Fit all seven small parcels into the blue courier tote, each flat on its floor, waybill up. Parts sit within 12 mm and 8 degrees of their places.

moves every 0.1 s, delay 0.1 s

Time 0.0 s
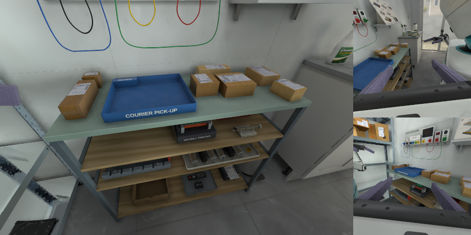C539 R596544294420507560560512579128e614586206 L455519273585529544548492413128e372568256

hold
R500498500 L500498500
R500492500e500492500 L500492500e500492500
R500484500e500483500 L500484500e501484500
R500478500e500478500 L500478500e500478500
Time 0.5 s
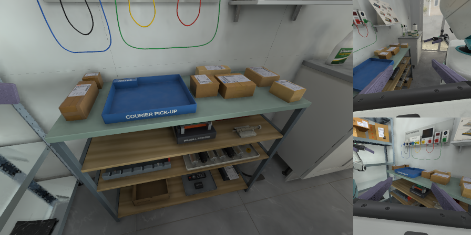C539 R596544294420507560560512579128e615587206 L455518273585529544548492413128e372569256

R500474500e502477501 L500474500e497473499
R500475500e502478501 L500475500e497474499
R500479500e500480500 L500479500e499479499
R500481500e499480500 L500481500e501481500
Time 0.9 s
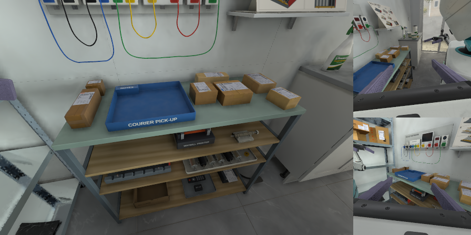C539 R596542294420507560560512579128e615586207 L455517274585529544548492413128e371567255

R500480500e500480500 L500480500e501480500
R500480500e500480500 L500480500e500480501
R500481500e500481500 L500481500e501482501
R500486500e497483499 L500486500e504487502
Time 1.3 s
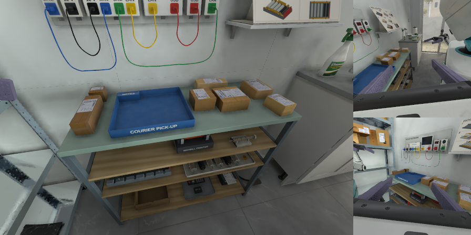C539 R596542294420507560560512579128e615586207 L455517274585529544548492413128e371567255

R500494500e497490498 L500494500e505495501
R500499500 L500499500
hold
hold
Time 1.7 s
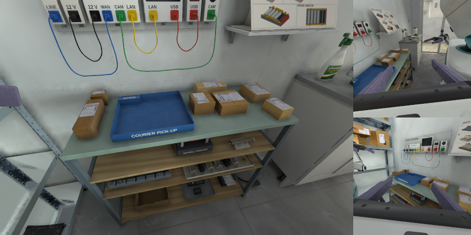C539 R596544294420507560560512579128e614586206 L455519273585529544548492413128e372569256

hold
hold
R500500501
R498502504498500500500
R496505509496500500500e501501507
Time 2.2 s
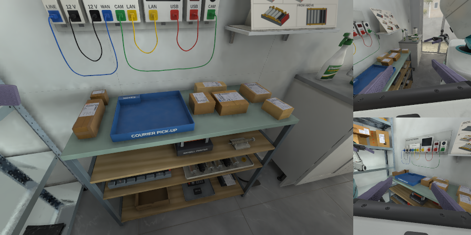C539 R596544294420507560560512579128e615586206 L455519273585529544548492413128e372569256

R494509513495499500500e500503512
R492512518493499500500e501502514
R489514523491500500500e502501516
R487516526490500499500e503501519
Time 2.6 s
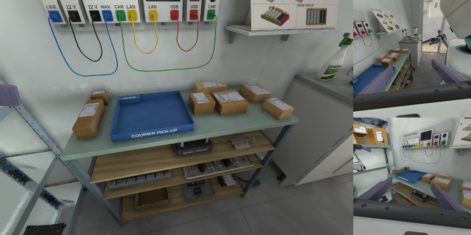C539 R593549301420513558559520578128e615586211 L455519273585529544548492413128e372569256

R485518529489501498500e503500523
R483519531487502497500e503498525
R481520532486502496500e503495527
R481521534487503494500e503494528
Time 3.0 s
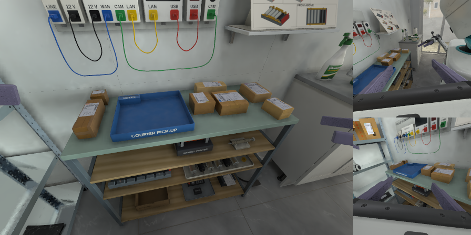C539 R586557314421526555561532573128e617586221 L455518273585529544548492413128e372568256

R482521534487504492500e504492529
R484520533487506491500e504490529
R487520533488507490500e503488527
R490519532490508489500e503487526
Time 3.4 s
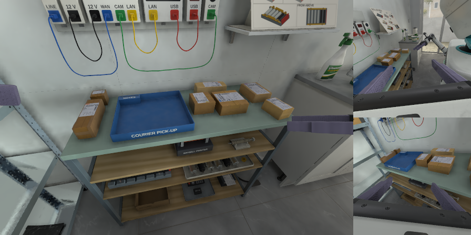C539 R578566329429546553570537561128e618582234 L455519273585529544548492413128e372569256

R494516531491510488500e503485525
R497514529493511488500
R502511527495512488500
R506508526496513488500e503482518
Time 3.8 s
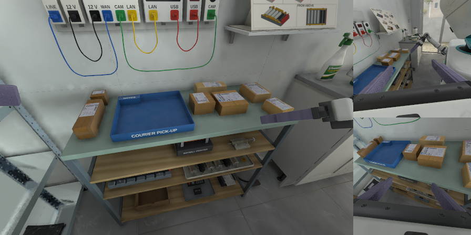C539 R576573343447565555584530545128e620575245 L455519273585529544548492413128e372569256

R509505524498512488500e504481516
R511503521500512488500e503483513
R512500519501511490500e502484511
R513497516501510491500e502485509
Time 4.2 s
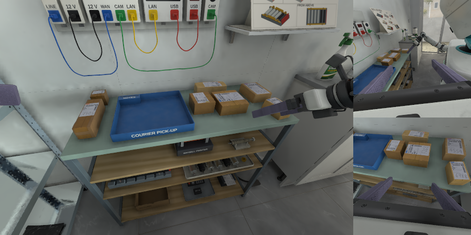C539 R580575353471574560595515528128e621568252 L455518273585529544548492413128e372568256

R514497514502509492500e502487507
R512497511502508493500e502489505
R509497508502506495500e502491503
R507497506502504496500e501494502
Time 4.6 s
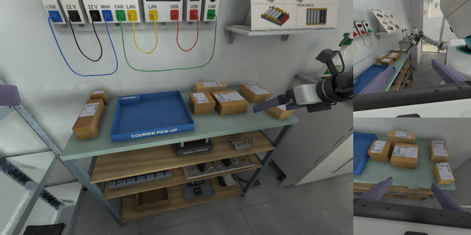C539 R585574359488575565599503515128e622562256 L455519273585529544548492413128e372569256

R505497504501503498500e501496501
R502499502501501499500
hold
R500500500500500500500
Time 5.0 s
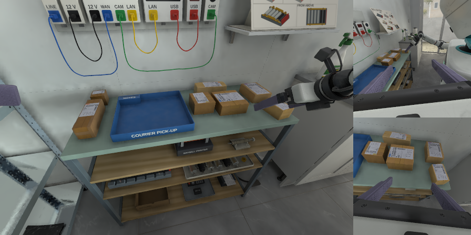C539 R587573360492574567599500512128e622560257 L455519273585529544548492413128e372569256

hold
hold
B500500496
B500500485
B500500471
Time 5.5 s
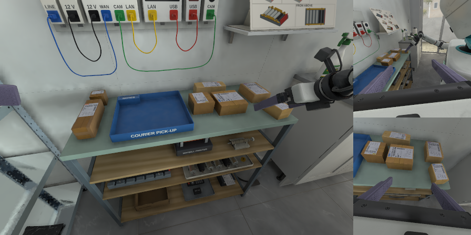C539 R587573360492574566599500512128e622560257 L455519273585529544548492413128e372569255

R501500499 L501500500 B500500457
B500500445
R501500499 L501500500 B500500437
B500500432
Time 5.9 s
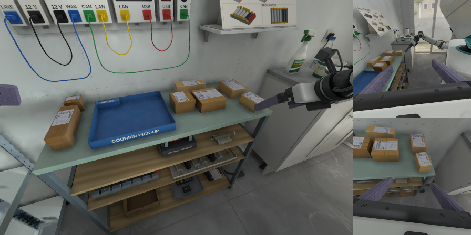C539 R587573360492574566599500512128e621560260 L455519274585529544548492412128e371569253

R501500500 B500500430
B500500430
B500500434
B500500442
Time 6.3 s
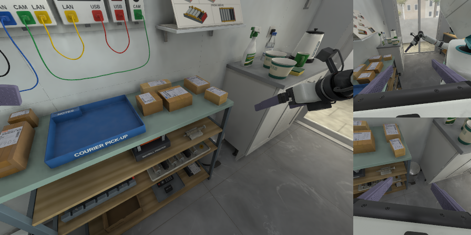C539 R588573360492574567599500512128e621560259 L455519274585529544548492412128e371568252

B500500452
R499500500 B500500464
B500500478
R498500501 B501500493
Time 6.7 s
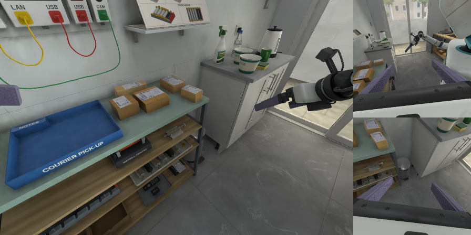C539 R588573360492574567599500512128e622560257 L455519274585529544548492412128e371568255

R498500501 L499500500 B504500508
B511500522
R499501501 L499500500 B519501535
R499501502 B526501546
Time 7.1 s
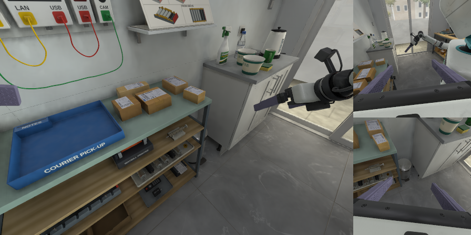C539 R587573360492574567599500512128e622560254 L455518273585529544548492413128e372569257

B531501556
R499500501 B535502564
B537503569
B539503572
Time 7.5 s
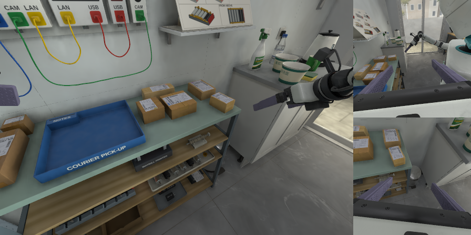C539 R587573360492574566599500512128e623560252 L455518273585529544548492413128e373568257

L499500500 B539502572
B538502570
B535502564
B530502556
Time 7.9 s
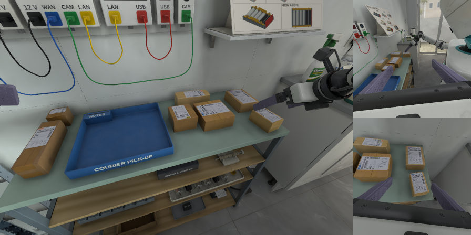C539 R587573360492574566599500512128e623560252 L455518273585529544548492413128e373568257

B525502546
B519501535
R501499499 B512500522
L501500499 B504500509
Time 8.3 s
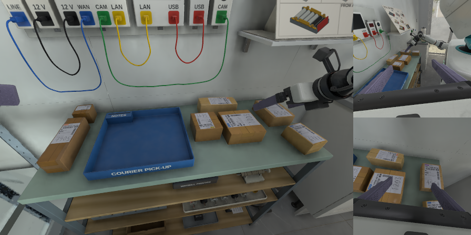C539 R587573360492575566599500512128e622560255 L455519273585529544548492413128e372568256

R502499498
hold
hold
L500500501
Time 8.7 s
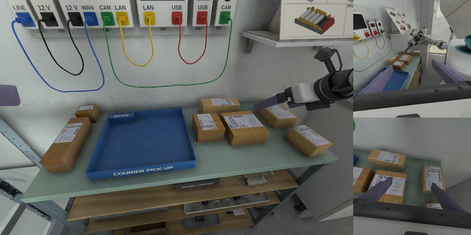C539 R587573360492574566599500512128e622560257 L455519273585529544548492413128e372569256

hold
hold
L495501507500497501500
L489503515499494502500
L483508523498491503500
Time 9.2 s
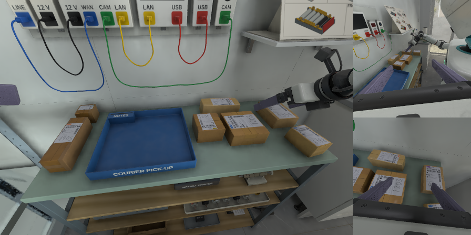C539 R587573360492574566599500512128e622560257 L454519275584530545549492413128e372568255

L478513531498488505495
L473518537497486506500
L470521539497484506479
L469524539496483505500
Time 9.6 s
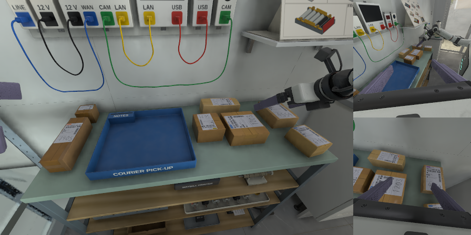C539 R587573360492574566599500512128e622560257 L445524288573537557564493423128e371570252

L468526539496483505463e497508479
L468528538496483506500e495506476
L469529536495482506471e498506483
L469529536495482505500
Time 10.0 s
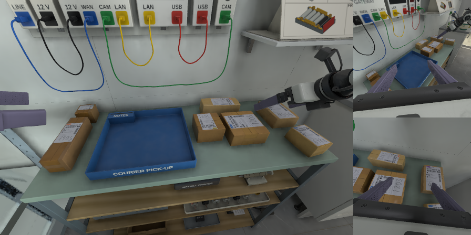C539 R587573360492574566599500512128e622560257 L431535305554546570581494442091e371575245

L469528536495483504500
L469527536494483504500
L469526536494482504500
L469527536494482503500
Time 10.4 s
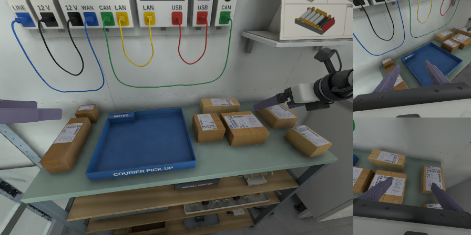C539 R587573360492574566599500512128e622560257 L417549321532556577593496465083e370576241

L470529534494483503500
L473534529494483503500
L477538524495483502500
L483540516495485501500
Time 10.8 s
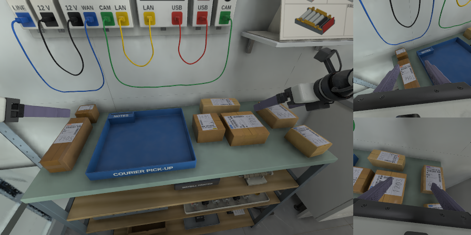C539 R587573360492574566599500512128e622560257 L404562335509565576599498490083e368571240

L490538509495487501500
L495530504496490501500
L497521501498493500500
L499511500
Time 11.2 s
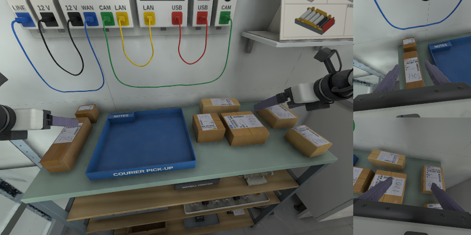C539 R587573360492574566599500512128e622560257 L399578340493570571600500510083e369573241

hold
hold
L501507499
L500514499e504509495
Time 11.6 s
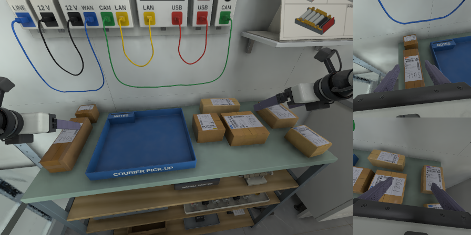C539 R587573360492574566599500512128e622560257 L399581340491571570599500513083e369574240

L500518499
L500518500
L500514500
L500509500
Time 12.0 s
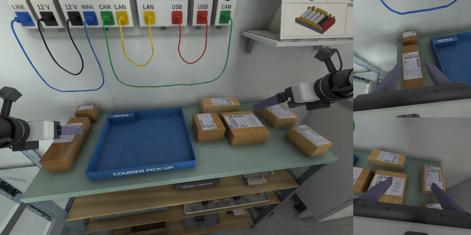C539 R587573360492574566599500512128e622560257 L399588340491571570599500513083e371578237

L500504500
L500501500
hold
L500500500500500500477
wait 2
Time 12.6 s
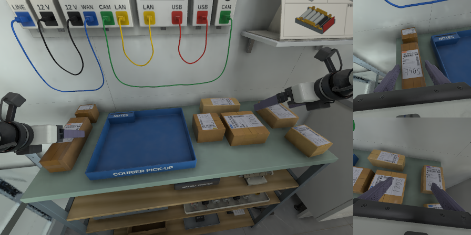C539 R587573360492574566599500512128e622560257 L399590340491571570599500513083e371579236

hold
hold
hold
L500496500
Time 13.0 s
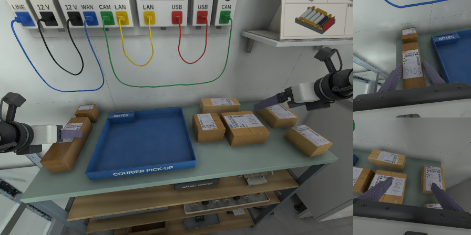C539 R587573360492574566599500512128e622560257 L399590340491571570599500513067e371578236

L500488499500502500500
L501478499500506500504
L502471498500510500500
L504466497500514500500
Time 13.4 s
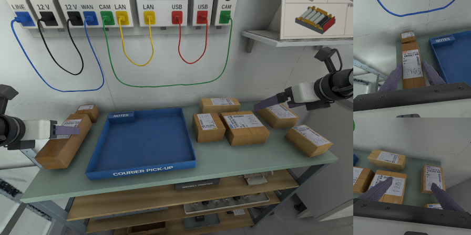C539 R587573360492574566599500512128e622560257 L399584339496571570600500506067e370576237

L509463498501517500500
L518469502501518500500
L529483507501518501500
L537495510501518500500
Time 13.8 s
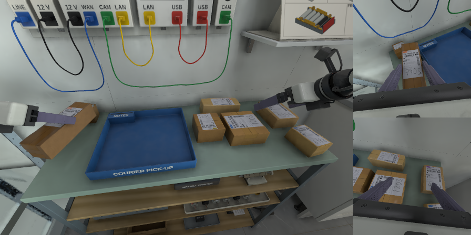C539 R587573360492574566599500512128e622560257 L405570340514571569598500480067e366568239

L539500512500518500500e508503523
L540503512500518500500e512508526
L540505512501518500500
L539506513501518499500
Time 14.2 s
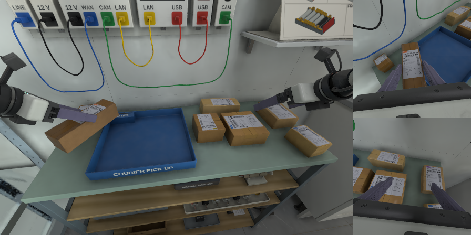C539 R587573360492574566599500512128e622560257 L423572345532571562589500454067e369568250

L539506513500518499500
L539506513500518500500
L540505514501517500500
L539505516501517500500
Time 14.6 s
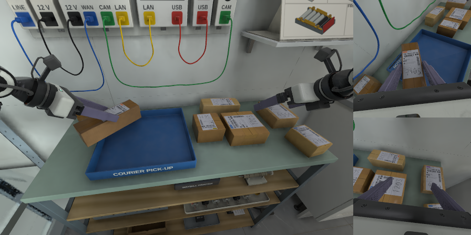C539 R587573360492574566599500512128e622560257 L440575351549571551572500431067e377571262

L538504517500518500500
L538502519500518499500
L538500521501517499500
L536498523501517500500
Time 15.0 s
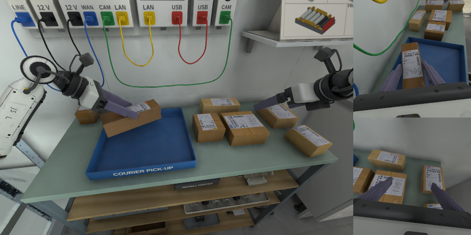C539 R587573360492574566599500512128e622560257 L458576359561571535550499413067e389571276

L534495525500518500500
L531495526501517500500
L527497525501514500500
L521501520501511500500
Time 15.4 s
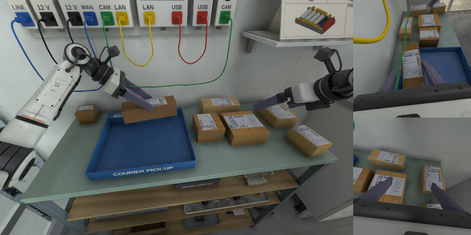C539 R587573360492574566599500512128e622560257 L473575370569571517524499403067e406562292

L514507514501508500500
L507508508501505500500
hold
L500499501500500500500
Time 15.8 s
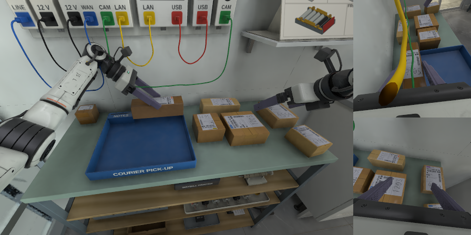C539 R587573360492574566599500512128e622560257 L478578375570571509513500401067e417553298

L499499500
hold
L499501499
L499505499
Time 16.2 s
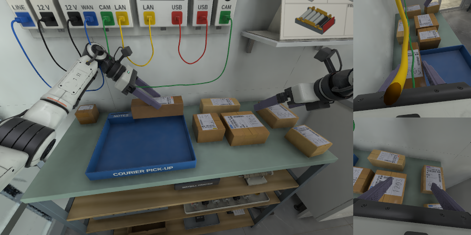C539 R587573360492574566599500512128e622560257 L478578375570571509513500401067e418553298

L499510499
L500516500
L500519501
L500520501
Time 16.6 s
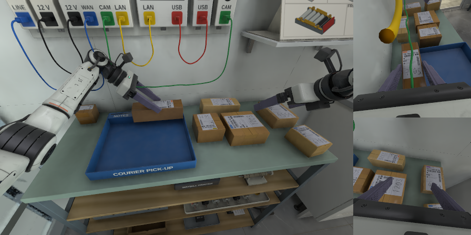C539 R587573360492574566599500512128e622560257 L478583375570571509513500401067e417556298

L499516502
L499509501
L500503500501500500510
L500500500501500500507
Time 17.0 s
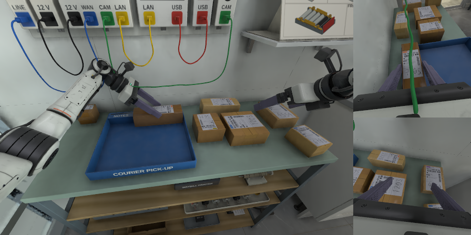C539 R587573360492574566599500512128e622560257 L478589375570571509513500401067e418558297

L500500500
hold
hold
hold
hold
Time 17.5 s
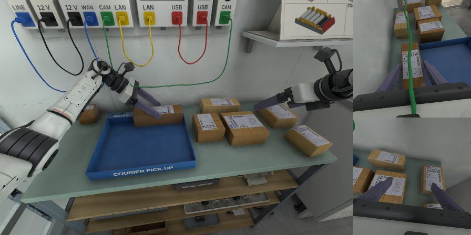C539 R587573360492574566599500512128e622560257 L478589375570571510513501401074e417559297

hold
R500492500 L499492500500499500500
R500482500 L498483499500497500500e496500499
R499472500500501500500 L495477490500493501500e486510493
R499465501499503500500 L491477479499489501500
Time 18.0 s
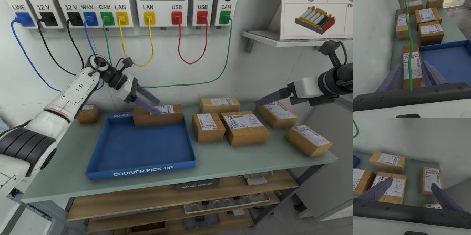C539 R587568360492574566599500512128e621558258 L477584375570571512517501401074e416559297

R501464502498508501500 L488483469499487501500
R502467502497513501496 L487491462499487501504
R503468500497516501500 L482493460499487501500
R502467496497518500494 L475492460499486501507
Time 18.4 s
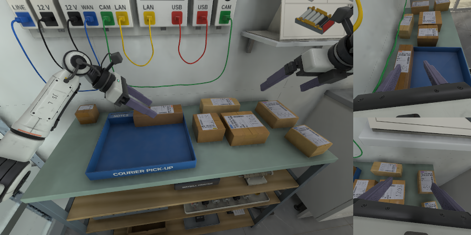C539 R588553361501577564600502497128e617552268 L472578361564572526536501407075e402568288

R499471487497518500500e492473514 L468491462499486501500
R497479477498518500496e501472503 L462490466499486501500e467502469
R505495473499518499500e508480493 L459488471498486501500
R515512476498518499500e513488486 L457488474498485501500
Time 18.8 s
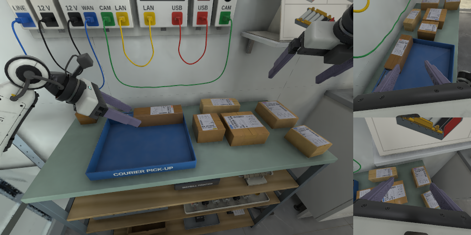C539 R588542354518578559595501469119e614541274 L457573345555573539556502417081e386571274

R523522482498518500500e516492482 L455487477498485501500
R525525487499517500500e513495483 L453487479498485501500
R525525491500517499500e510495485 L451487483498485500500
R525526492500518498500e508497489 L449488486498485500500
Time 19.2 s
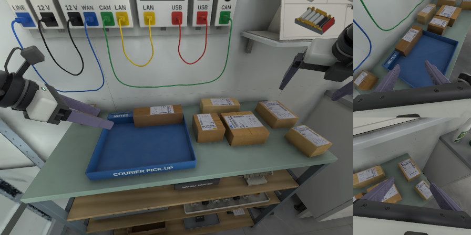C539 R597551346534579551583499445119e619537267 L437567335544575550574501433081e373567259

R526525492500518498500 L448491494497485501500
R526525492500518498500 L448494503498485501500
R525525494501518498500 L457505507498488501500
R524524494502517497500 L471518506499493501500e499508487
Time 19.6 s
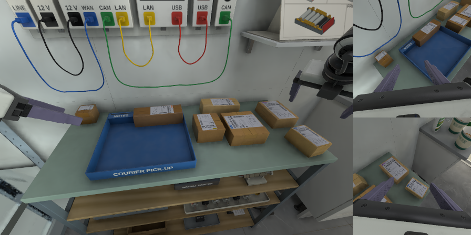C539 R609563343549578539565498424119e622538264 L414564334531576556587500451081e365561246

R524525495502517497500e502502497 L485523504500496500500
R522525497502517497500e498500503 L495522501
R515524498503516497500e496503506 L500514500
R507525498503514497500e494502509 L500506500
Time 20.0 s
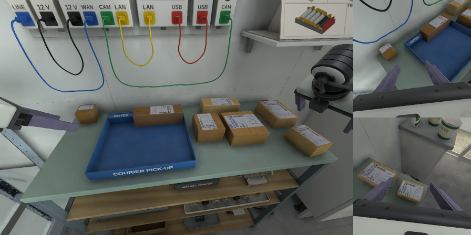C539 R619573341562574527542498409119e622539264 L409573335529577557590499456081e365565241

R503521498502511497500e494500509 L500500500
R501515498502508498500e495501507
R500509498501505499500
hold
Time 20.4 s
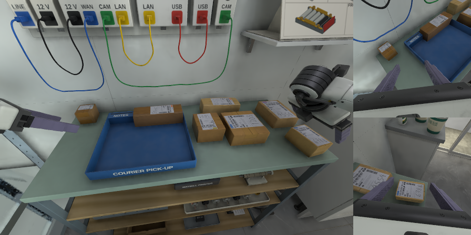C539 R620582340568571519527500404119e620540267 L409573335528577557590500456081e365566240

hold
hold
R500506500e501497499
R500513500e501496499
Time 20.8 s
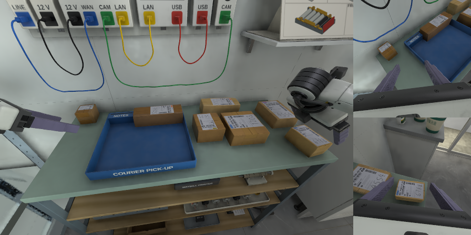C539 R620582340568571519527500404119e619541267 L409574335529577557590500456081e366566240

R499517501e500500500
R499518500
R500515500
R500509500
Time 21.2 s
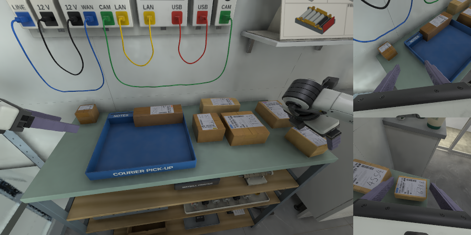C539 R620590340568570519527500404119e619541267 L409574335529577557590500456081e366566240

R500504500
hold
hold
R500500500500500501477
hold
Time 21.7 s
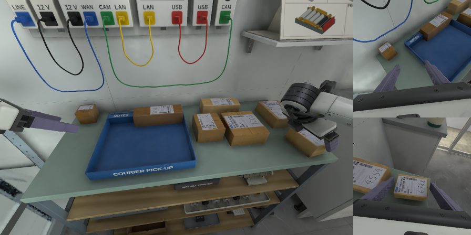C539 R620591340568571519527500404119e619541267 L409574335529577557590500456081e366566240

hold
hold
hold
hold
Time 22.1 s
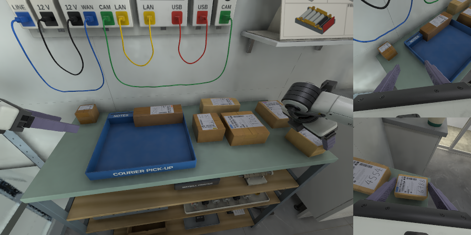C539 R620591340568571519527500404103e619541267 L409574335529577557590500456081e366566240

R500495500
R500487500
R496476501
R489467501e496485507
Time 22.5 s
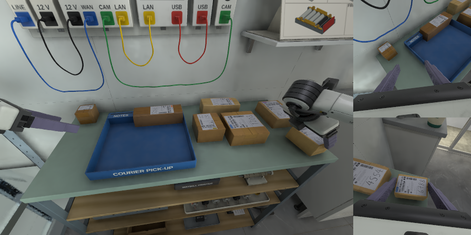C539 R620589340568571519527500404102e619541267 L409574335529577557590500456081e365566240

R476466503500496499500e492475510 Le500499500
R461473505500491499500e489469512
R451482506500488500500e485470514
R446490507500486500500e482471515
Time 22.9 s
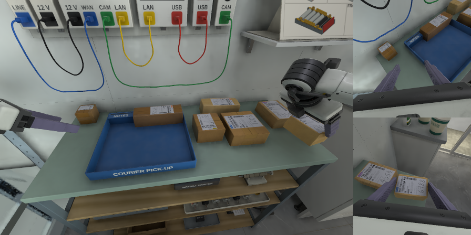C539 R610576341567571524533500406102e616531271 L409574335528577557590500456081e365566240

R444495507500485500500e480472515
R444496507500485501500e478477515
R445497507499485501500e477486516
R445498507499485500500e477493517
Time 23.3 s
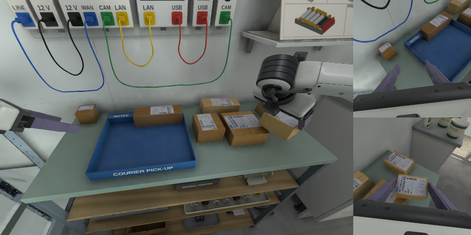C539 R585573344560570538553500415102e607519278 L409574335528577557590500456081e365566240

R443498507500484500500e476495517 L500500500
R443498507500484501500e474495516
R444497507500485501500
R444497507501485500500
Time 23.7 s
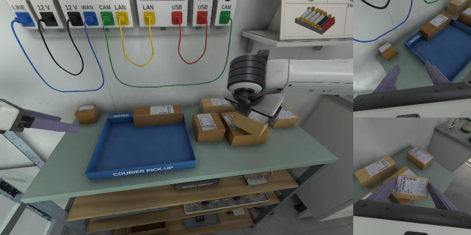C539 R560572347549571550572499430102e596516285 L409574335528577557590500456081e365566240

R443498506501484500500
R443498506500484500500
R444497506500485501500
R444497506500485501500e471496508
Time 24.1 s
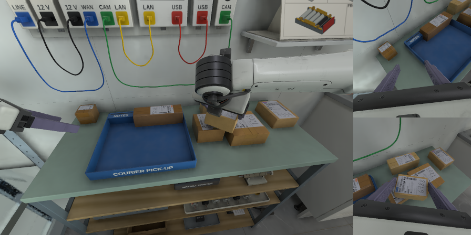C539 R535571350536571561586499449102e583515292 L409574335528577557590500456081e365566240

R443497506500484500500e470496507
R443497506500484500500e471498506
R443498505500484501500
R443497505501484501500
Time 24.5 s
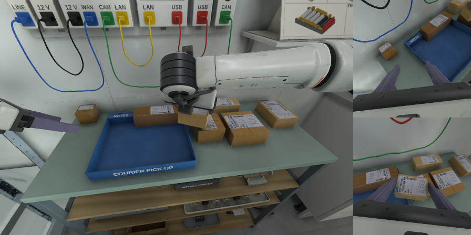C539 R510570353521571567596499470102e569514295 L409574335528577557590500456081e365566240

R443497505501485500500
R443498505501485500500
R445500504500485501500
R451502504500486501500
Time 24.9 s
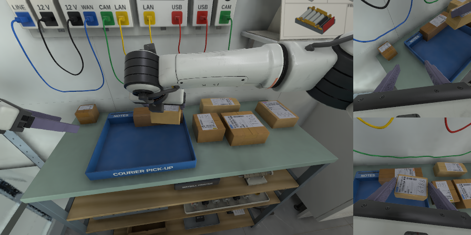C539 R484569355505571570600499493102e555516297 L409574335528577557590500456081e365566240

R461505503501488501500
R472509502501491501500
R485509502500495500500
R495504501500498500500
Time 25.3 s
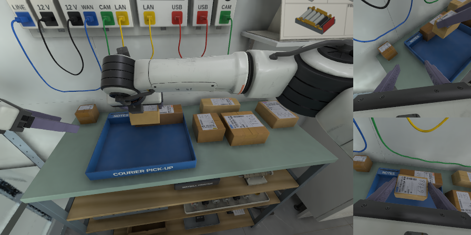C539 R466571357492571570599500511102e546519297 L409574335528577557590500456081e365566240

hold
hold
hold
hold
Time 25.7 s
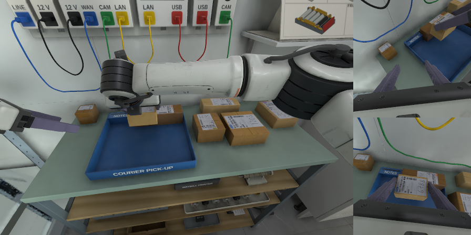C539 R465572357490571570599500513102e545520297 L409574335529577557590500456081e365566240

R500503501
R500506501
R500508501
R500510500
R499514500
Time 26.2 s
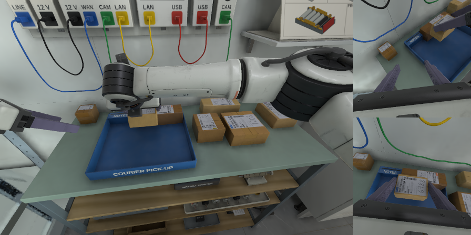C539 R465575357491571570599500513102e545521297 L409574335529577557590500456081e365566240

R499518500
R500520500
R500520501e498507501
R500520501
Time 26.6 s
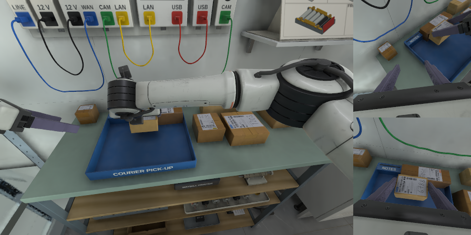C539 R464582357491571570599500513102e544525298 L409574335529577557590500456081e365566240

R500519501
R500512501
R500506501500500500510
R500502500500500500508
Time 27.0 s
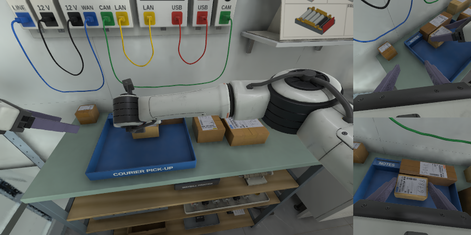C539 R464590358491571570599500513102e544528298 L409574335529577557590500456081e366566240

hold
hold
hold
hold
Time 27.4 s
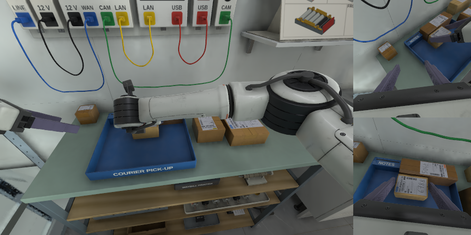C539 R464591358491571570599500513110e544529298 L409574335529577557590500456081e366566240

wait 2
R500492500
R501482500
R504473500
R511468501
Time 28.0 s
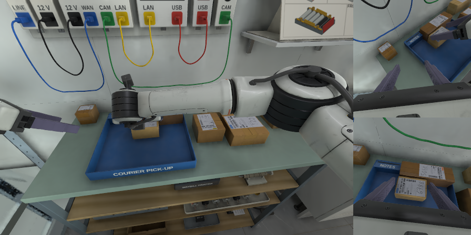C539 R465586358490571570599500513110e544527298 L409574335529577557590500456081e366566240

R526471503
R540479504
R549489504
R551496504500501500503e548493495
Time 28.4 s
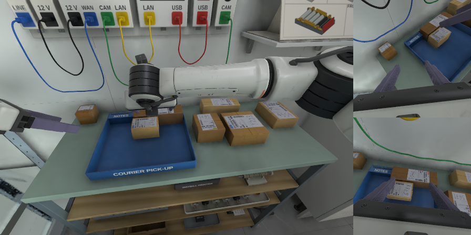C539 R478574359490571570599500513110e555520298 L409574335529577557590500456081e366566240

R551500505
R550501505500500499504
R551501506
R551501506
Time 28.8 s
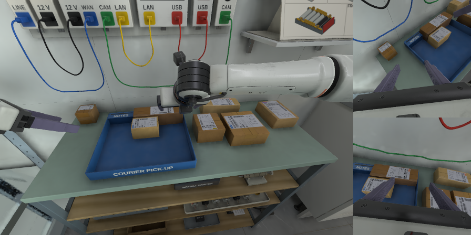C539 R501574361491570571599500513114e577519295 L409574335529577557590500456081e366566240

R551501506e541502482
R550501506499501500505e539502480
R551501506e537504478
R551502506e536506476
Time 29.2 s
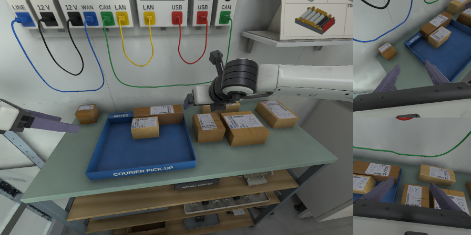C539 R524574364491571570599500513119e596521287 L409574335529577557590500456081e366566240

R551501507e533506475
R550501507e530505474
R550501507e527506474
R551501507e524506474
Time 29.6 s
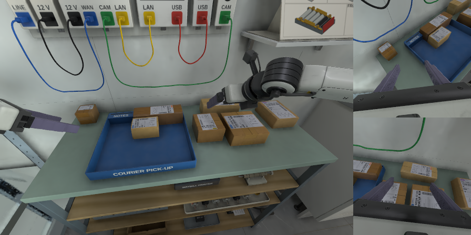C539 R546575367491571570599500513119e611523276 L409574335529577557590500456081e365566240

R551501507
R550501507
R550501508
R550501508
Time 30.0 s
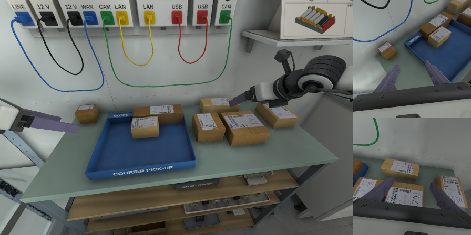C539 R569575370491571570599500513119e620526265 L409573335529577557590500456081e365566240

R551501507e511504482
R551501507e509503484
R550502508e506504489
R549505508e504505493
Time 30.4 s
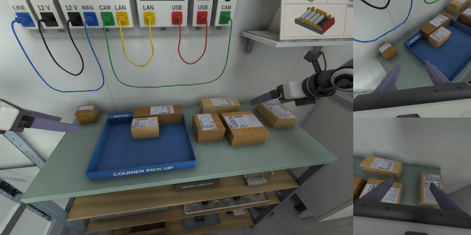C539 R591576373491571570599500512119e625529257 L409574335529577557590500456081e365566240

R545507507e503504494
R538510506
R526513504
R514513502
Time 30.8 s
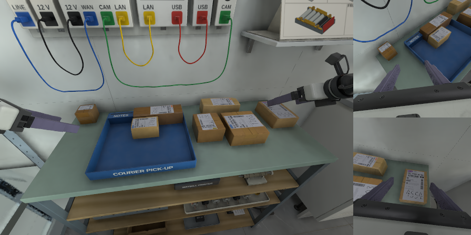C539 R610579376491571570599500512119e627531254 L409574335529577557590500456081e365566240

R505509501
hold
hold
hold
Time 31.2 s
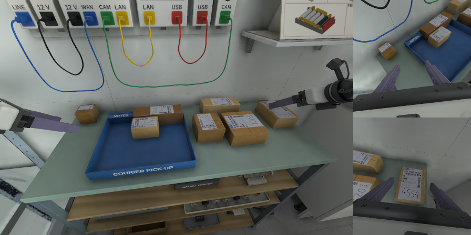C539 R612582376491571570599500512119e627532254 L409574335529577557590500456081e365566240

R500500500
R500501500
R500507500
R500514500501501500500
R500518500
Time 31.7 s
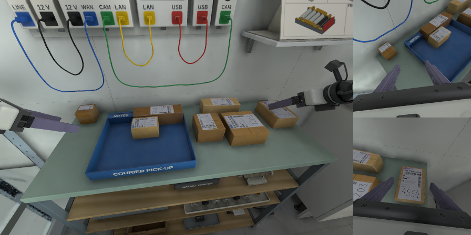C539 R612584376492571570599500512119e627532255 L409574335529577557590500456081e365566240

R500517500500500500500
R500514500
R500509500
R500505500
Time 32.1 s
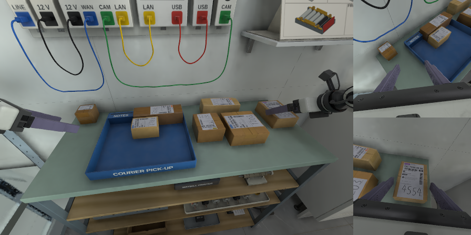C539 R612591376492571570599500512119e627534255 L409574335529577557590500456081e365566240

hold
R500500500
R500499500500500500477
hold
hold
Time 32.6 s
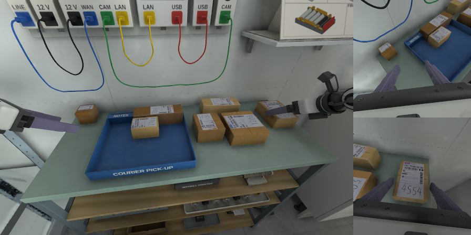C539 R612592376492571570599500512119e627535255 L409574335529577557590500456081e365566240

hold
hold
hold
R500499500
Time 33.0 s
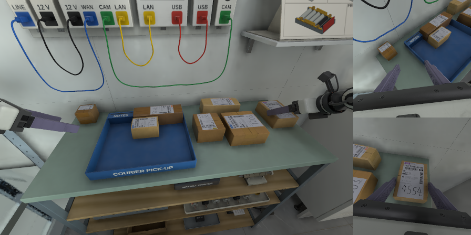C539 R612592376492571570599500512103e627535255 L409574335529577557590500456081e365566240

R500492500
R498482500
R491469499
R483462496
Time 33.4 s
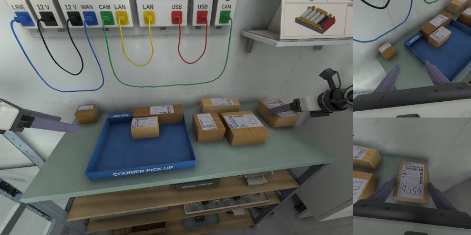C539 R612589376492571570599500512103e627534255 L409574335528577557590500456081e365566240

R471465492
R460472490e499488500
R452482489e498489502
R448490488
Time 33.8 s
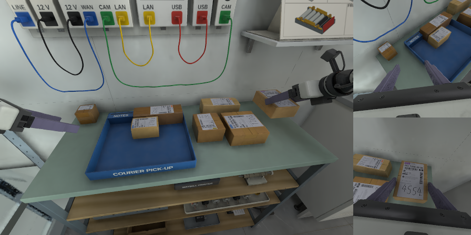C539 R599574373492571570599500511103e627529254 L409574335528577557590500456081e365566240

R448495487
R448497487
R447498486
R447498486e488491518
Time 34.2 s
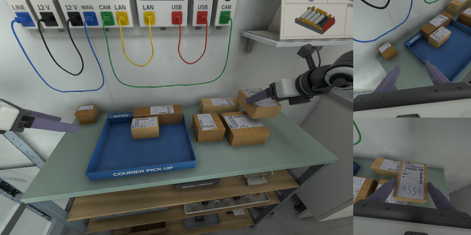C539 R577571368492571570599500511103e624527258 L409574335528577557590500456081e365566240

R448498486e485488520
R448498486
R448498485
R448499485
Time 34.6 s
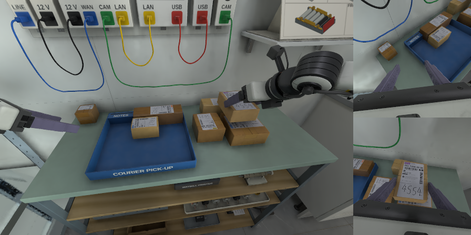C539 R553571361492571570599500511103e618522267 L409574335528577557590500456081e365566240

R449499485500499501500
R449498486e469490526
R448498486501499500500e465488526
R448498486e461489525
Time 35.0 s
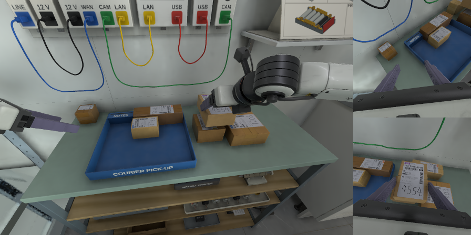C539 R530570355492571570599500512103e606519279 L409574335528577557590500456081e365566240

R448498485e459491523
R449497486500499501500e458493520
R453499488e458496517
R459502490e462497513
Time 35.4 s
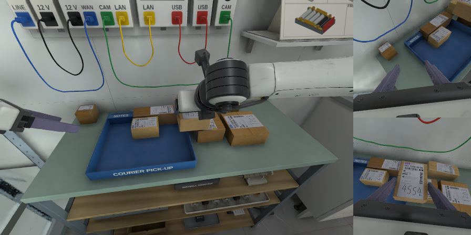C539 R507570349491571570599500512103e587515290 L409574335528577557590500456081e365566240

R471507492
R484510495
R493507498
hold
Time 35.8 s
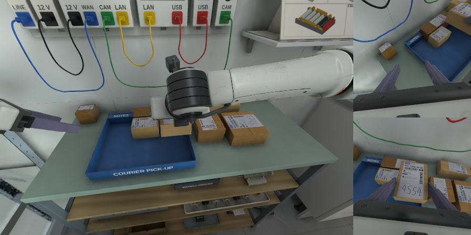C539 R494573345491571570599500513103e575515294 L409574335528577557590500456081e366566240

R500499500
hold
hold
R501502500
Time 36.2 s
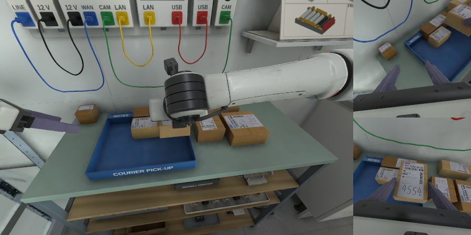C539 R493573345491571570599500513103e574515295 L409574335529577557590500456081e365566240

R501504500
R501506500
R501508499
R500513499
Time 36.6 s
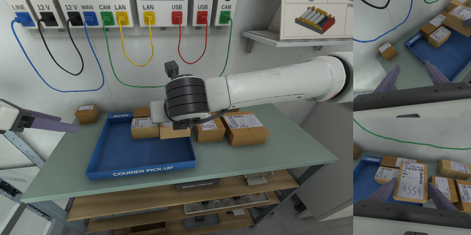C539 R494575345490570570599500513103e574516295 L409574335529577557590500456081e365566240

R500517500
R500520501
R500521501
R500521501
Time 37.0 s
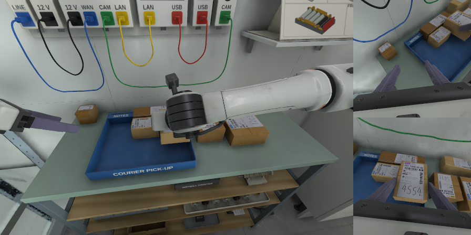C539 R494583345491571570599500513103e574521296 L409574335529577557590500456081e365566240

R499519501
R500512501
R500505501500500499510
R500502500500500499507
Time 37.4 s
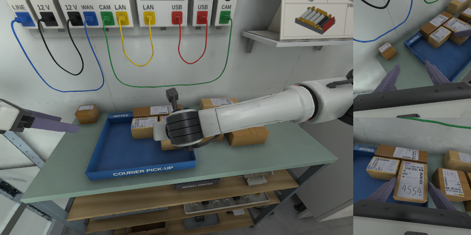C539 R494591346491570570599500513103e573525297 L409574335529577557590500456081e365566240

hold
hold
hold
hold
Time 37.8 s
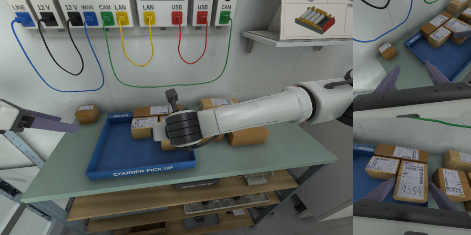C539 R494591346491571570599500513113e573526297 L409574335528577557590500456081e365566240

hold
hold
R500491500e501493499 L498500506500498500500
R501482500e504486497 L496501514501495500500
R504472501e507483495 L493501522501492500500
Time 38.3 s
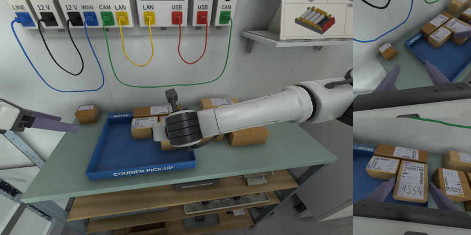C539 R494590346491571570599500513110e573525297 L408574336528577558590500457081e365566241

R510467502500500500489e512483493 L492501529501489500500
R525470504e528483488 L489501536502486499500
R539478506499500500460 L488501541503485499500
R547488507499500500460 L488501543503484500500
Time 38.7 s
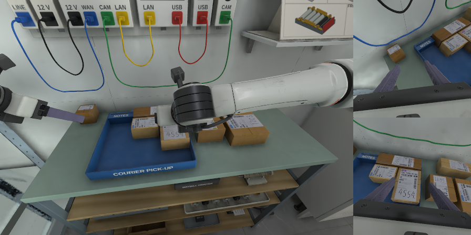C539 R499577347491570570599500513110e580517294 L405574348519576563596500472081e368565249

R550496508499500500460 L487502543503483500500
R551500508499500500460 L486502542503483500500
R551500508499500500460e540505473 L486502541503484501500
R551500508499500500460e536504471 L488505536503486501500
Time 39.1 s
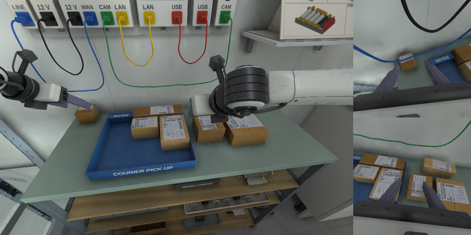C539 R521573350491571569599500513060e600518284 L399575367503573568600500496081e375567263

R551500508499500500462 L490508529502488500500
R551501507 L493510518502490500500
R551500508 L496511509502493501500
R550500508499501499500 L498509503
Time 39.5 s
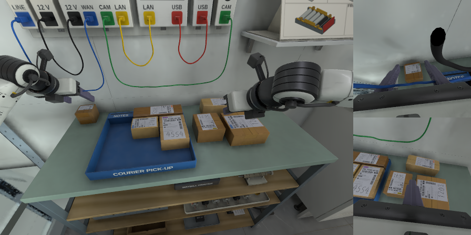C539 R544574353490572568599500514000e616522270 L395578380490571569599500515081e382568271

R550500508e518504473 L499503501500499500500
R550500508499500500500 L500500500
R551500507499500500500
R547500507
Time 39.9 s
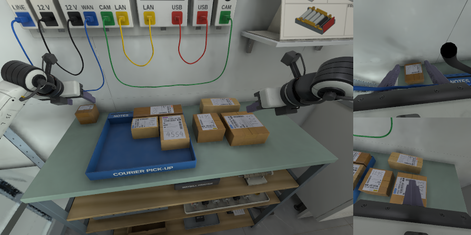C539 R566574357491573567599500513000e625525257 L394580381487571569598500518081e383569272

R540500506
R530500505499500499500
R521500503
R510500502
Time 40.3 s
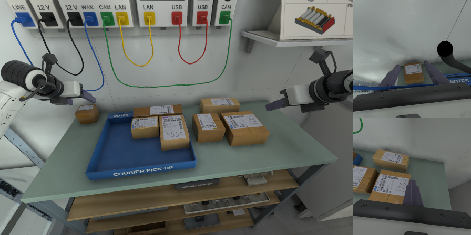C539 R584574360491574567599500514000e628528250 L394580381487571569598500518081e383569272

R503500501
R500500500
hold
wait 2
L500507500
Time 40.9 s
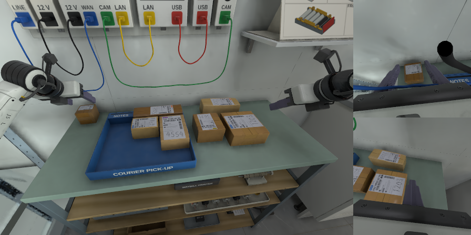C539 R587574360491574566599500513000e628529249 L394580381487571569598500518081e383569272

L500513500501500500500
L500513500
L500510500
L500509499
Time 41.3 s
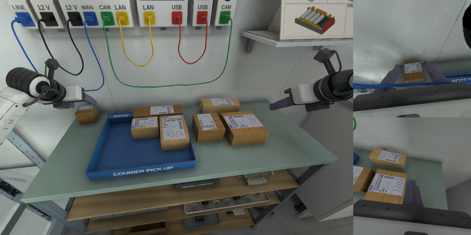C539 R587574360491574566599500513000e629529249 L394584381487570570598500518081e383571270

L499509499
hold
hold
L500500500500500500479
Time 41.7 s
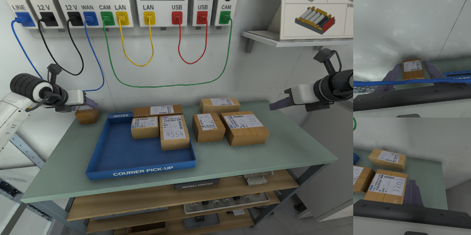C539 R587574360491574566599500513000e629529249 L394588381487570570598500518081e382572269

hold
hold
hold
L500499500
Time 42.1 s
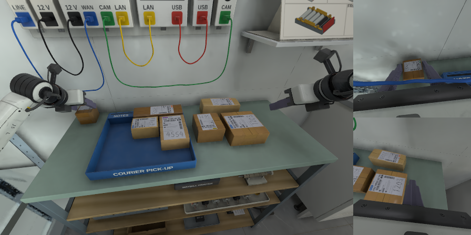C539 R587574360491574566599500513000e629529249 L394588381487570570598500518067e382572269

L500492500
L500482500
L500470500e504491511
L501462499
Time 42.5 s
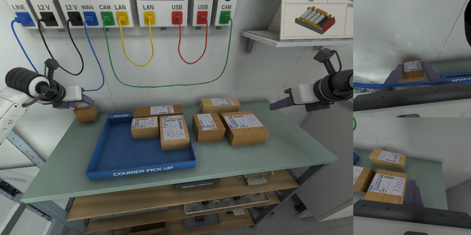C539 R587574360491574566599500513000e629529249 L394582381487570570598500518067e382571270

L505457493
L511457486
L518468474500500499500
L526483465
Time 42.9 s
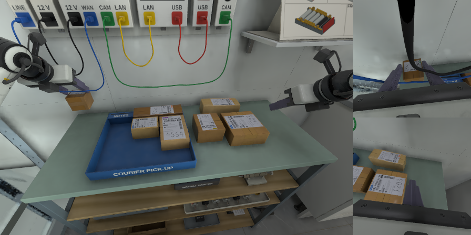C539 R587574360491574566599500513000e628529249 L398564376487570570598500518067e383565275

L532496463500501499500e490499490
L538502469e490494493
L544504487499502498500e503490508
L549502506e514487521
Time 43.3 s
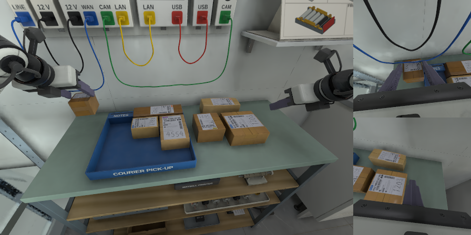C539 R587573360491574566599500513000e629529249 L413562362489570571599499517067e380563272

L547500521e525488530
L543497530500501499500e529487531
L539496535500502499500e529484528
L537496536
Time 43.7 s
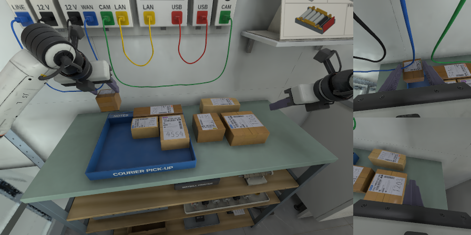C539 R587574360491574566599500513000e628529249 L432561372491571569599498515067e390557284

L539496535
L541497530501501500500
L544498514e529485516
L544500496501501500500e519486510
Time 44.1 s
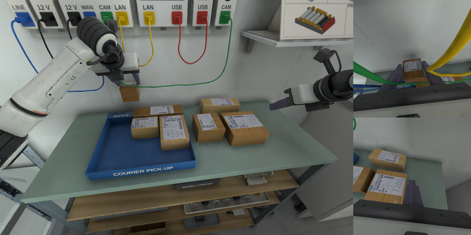C539 R587574360491574566599500513000e628528249 L450560385492572569599498514067e406551295

L536502475e504490503
L526505459500501500500e491490498
L516506452e486489496
L511507450499501501500e484483495
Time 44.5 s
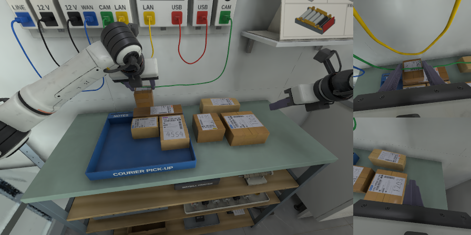C539 R587574360491574566599500513000e629529249 L464561373492570571599498513067e409546297

L510508449e485477495
L509509449e490476497
L508510454499500501500e493476497
L507511461e500480499
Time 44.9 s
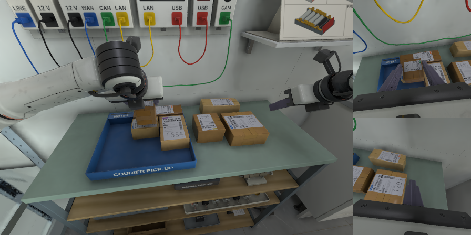C539 R587574360491574566599500513000e629529249 L469565351492570571599499512067e402538295

L505512471e501483499
L503512482e501489499
R500500500 L501507491e499494499
hold
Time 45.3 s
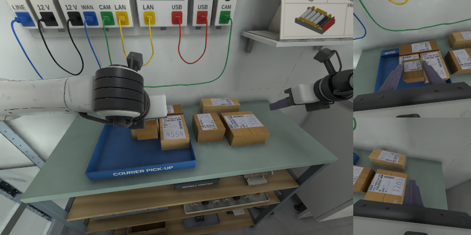C539 R587574360491574566599500513000e628528249 L471569340491570571599500512067e402530294

L500500500
hold
L500501500
L500504500500499500500
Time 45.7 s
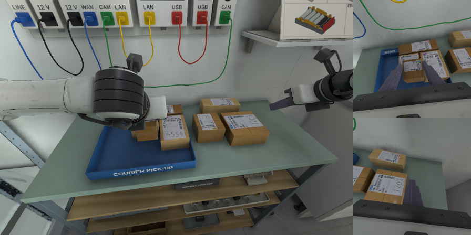C539 R587574360491574566599500513000e629529249 L471570340491571570599500512067e402529294

L500509501
L500515501
L500519501
L500520500
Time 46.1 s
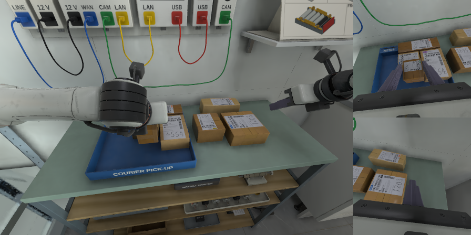C539 R587574360491574566599500513000e629529249 L471575340490571570599500513067e402532295

L501520501
L501521501
L502519502
L501513501
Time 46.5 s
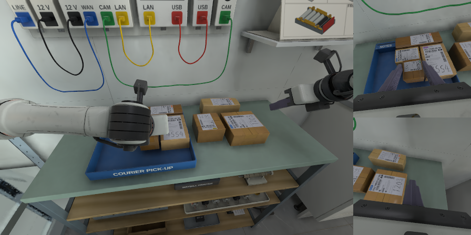C539 R587574360491574566599500513000e629529249 L471584340490571570599500513067e402537295

L500506501500500500510
L500502500500500500507
hold
hold
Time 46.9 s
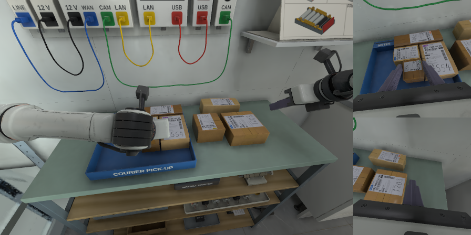C539 R587574360491574566599500513000e629529249 L472586341490570571599500513067e403539295

hold
hold
hold
hold
L501492500500501500500
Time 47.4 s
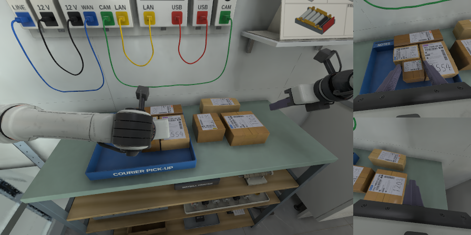C539 R587574360491574566599500513000e629529249 L472587341491571570599500513074e403539295

L502485501500503500500
L505482502500507500500
L509481503499513500503
L515483504499516500500e489488494
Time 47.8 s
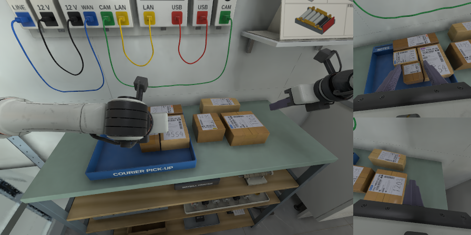C539 R587574360491574566599500513000e629529249 L473580341496571571600500505074e401536294

L521486506499518499515
L525492508499519500500
L526497509499519500513
L527498508499519500500
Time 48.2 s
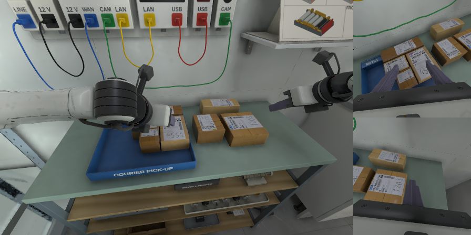C539 R587575360491574566599500513000e629529249 L483577344515572568597500478099e398534292

L527499507499518500513
L527500507500518500500
L527500508500519500504
L526499508499519500500
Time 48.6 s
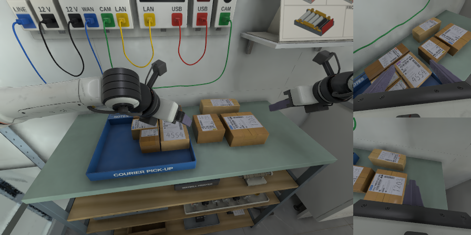C539 R587575360491574566599500513000e629529249 L495576348533573560587500451119e399535293

L526499507499518500500
L526500506500518500500
L525500506500519501500
L525499506500519501500
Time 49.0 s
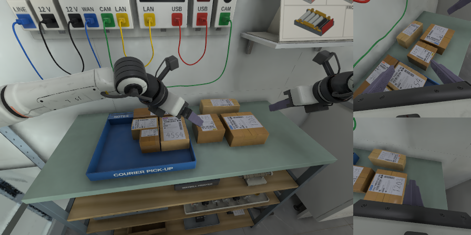C539 R587575360491574566599500513000e629529249 L506576351548574547570500428119e402536295

L525499507500519500500
L525500507500519501500
L525500506500518501500
L525500505500518501500
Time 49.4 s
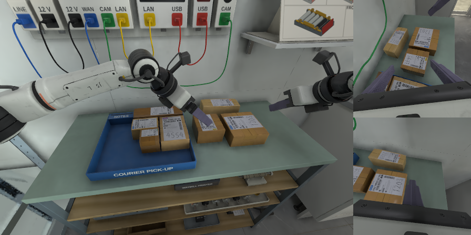C539 R587575360491574566599500513000e629529249 L518576354558575530546500411119e411537298

L523502506500518501500
L520505506500517501500
L516508504501515501500
L510509502501511500500
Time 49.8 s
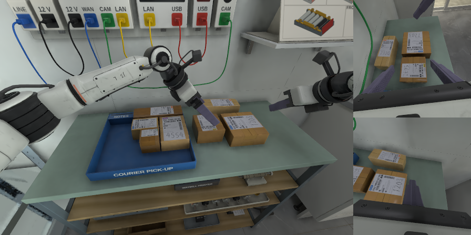C539 R587575360491574566599500513000e629529249 L527577356563576513521499402119e425539301

L505509500501508500500
hold
hold
L500500501500500500500
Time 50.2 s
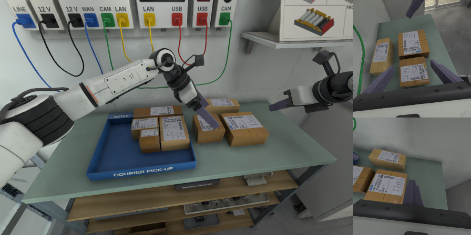C539 R587575360491574566599500513000e629529249 L530580356564576507511500401119e430541302

L500500501
hold
L500501500
L499507500
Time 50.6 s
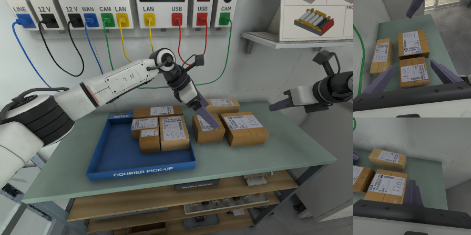C539 R587575360491574566599500513000e629529249 L530580356564576507511500401119e431541302

L498514500
L499515501500500501500
L500513500
L500510500
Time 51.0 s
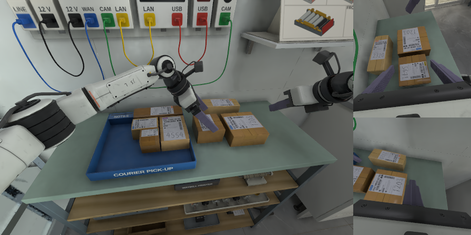C539 R587575360491574566599500513000e629529249 L529586356564577507511500401119e430544302

L499508500
L500505500
hold
hold
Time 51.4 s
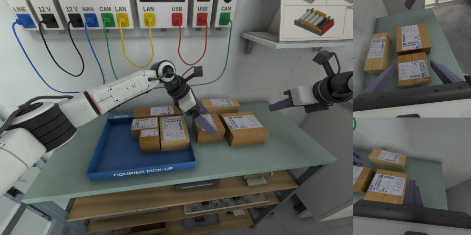C539 R587575360491574566599500513000e629529249 L529589356564577507511500401119e430545302

L500499500500500500477
hold
hold
hold
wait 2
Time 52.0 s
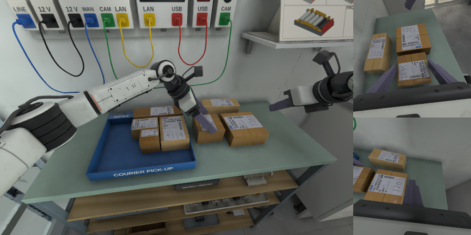C539 R587575360491574566599500513000e629529249 L529588356564577507511500401103e430545302

L500499500500499500500
L499493500500496500500
L498485500500493500500
L497474500500490499500
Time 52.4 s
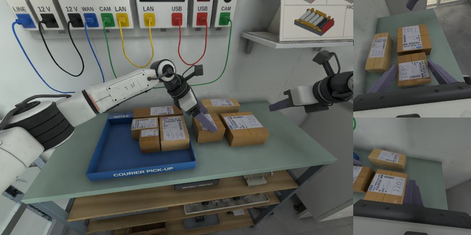C539 R587575360491574566599500513000e629529249 L529587356563577510515500401102e429545302

L495465500500487499500
L492460500500484500500
L488459500500482500500
L479463499500482500500
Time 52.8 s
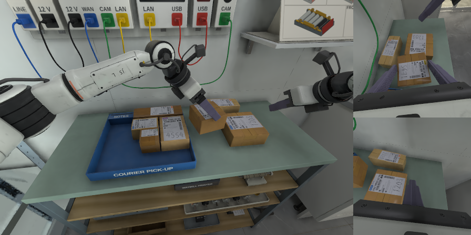C539 R587575360491574566599500513000e629529249 L526571356560577524536500407102e424536301

L469469499499482500500
L461482499499481499500
L456493499500481499500
L454501499500482500500
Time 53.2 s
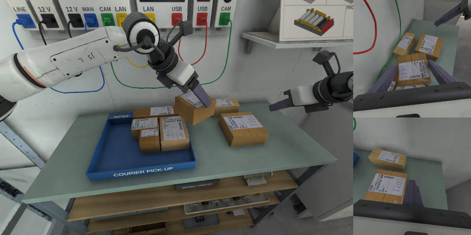C539 R587575360491574566599500513000e629529249 L511561356551576540562500421102e413527298

L454503499499482500500
L455505500499481500500
L454506501499481501500
L455506501500481500500
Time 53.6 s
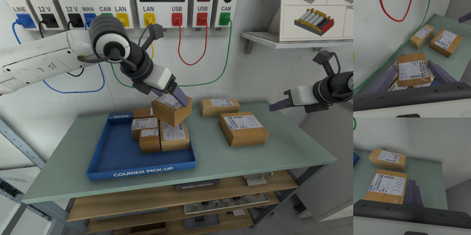C539 R587575360491574566599500513000e629529249 L491562356537576552582500442102e399526292

L455506501500481500500
L455506501499482500500e482499487
L456505501499482500500e483498487
L456503501500481500500e486497488
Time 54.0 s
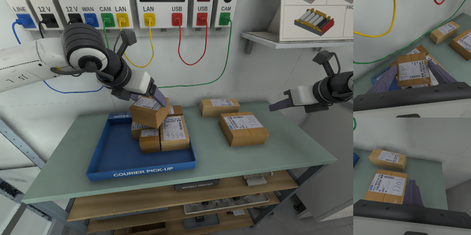C539 R587575360491574566599500513000e629529249 L471565356521577561595499468102e390526286

L455501501500481501500
L455499501500481501500
L456497501500482500500
L459499501500484500500
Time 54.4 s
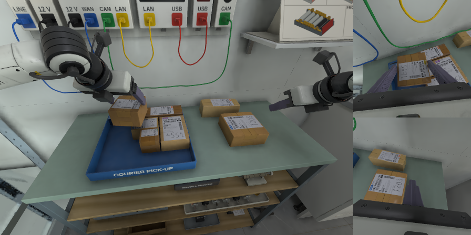C539 R587575360491574566599500513000e629529249 L451565357502577564600500496102e383526281

L464502501500486500500
L476509500500492500500
L488513500
L495509499
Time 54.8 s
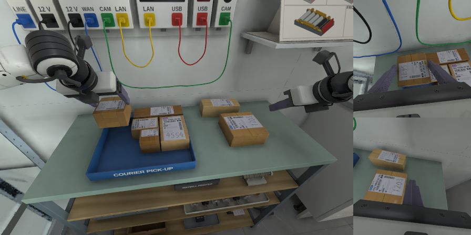C539 R587575360491574566599500513000e629529249 L437568357492577564599500513102e379527277

L499502499500500501500
hold
L501499500
hold
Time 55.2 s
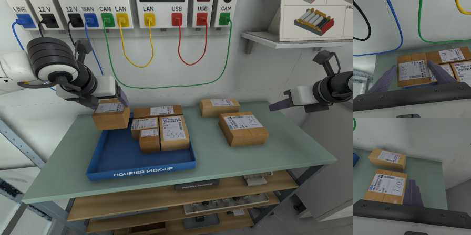C539 R587575360491574566599500513000e629529249 L437569357491577564599500513102e378528276

hold
L502502501
L502505501
L502507500500499500500
L501508500
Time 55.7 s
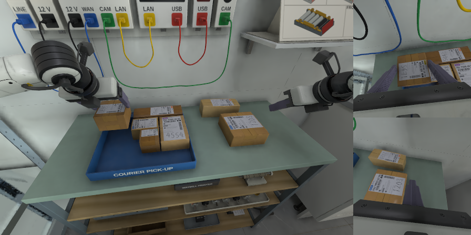C539 R587575360491574566599500513000e629529249 L437571357491577564599500513102e379529277

L500512500
L500517500e497504498
L500521500
L500520500
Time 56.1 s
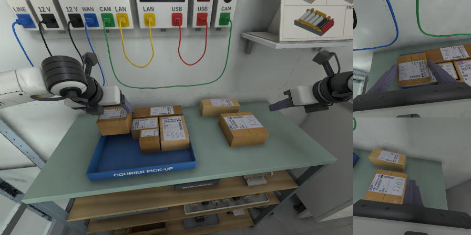C539 R587575360491574566599500513000e629529249 L438578358491577564599500514102e379531277

L499521501
L499519502
L500512501
L501506500500500500510
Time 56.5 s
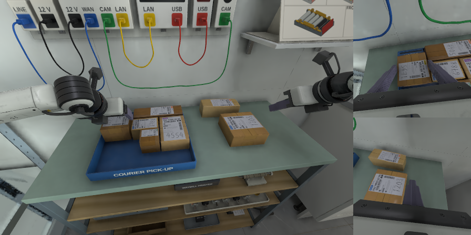C539 R587575360491574566599500513000e629529249 L437587358491577563599500514102e379534277

L500502500500500500507
hold
hold
hold
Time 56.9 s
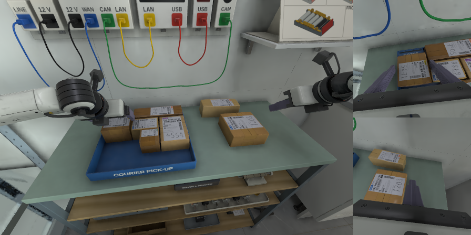C539 R587575360491574566599500513000e629529249 L437587358491577564599500514111e379535277

hold
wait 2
R500503497500498502500 L503492499
R499505494499497505500 L507484499
R499508490498495508500 L519480499500501499500
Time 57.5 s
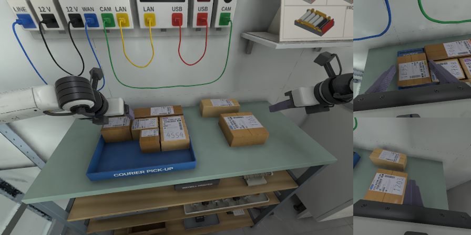C539 R587576359488574566599502515000e629529248 L438585358491577564599500514109e379535277

R498512488497493510500 L530481498500502498489e515490514
R498515490497492510500 L542488497501503498500e521492519
R498515493498492510500 L550495497501503497460e526496522
R497512496498493508500 L554499497501504496460e531499523
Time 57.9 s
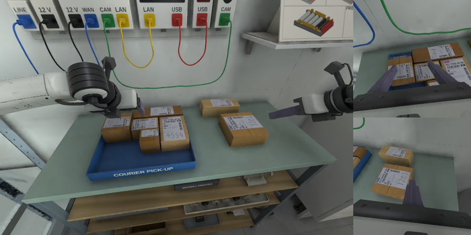C539 R586581355471574561595517525000e631532243 L453579357495576564599497510091e385531284

R498508498498495505500 L554500498501504496460e531498521
R499504499499498503500 L553501499500504496460
R500502500 L553501499500504496460
L554502499501504496500
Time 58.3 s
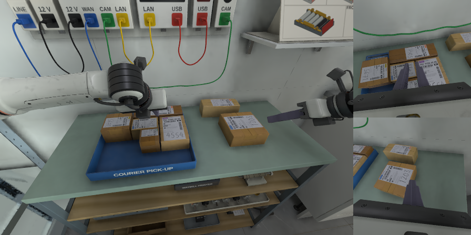C539 R585584354462572558592524530000e631534243 L477579356503576565600492505012e400530293

L554501499501504496500
L553501499501504495500
L553501499501504495500
L554500499501504496500e538499507
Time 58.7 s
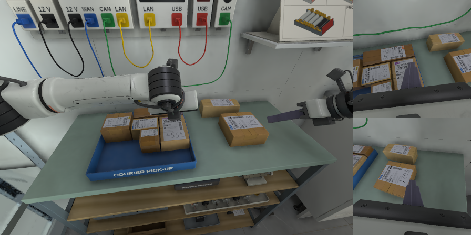C539 R585584354462573558592524530000e631534243 L501579356512575565599485499000e417532300

L554499499501504496500
L553500499500504496500
L552501499500504496500
L548504499501503496500
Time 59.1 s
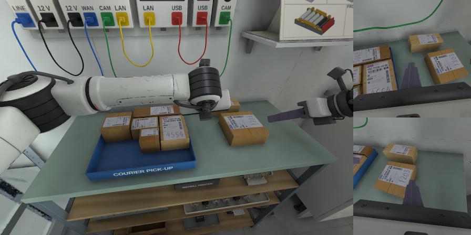C539 R585584354463573558592524530000e631534243 L525579355520574564598480494000e435532302

L541507498501503497500
L528510499
L516511500
L507508500
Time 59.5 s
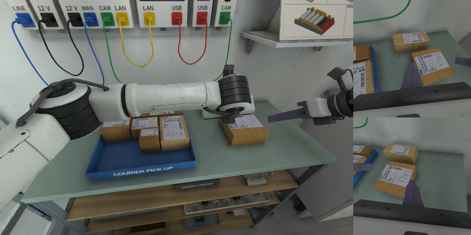C539 R585584354463573558592524530000e631534243 L540582355524573564597477491000e449535301

L502503500
hold
hold
R500507500 L500506500
R500514499 L499513501
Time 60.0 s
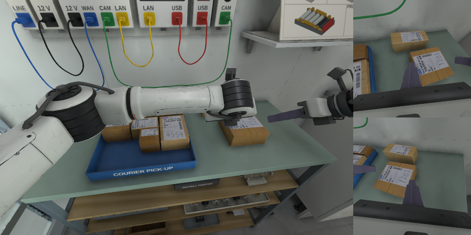C539 R585584354462573558592524530000e631534243 L542584355524573564597477490000e451536301

R500518499 L499517501
R500517500500500499500 L500517500500500499500
R500514500 L500514500
R499509500 L500510500
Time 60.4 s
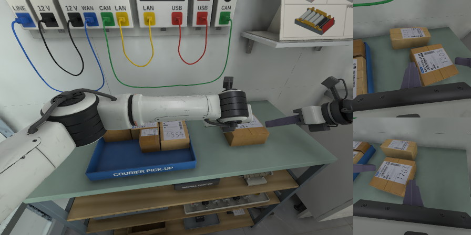C539 R585591354463573558593524530000e631535243 L542590355525573564597476490000e451540301

R497505500 L503505500
R494501500 L506501500
R491500500 L509500500
R489500500 L511500500
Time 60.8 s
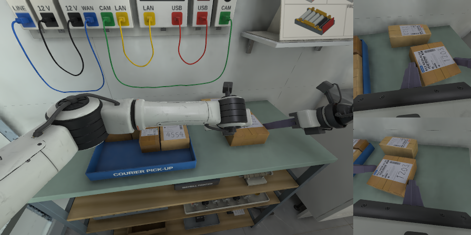C539 R584593354463573558593523530000e631535243 L543593355525573564597476490000e452541301

R489500500500499501500 L511500498
hold
hold
hold
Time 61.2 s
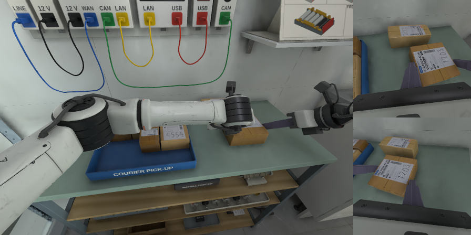C539 R583593354464573558593523529000e631535244 L544593356522573565597477492000e455541300

R490491500 L508491496
R488482500e499493502 L506482496
R480472499 L498471495500502498500
R470467497 L488467493
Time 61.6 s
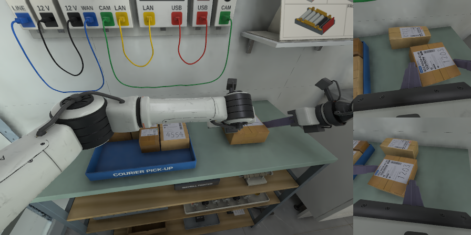C539 R582590354465574558593522528000e631534244 L543590356522573564597478492000e454539300

R457470495 L475471491
R446477493 L464476490
R440484492500497502500 L458483489
R439488491e490488523 L457488488e449494498
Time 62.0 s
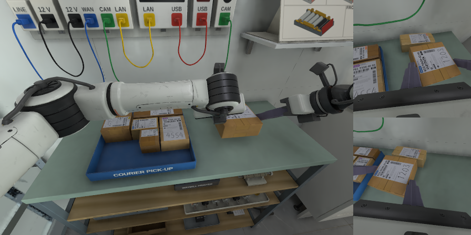C539 R569580352465574558593522528000e629531247 L529579353521573565597478493000e440534302

R439490490 L457492487500502498500
R438492488 L457493486
R438493486 L457493485500502498500
R439493485 L457493483
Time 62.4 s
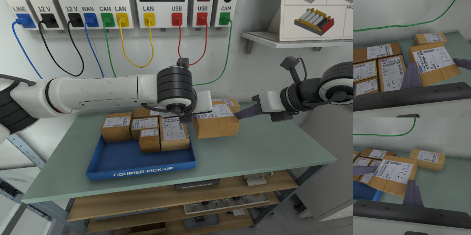C539 R546576348465574557593522528000e624526258 L507576349521573565597478493000e418532300

R440494483501497503500e478488529 L457494481e451499480
R440495482e475487530 L458495481e452499475
R440494481e471488531 L458495480500502498500e453501471
R440495480e467490531 L458496479e454503467
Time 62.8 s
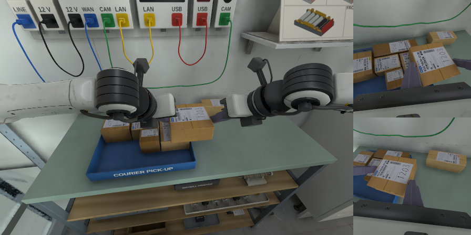C539 R524575342465574557593522529000e615521270 L485574342521573565597478494000e396532291

R441495480e463490530 L459496480e454503462
R441494481e460490529 L459496480e457502456
R440493481501496503500e456491527 L458495480
R440492481e453491524 L458494481500502498500
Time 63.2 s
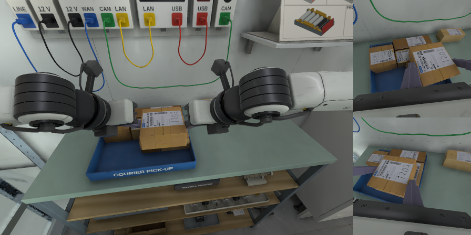C539 R502574334465574557593522529000e599516283 L463573335521573565597478494000e376533274

R441491483e450490520 L458493482
R441491484 L459493483
R445494485 L462495485
R451497487 L468499487
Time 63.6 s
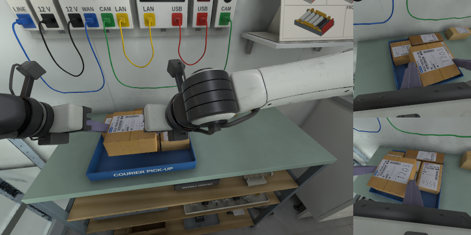C539 R480572327464574557593522530000e578511292 L441571327520573565597478495000e362534248

R462502490 L480504490
R473506493 L491508493
R483504496 L501506496
hold
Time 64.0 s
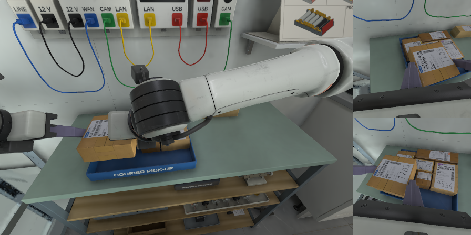C539 R466573323464574557593522530000e564512295 L427573324520573565597478495000e358536230

L509500498
hold
hold
R492498498501498502500 L509500498
R492499497 L509502498501503497500
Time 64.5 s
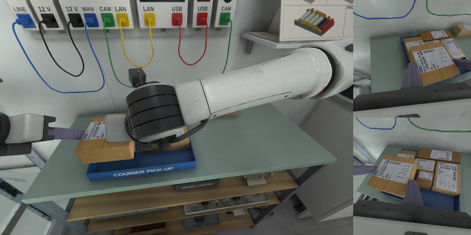C539 R466574323464574557593522530000e563513295 L426574324520573565597478495000e358536229

R492501497501498502500 L509504498
R492505498 L510506498
R492510498 L510511498
R492513498e497506502 L510516498
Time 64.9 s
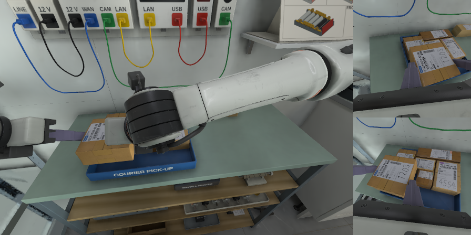C539 R466576323465574557593521530000e562513296 L426576323521573565597477495000e358536228

R492515498 L510517498
R492515498 L509517498
R492515498 L510517498
R492515498 L510516498
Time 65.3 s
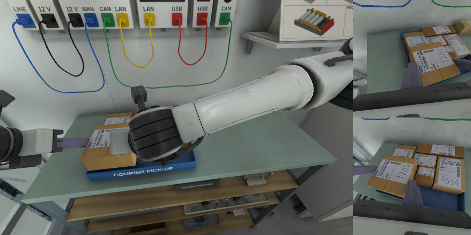C539 R465583323465574557593521530000e561516297 L426583323521573565597478494000e358536227

R492515498 L510517498
R492515498 L510516498
R492509498 L510510498
R492503498 L509504498
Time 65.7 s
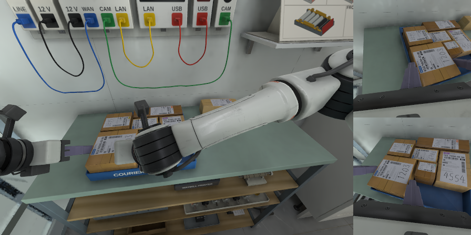C539 R466591323465574557593521530000e560521298 L426591323520573565597478494000e358537227

R495499498 L506501498
R499498498 L502499499
R503498499 L499499499
R505498500e509498499 L496499499
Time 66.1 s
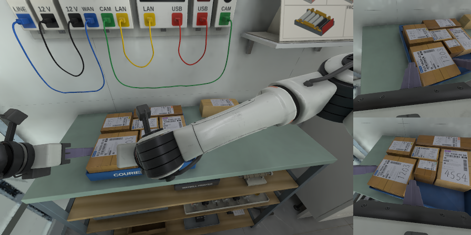C539 R466592322464574557593522531000e561523298 L426592323522573565597477493000e358537226

R504499500e505497499 L496499500500501499500
hold
L500500500
hold
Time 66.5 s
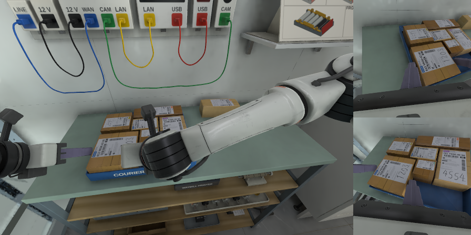C539 R467592322462573557592523532000e564522298 L425592323524572565597475492000e358536224

hold
hold
R500492500 L500492500
R500483500 L500483500
R500474500 L500474500
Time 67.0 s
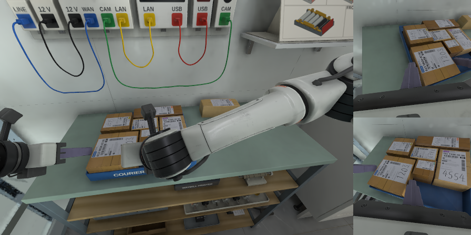C539 R467591322462573557592523532000e564521298 L425591323524572565597475492000e358536224

R501469500 L500469500
R500472500e503483495 L500472500
R500480500e501485495 L501479500
R499489500 L500489500
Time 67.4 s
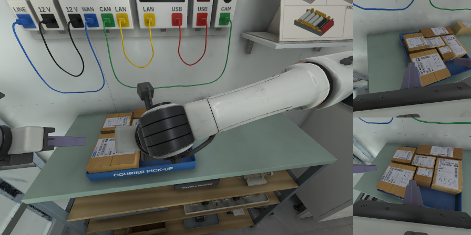C539 R467579322462573557592523532000e566515296 L425579323524572565597475492000e358536224

hold
hold
L500500501
B500500501
L500500500 B505500510
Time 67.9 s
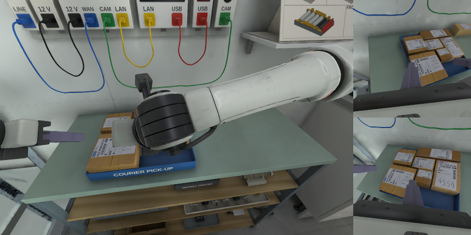C539 R467576322462573557592523532000e566512295 L425576323524572565597475492000e358536224

B514500526
B523501543
L499501501 B529502555
B531502560
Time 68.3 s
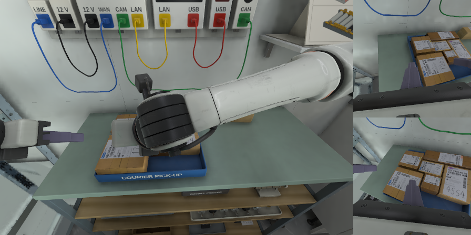C539 R467576322462573557592523532000e567512292 L425576323524572565597475492000e358536226

R499500500 L499500499 B530501557
B525501548
B517501534
L501500500 B508500516
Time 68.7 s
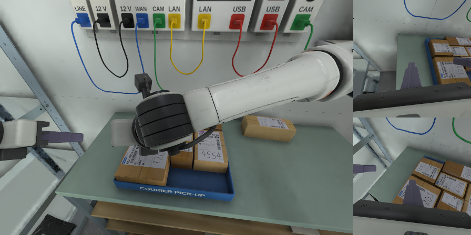C539 R467576322462573557592523531000e567512293 L425576323524572565597475492000e358535224

R501499499
hold
hold
hold
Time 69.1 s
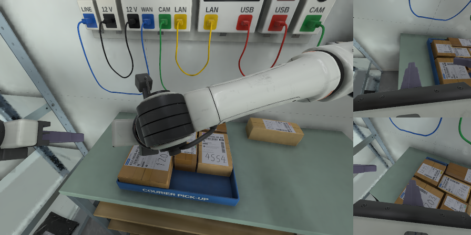C539 R467576322462573557592523532000e566512295 L425576323524572565597475492000e358536224

hold
hold
R507495500
R516491499500499500500
R527492498502497500500
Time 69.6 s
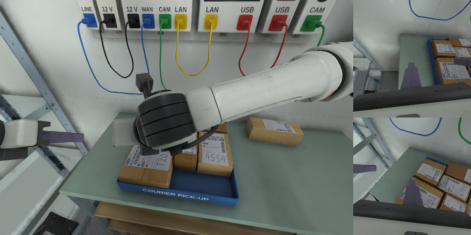C539 R468575322462573557592523532000e567512295 L425576323524572565597475492000e358536224

R537496497504494500500
R545500497505490499500e559505481
R550503496505488499515e566509472
R551505496506487500500e568514462
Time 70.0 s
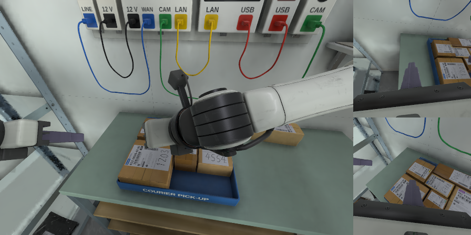C539 R484573321457570557589521541000e587513289 L425576323524572565597475492000e358536224

R551507498506487500538
R551506501506488500500
R550506503506488500535
R546506505506488500500
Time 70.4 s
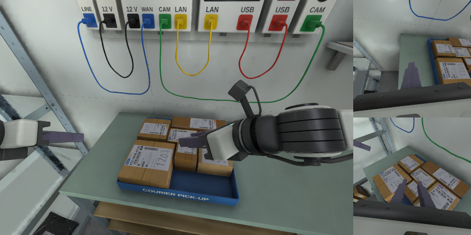C539 R506575320446565554579516560038e616521269 L425576323524572565597475492000e358536224

R542505507506489501500e528514449
R540504508505490501522
R538504508505490501500
R537505508505490501503
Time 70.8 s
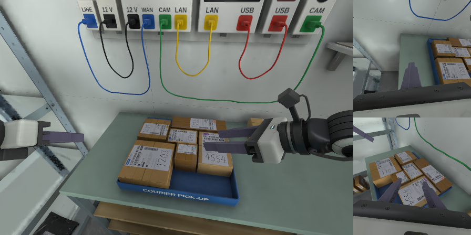C539 R526578323436559549567512573080e630529246 L425576323524572565597475492000e358536224

R538505509505490501500
R539505510505489501500e504514484
R541505512505488502500e502512492 Le500503501
R544505514506488503500
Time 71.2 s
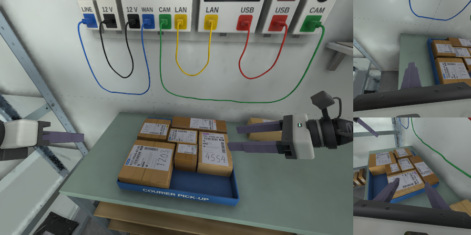C539 R543579327428554543555508583083e633535235 L425575323524572565597475492000e358536224

R546505515506487503500
R546505517506487503500
R546504518505489503500
R548504518504493502500
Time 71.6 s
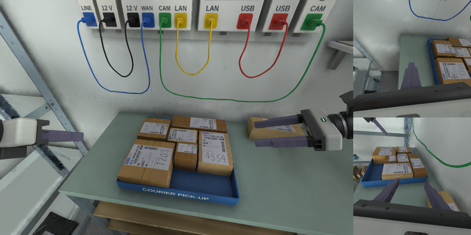C539 R564581333418547532538503593083e632537239 L425575323524572565597475492000e358535224

R549504518502496501500
R550504519
R545500521
R535493522
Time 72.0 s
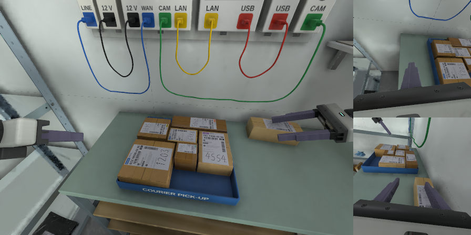C539 R585583341414543527530501595083e628539251 L425575323524572565597475492000e358535224

R521491521
R505494518
R496499512
hold
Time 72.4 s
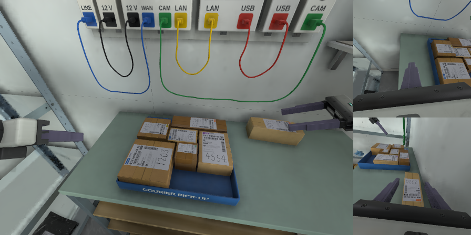C539 R595580350414544527530501595083e622540264 L425575323524572565597475492000e358535224

hold
R501500501
hold
hold
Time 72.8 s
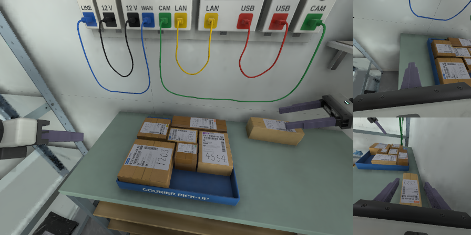C539 R594580351414544527530501595083e621540265 L425575323524572565597475492000e358535224

R500507499501500500500
R500513499
R500514500
R499512501
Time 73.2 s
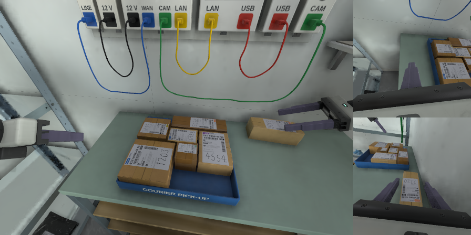C539 R594583351414544527530500595083e621541265 L425575323524572565597475492000e358535224

R500511500
R500508500
R500504500
hold
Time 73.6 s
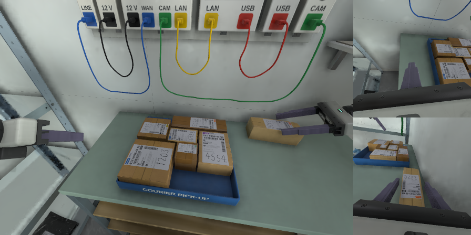C539 R594587351414544528531500595083e620544266 L425575323524572565597475492000e358535224

hold
R500500500500500500477
hold
hold
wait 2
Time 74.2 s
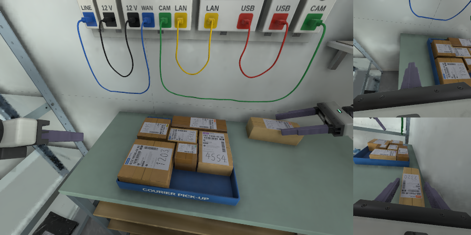C539 R594588351414544528531500595071e620544266 L425575323524572565597475492000e358535224

hold
R500499500
R499494498
R499488493500499500500
R499487480e515488476
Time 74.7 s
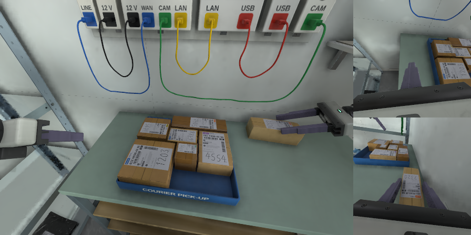C539 R594587351414544527530500595069e621543265 L425575323524572565597475492000e358535224

R496491467500498500500 Le500498500
R489491459500497501500e521491453
R482490456500497501500
R476486457500497501500
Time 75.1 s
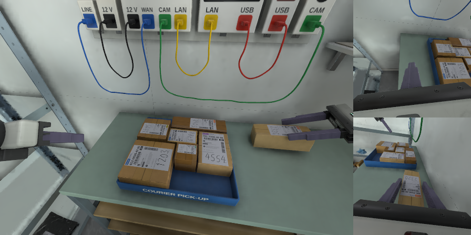C539 R591584338414544525528500596068e629540250 L425576323524572565597475492000e358535224

R472485459500497501500
R469483462500497501500
R467483463500496501500
R466483464500496500500
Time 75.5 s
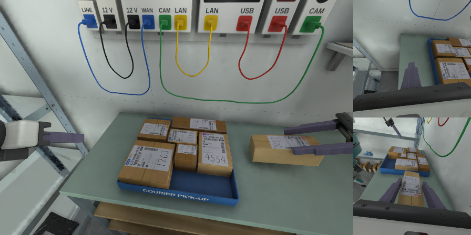C539 R579578320413544523525500597068e633538230 L425576323524572565597475492000e358535224

R465482466500497500500
R463483470500497501500e500502479
R460485474500497501500e499503486
R456486479500497501500e500501494
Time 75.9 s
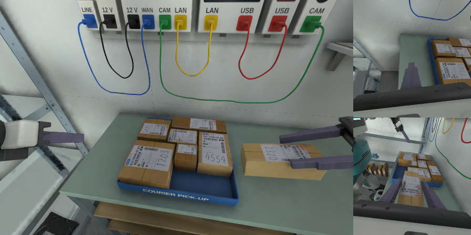C539 R564570305412544519521499598068e634537218 L425576323524572565597475492000e358535224

R454486483500497501500e500499503
R453489490499497501500
R451491496500497501500
R450494501
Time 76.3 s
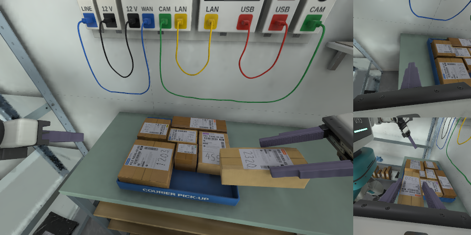C539 R543564298412544515517500599068e634537219 L425575323524572565597475492000e358535224

R452497504500499500504
R457502505e496496537 Le500501500
R464507504
R478512503500500501500
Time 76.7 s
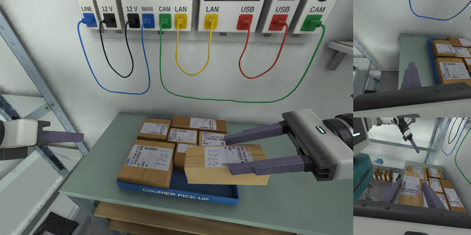C539 R522564299411544513514500599068e633536235 L425576323524572565597475492000e358536224

R491515502
R498510501
hold
hold
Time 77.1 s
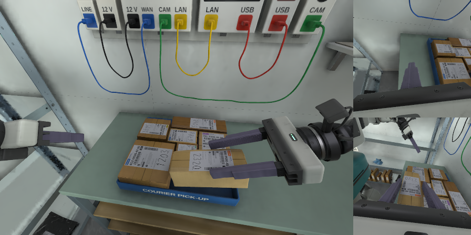C539 R516569300411544513514500599068e632537240 L425576323524572565597475492000e358536224

hold
R501500501
hold
hold
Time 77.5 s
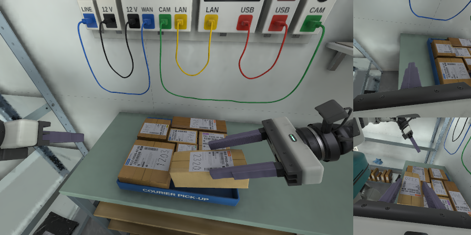C539 R516569300411544513514500599068e632537240 L425576323524572565597475492000e358536224

hold
R500499500501500502500
R500499500502500504500
R500500499502500507500
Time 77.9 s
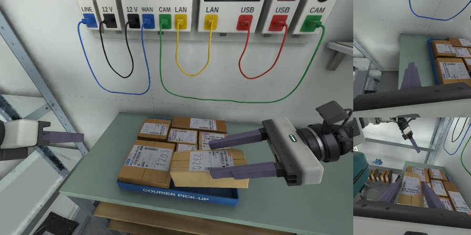C539 R516569300410542513514499599068e632537240 L425576323524572565597475492000e358536224

R500500499503500509500
R501500500504501510500
R501500500504501509500
R501500500503500507500
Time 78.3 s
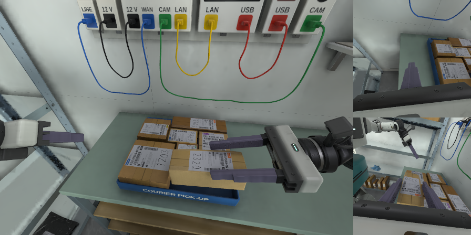C539 R516569300406529516516496599068e633539236 L425576323524572565597475492000e358536224

R501500500502500505500
hold
hold
hold
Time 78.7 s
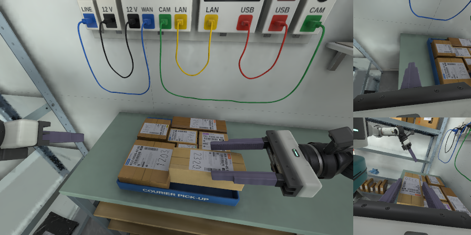C539 R517569300404523517516495599068e633540235 L425576323524572565597475492000e358536224

R500499500501500502500
R500499500502500504500
R501499500502500504500
R501499499502500504500
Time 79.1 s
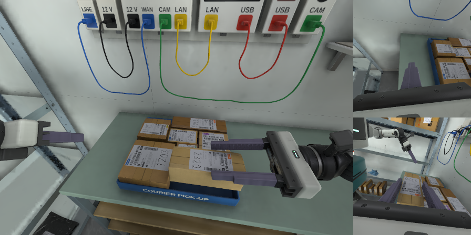C539 R517569300403519517516493598068e633541235 L425576323524572565597475492000e358536224

R500502499
R500507499
R499512499500499500500
R499515500
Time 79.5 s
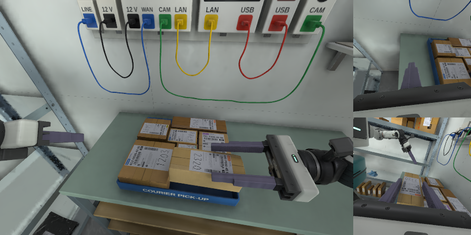C539 R517571299403517517516492598068e633542235 L425576323524572565597475492000e358536224

R500515500
R501515500
R500516500
R500516500
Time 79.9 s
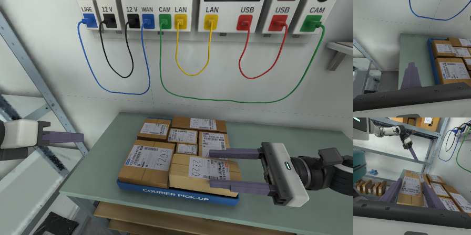C539 R517578299403517517516492598068e632544237 L425576323524572565597475492000e358536224

R500516500
R500515500
R500510500
R500505499500500500510
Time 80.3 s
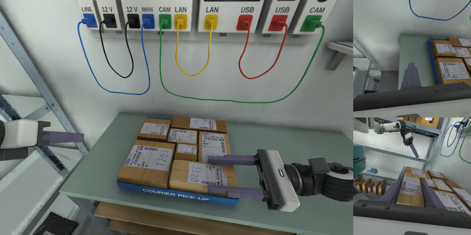C539 R517585299403517517516492598068e632546238 L425576323524572565597475492000e358536224

R500502500500500500506
hold
hold
hold
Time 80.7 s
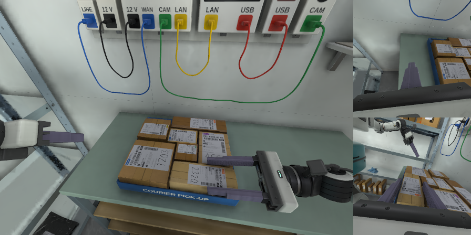C539 R517586299403517517516492598075e631547239 L425576323524572565597475492000e358536224

hold
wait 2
R501492500500500499500
R502483499499500497500
R506475497498500492500
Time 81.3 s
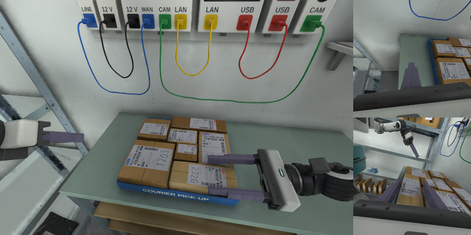C539 R517584299403518517516492598074e632546238 L425576323524572565597475492000e358536224

R512470496497500487500
R522470493496501484500
R531474490495501483500
R537477488495501482500
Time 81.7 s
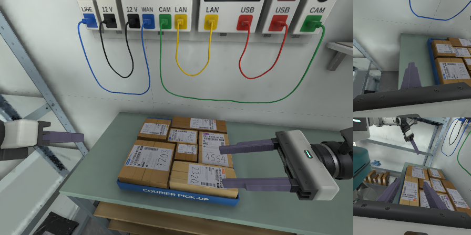C539 R525571297409538516515494599074e634539230 L425576323524572565597475492000e358536224

R539478488495501482500
R540477487494501482500
R539477487494501483500
R536479488495500484500
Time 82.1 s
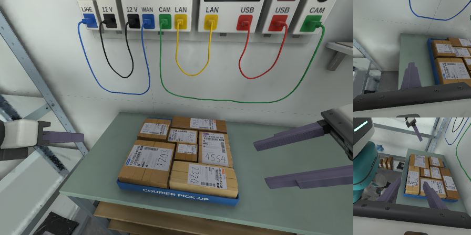C539 R542561291424563515516497599074e634536221 L425576323524572565597475492000e358536224

R533481489495500485500
R525485491496499489500
R516489494497499493500
R507495497498499496500
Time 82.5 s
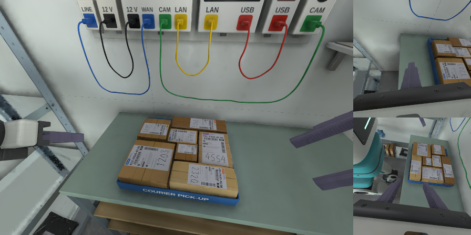C539 R555554287437577511517499599074e634535222 L425576323524572565597475492000e358536224

R502499499
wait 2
L500500500500500500540
L500500500500500500540
L500500500500500500540
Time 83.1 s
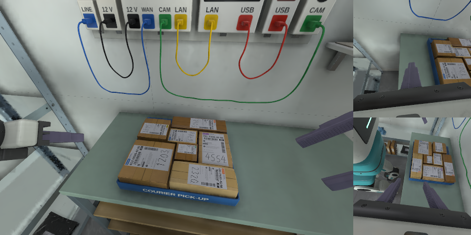C539 R556553287439579510516500599074e634534224 L425576323524572565597475492000e358536224

L500500500500500500540
L500500500500500500540
L500500500500500500540
hold
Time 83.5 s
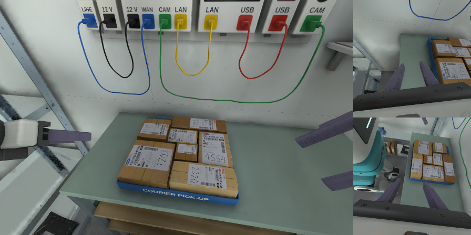C539 R556553287439579510516500599074e634534224 L425576323524572565597475492060e358536224

hold
hold
hold
hold
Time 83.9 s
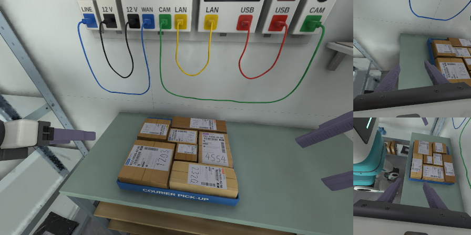C539 R556553287439579510516500599074e634534224 L425576323524572565597475492080e358536224

hold
hold
hold
hold
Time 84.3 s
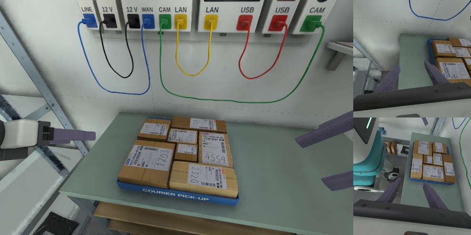C539 R556553287439579510516500599074e634534224 L425576323524572565597475492080e358536224

done
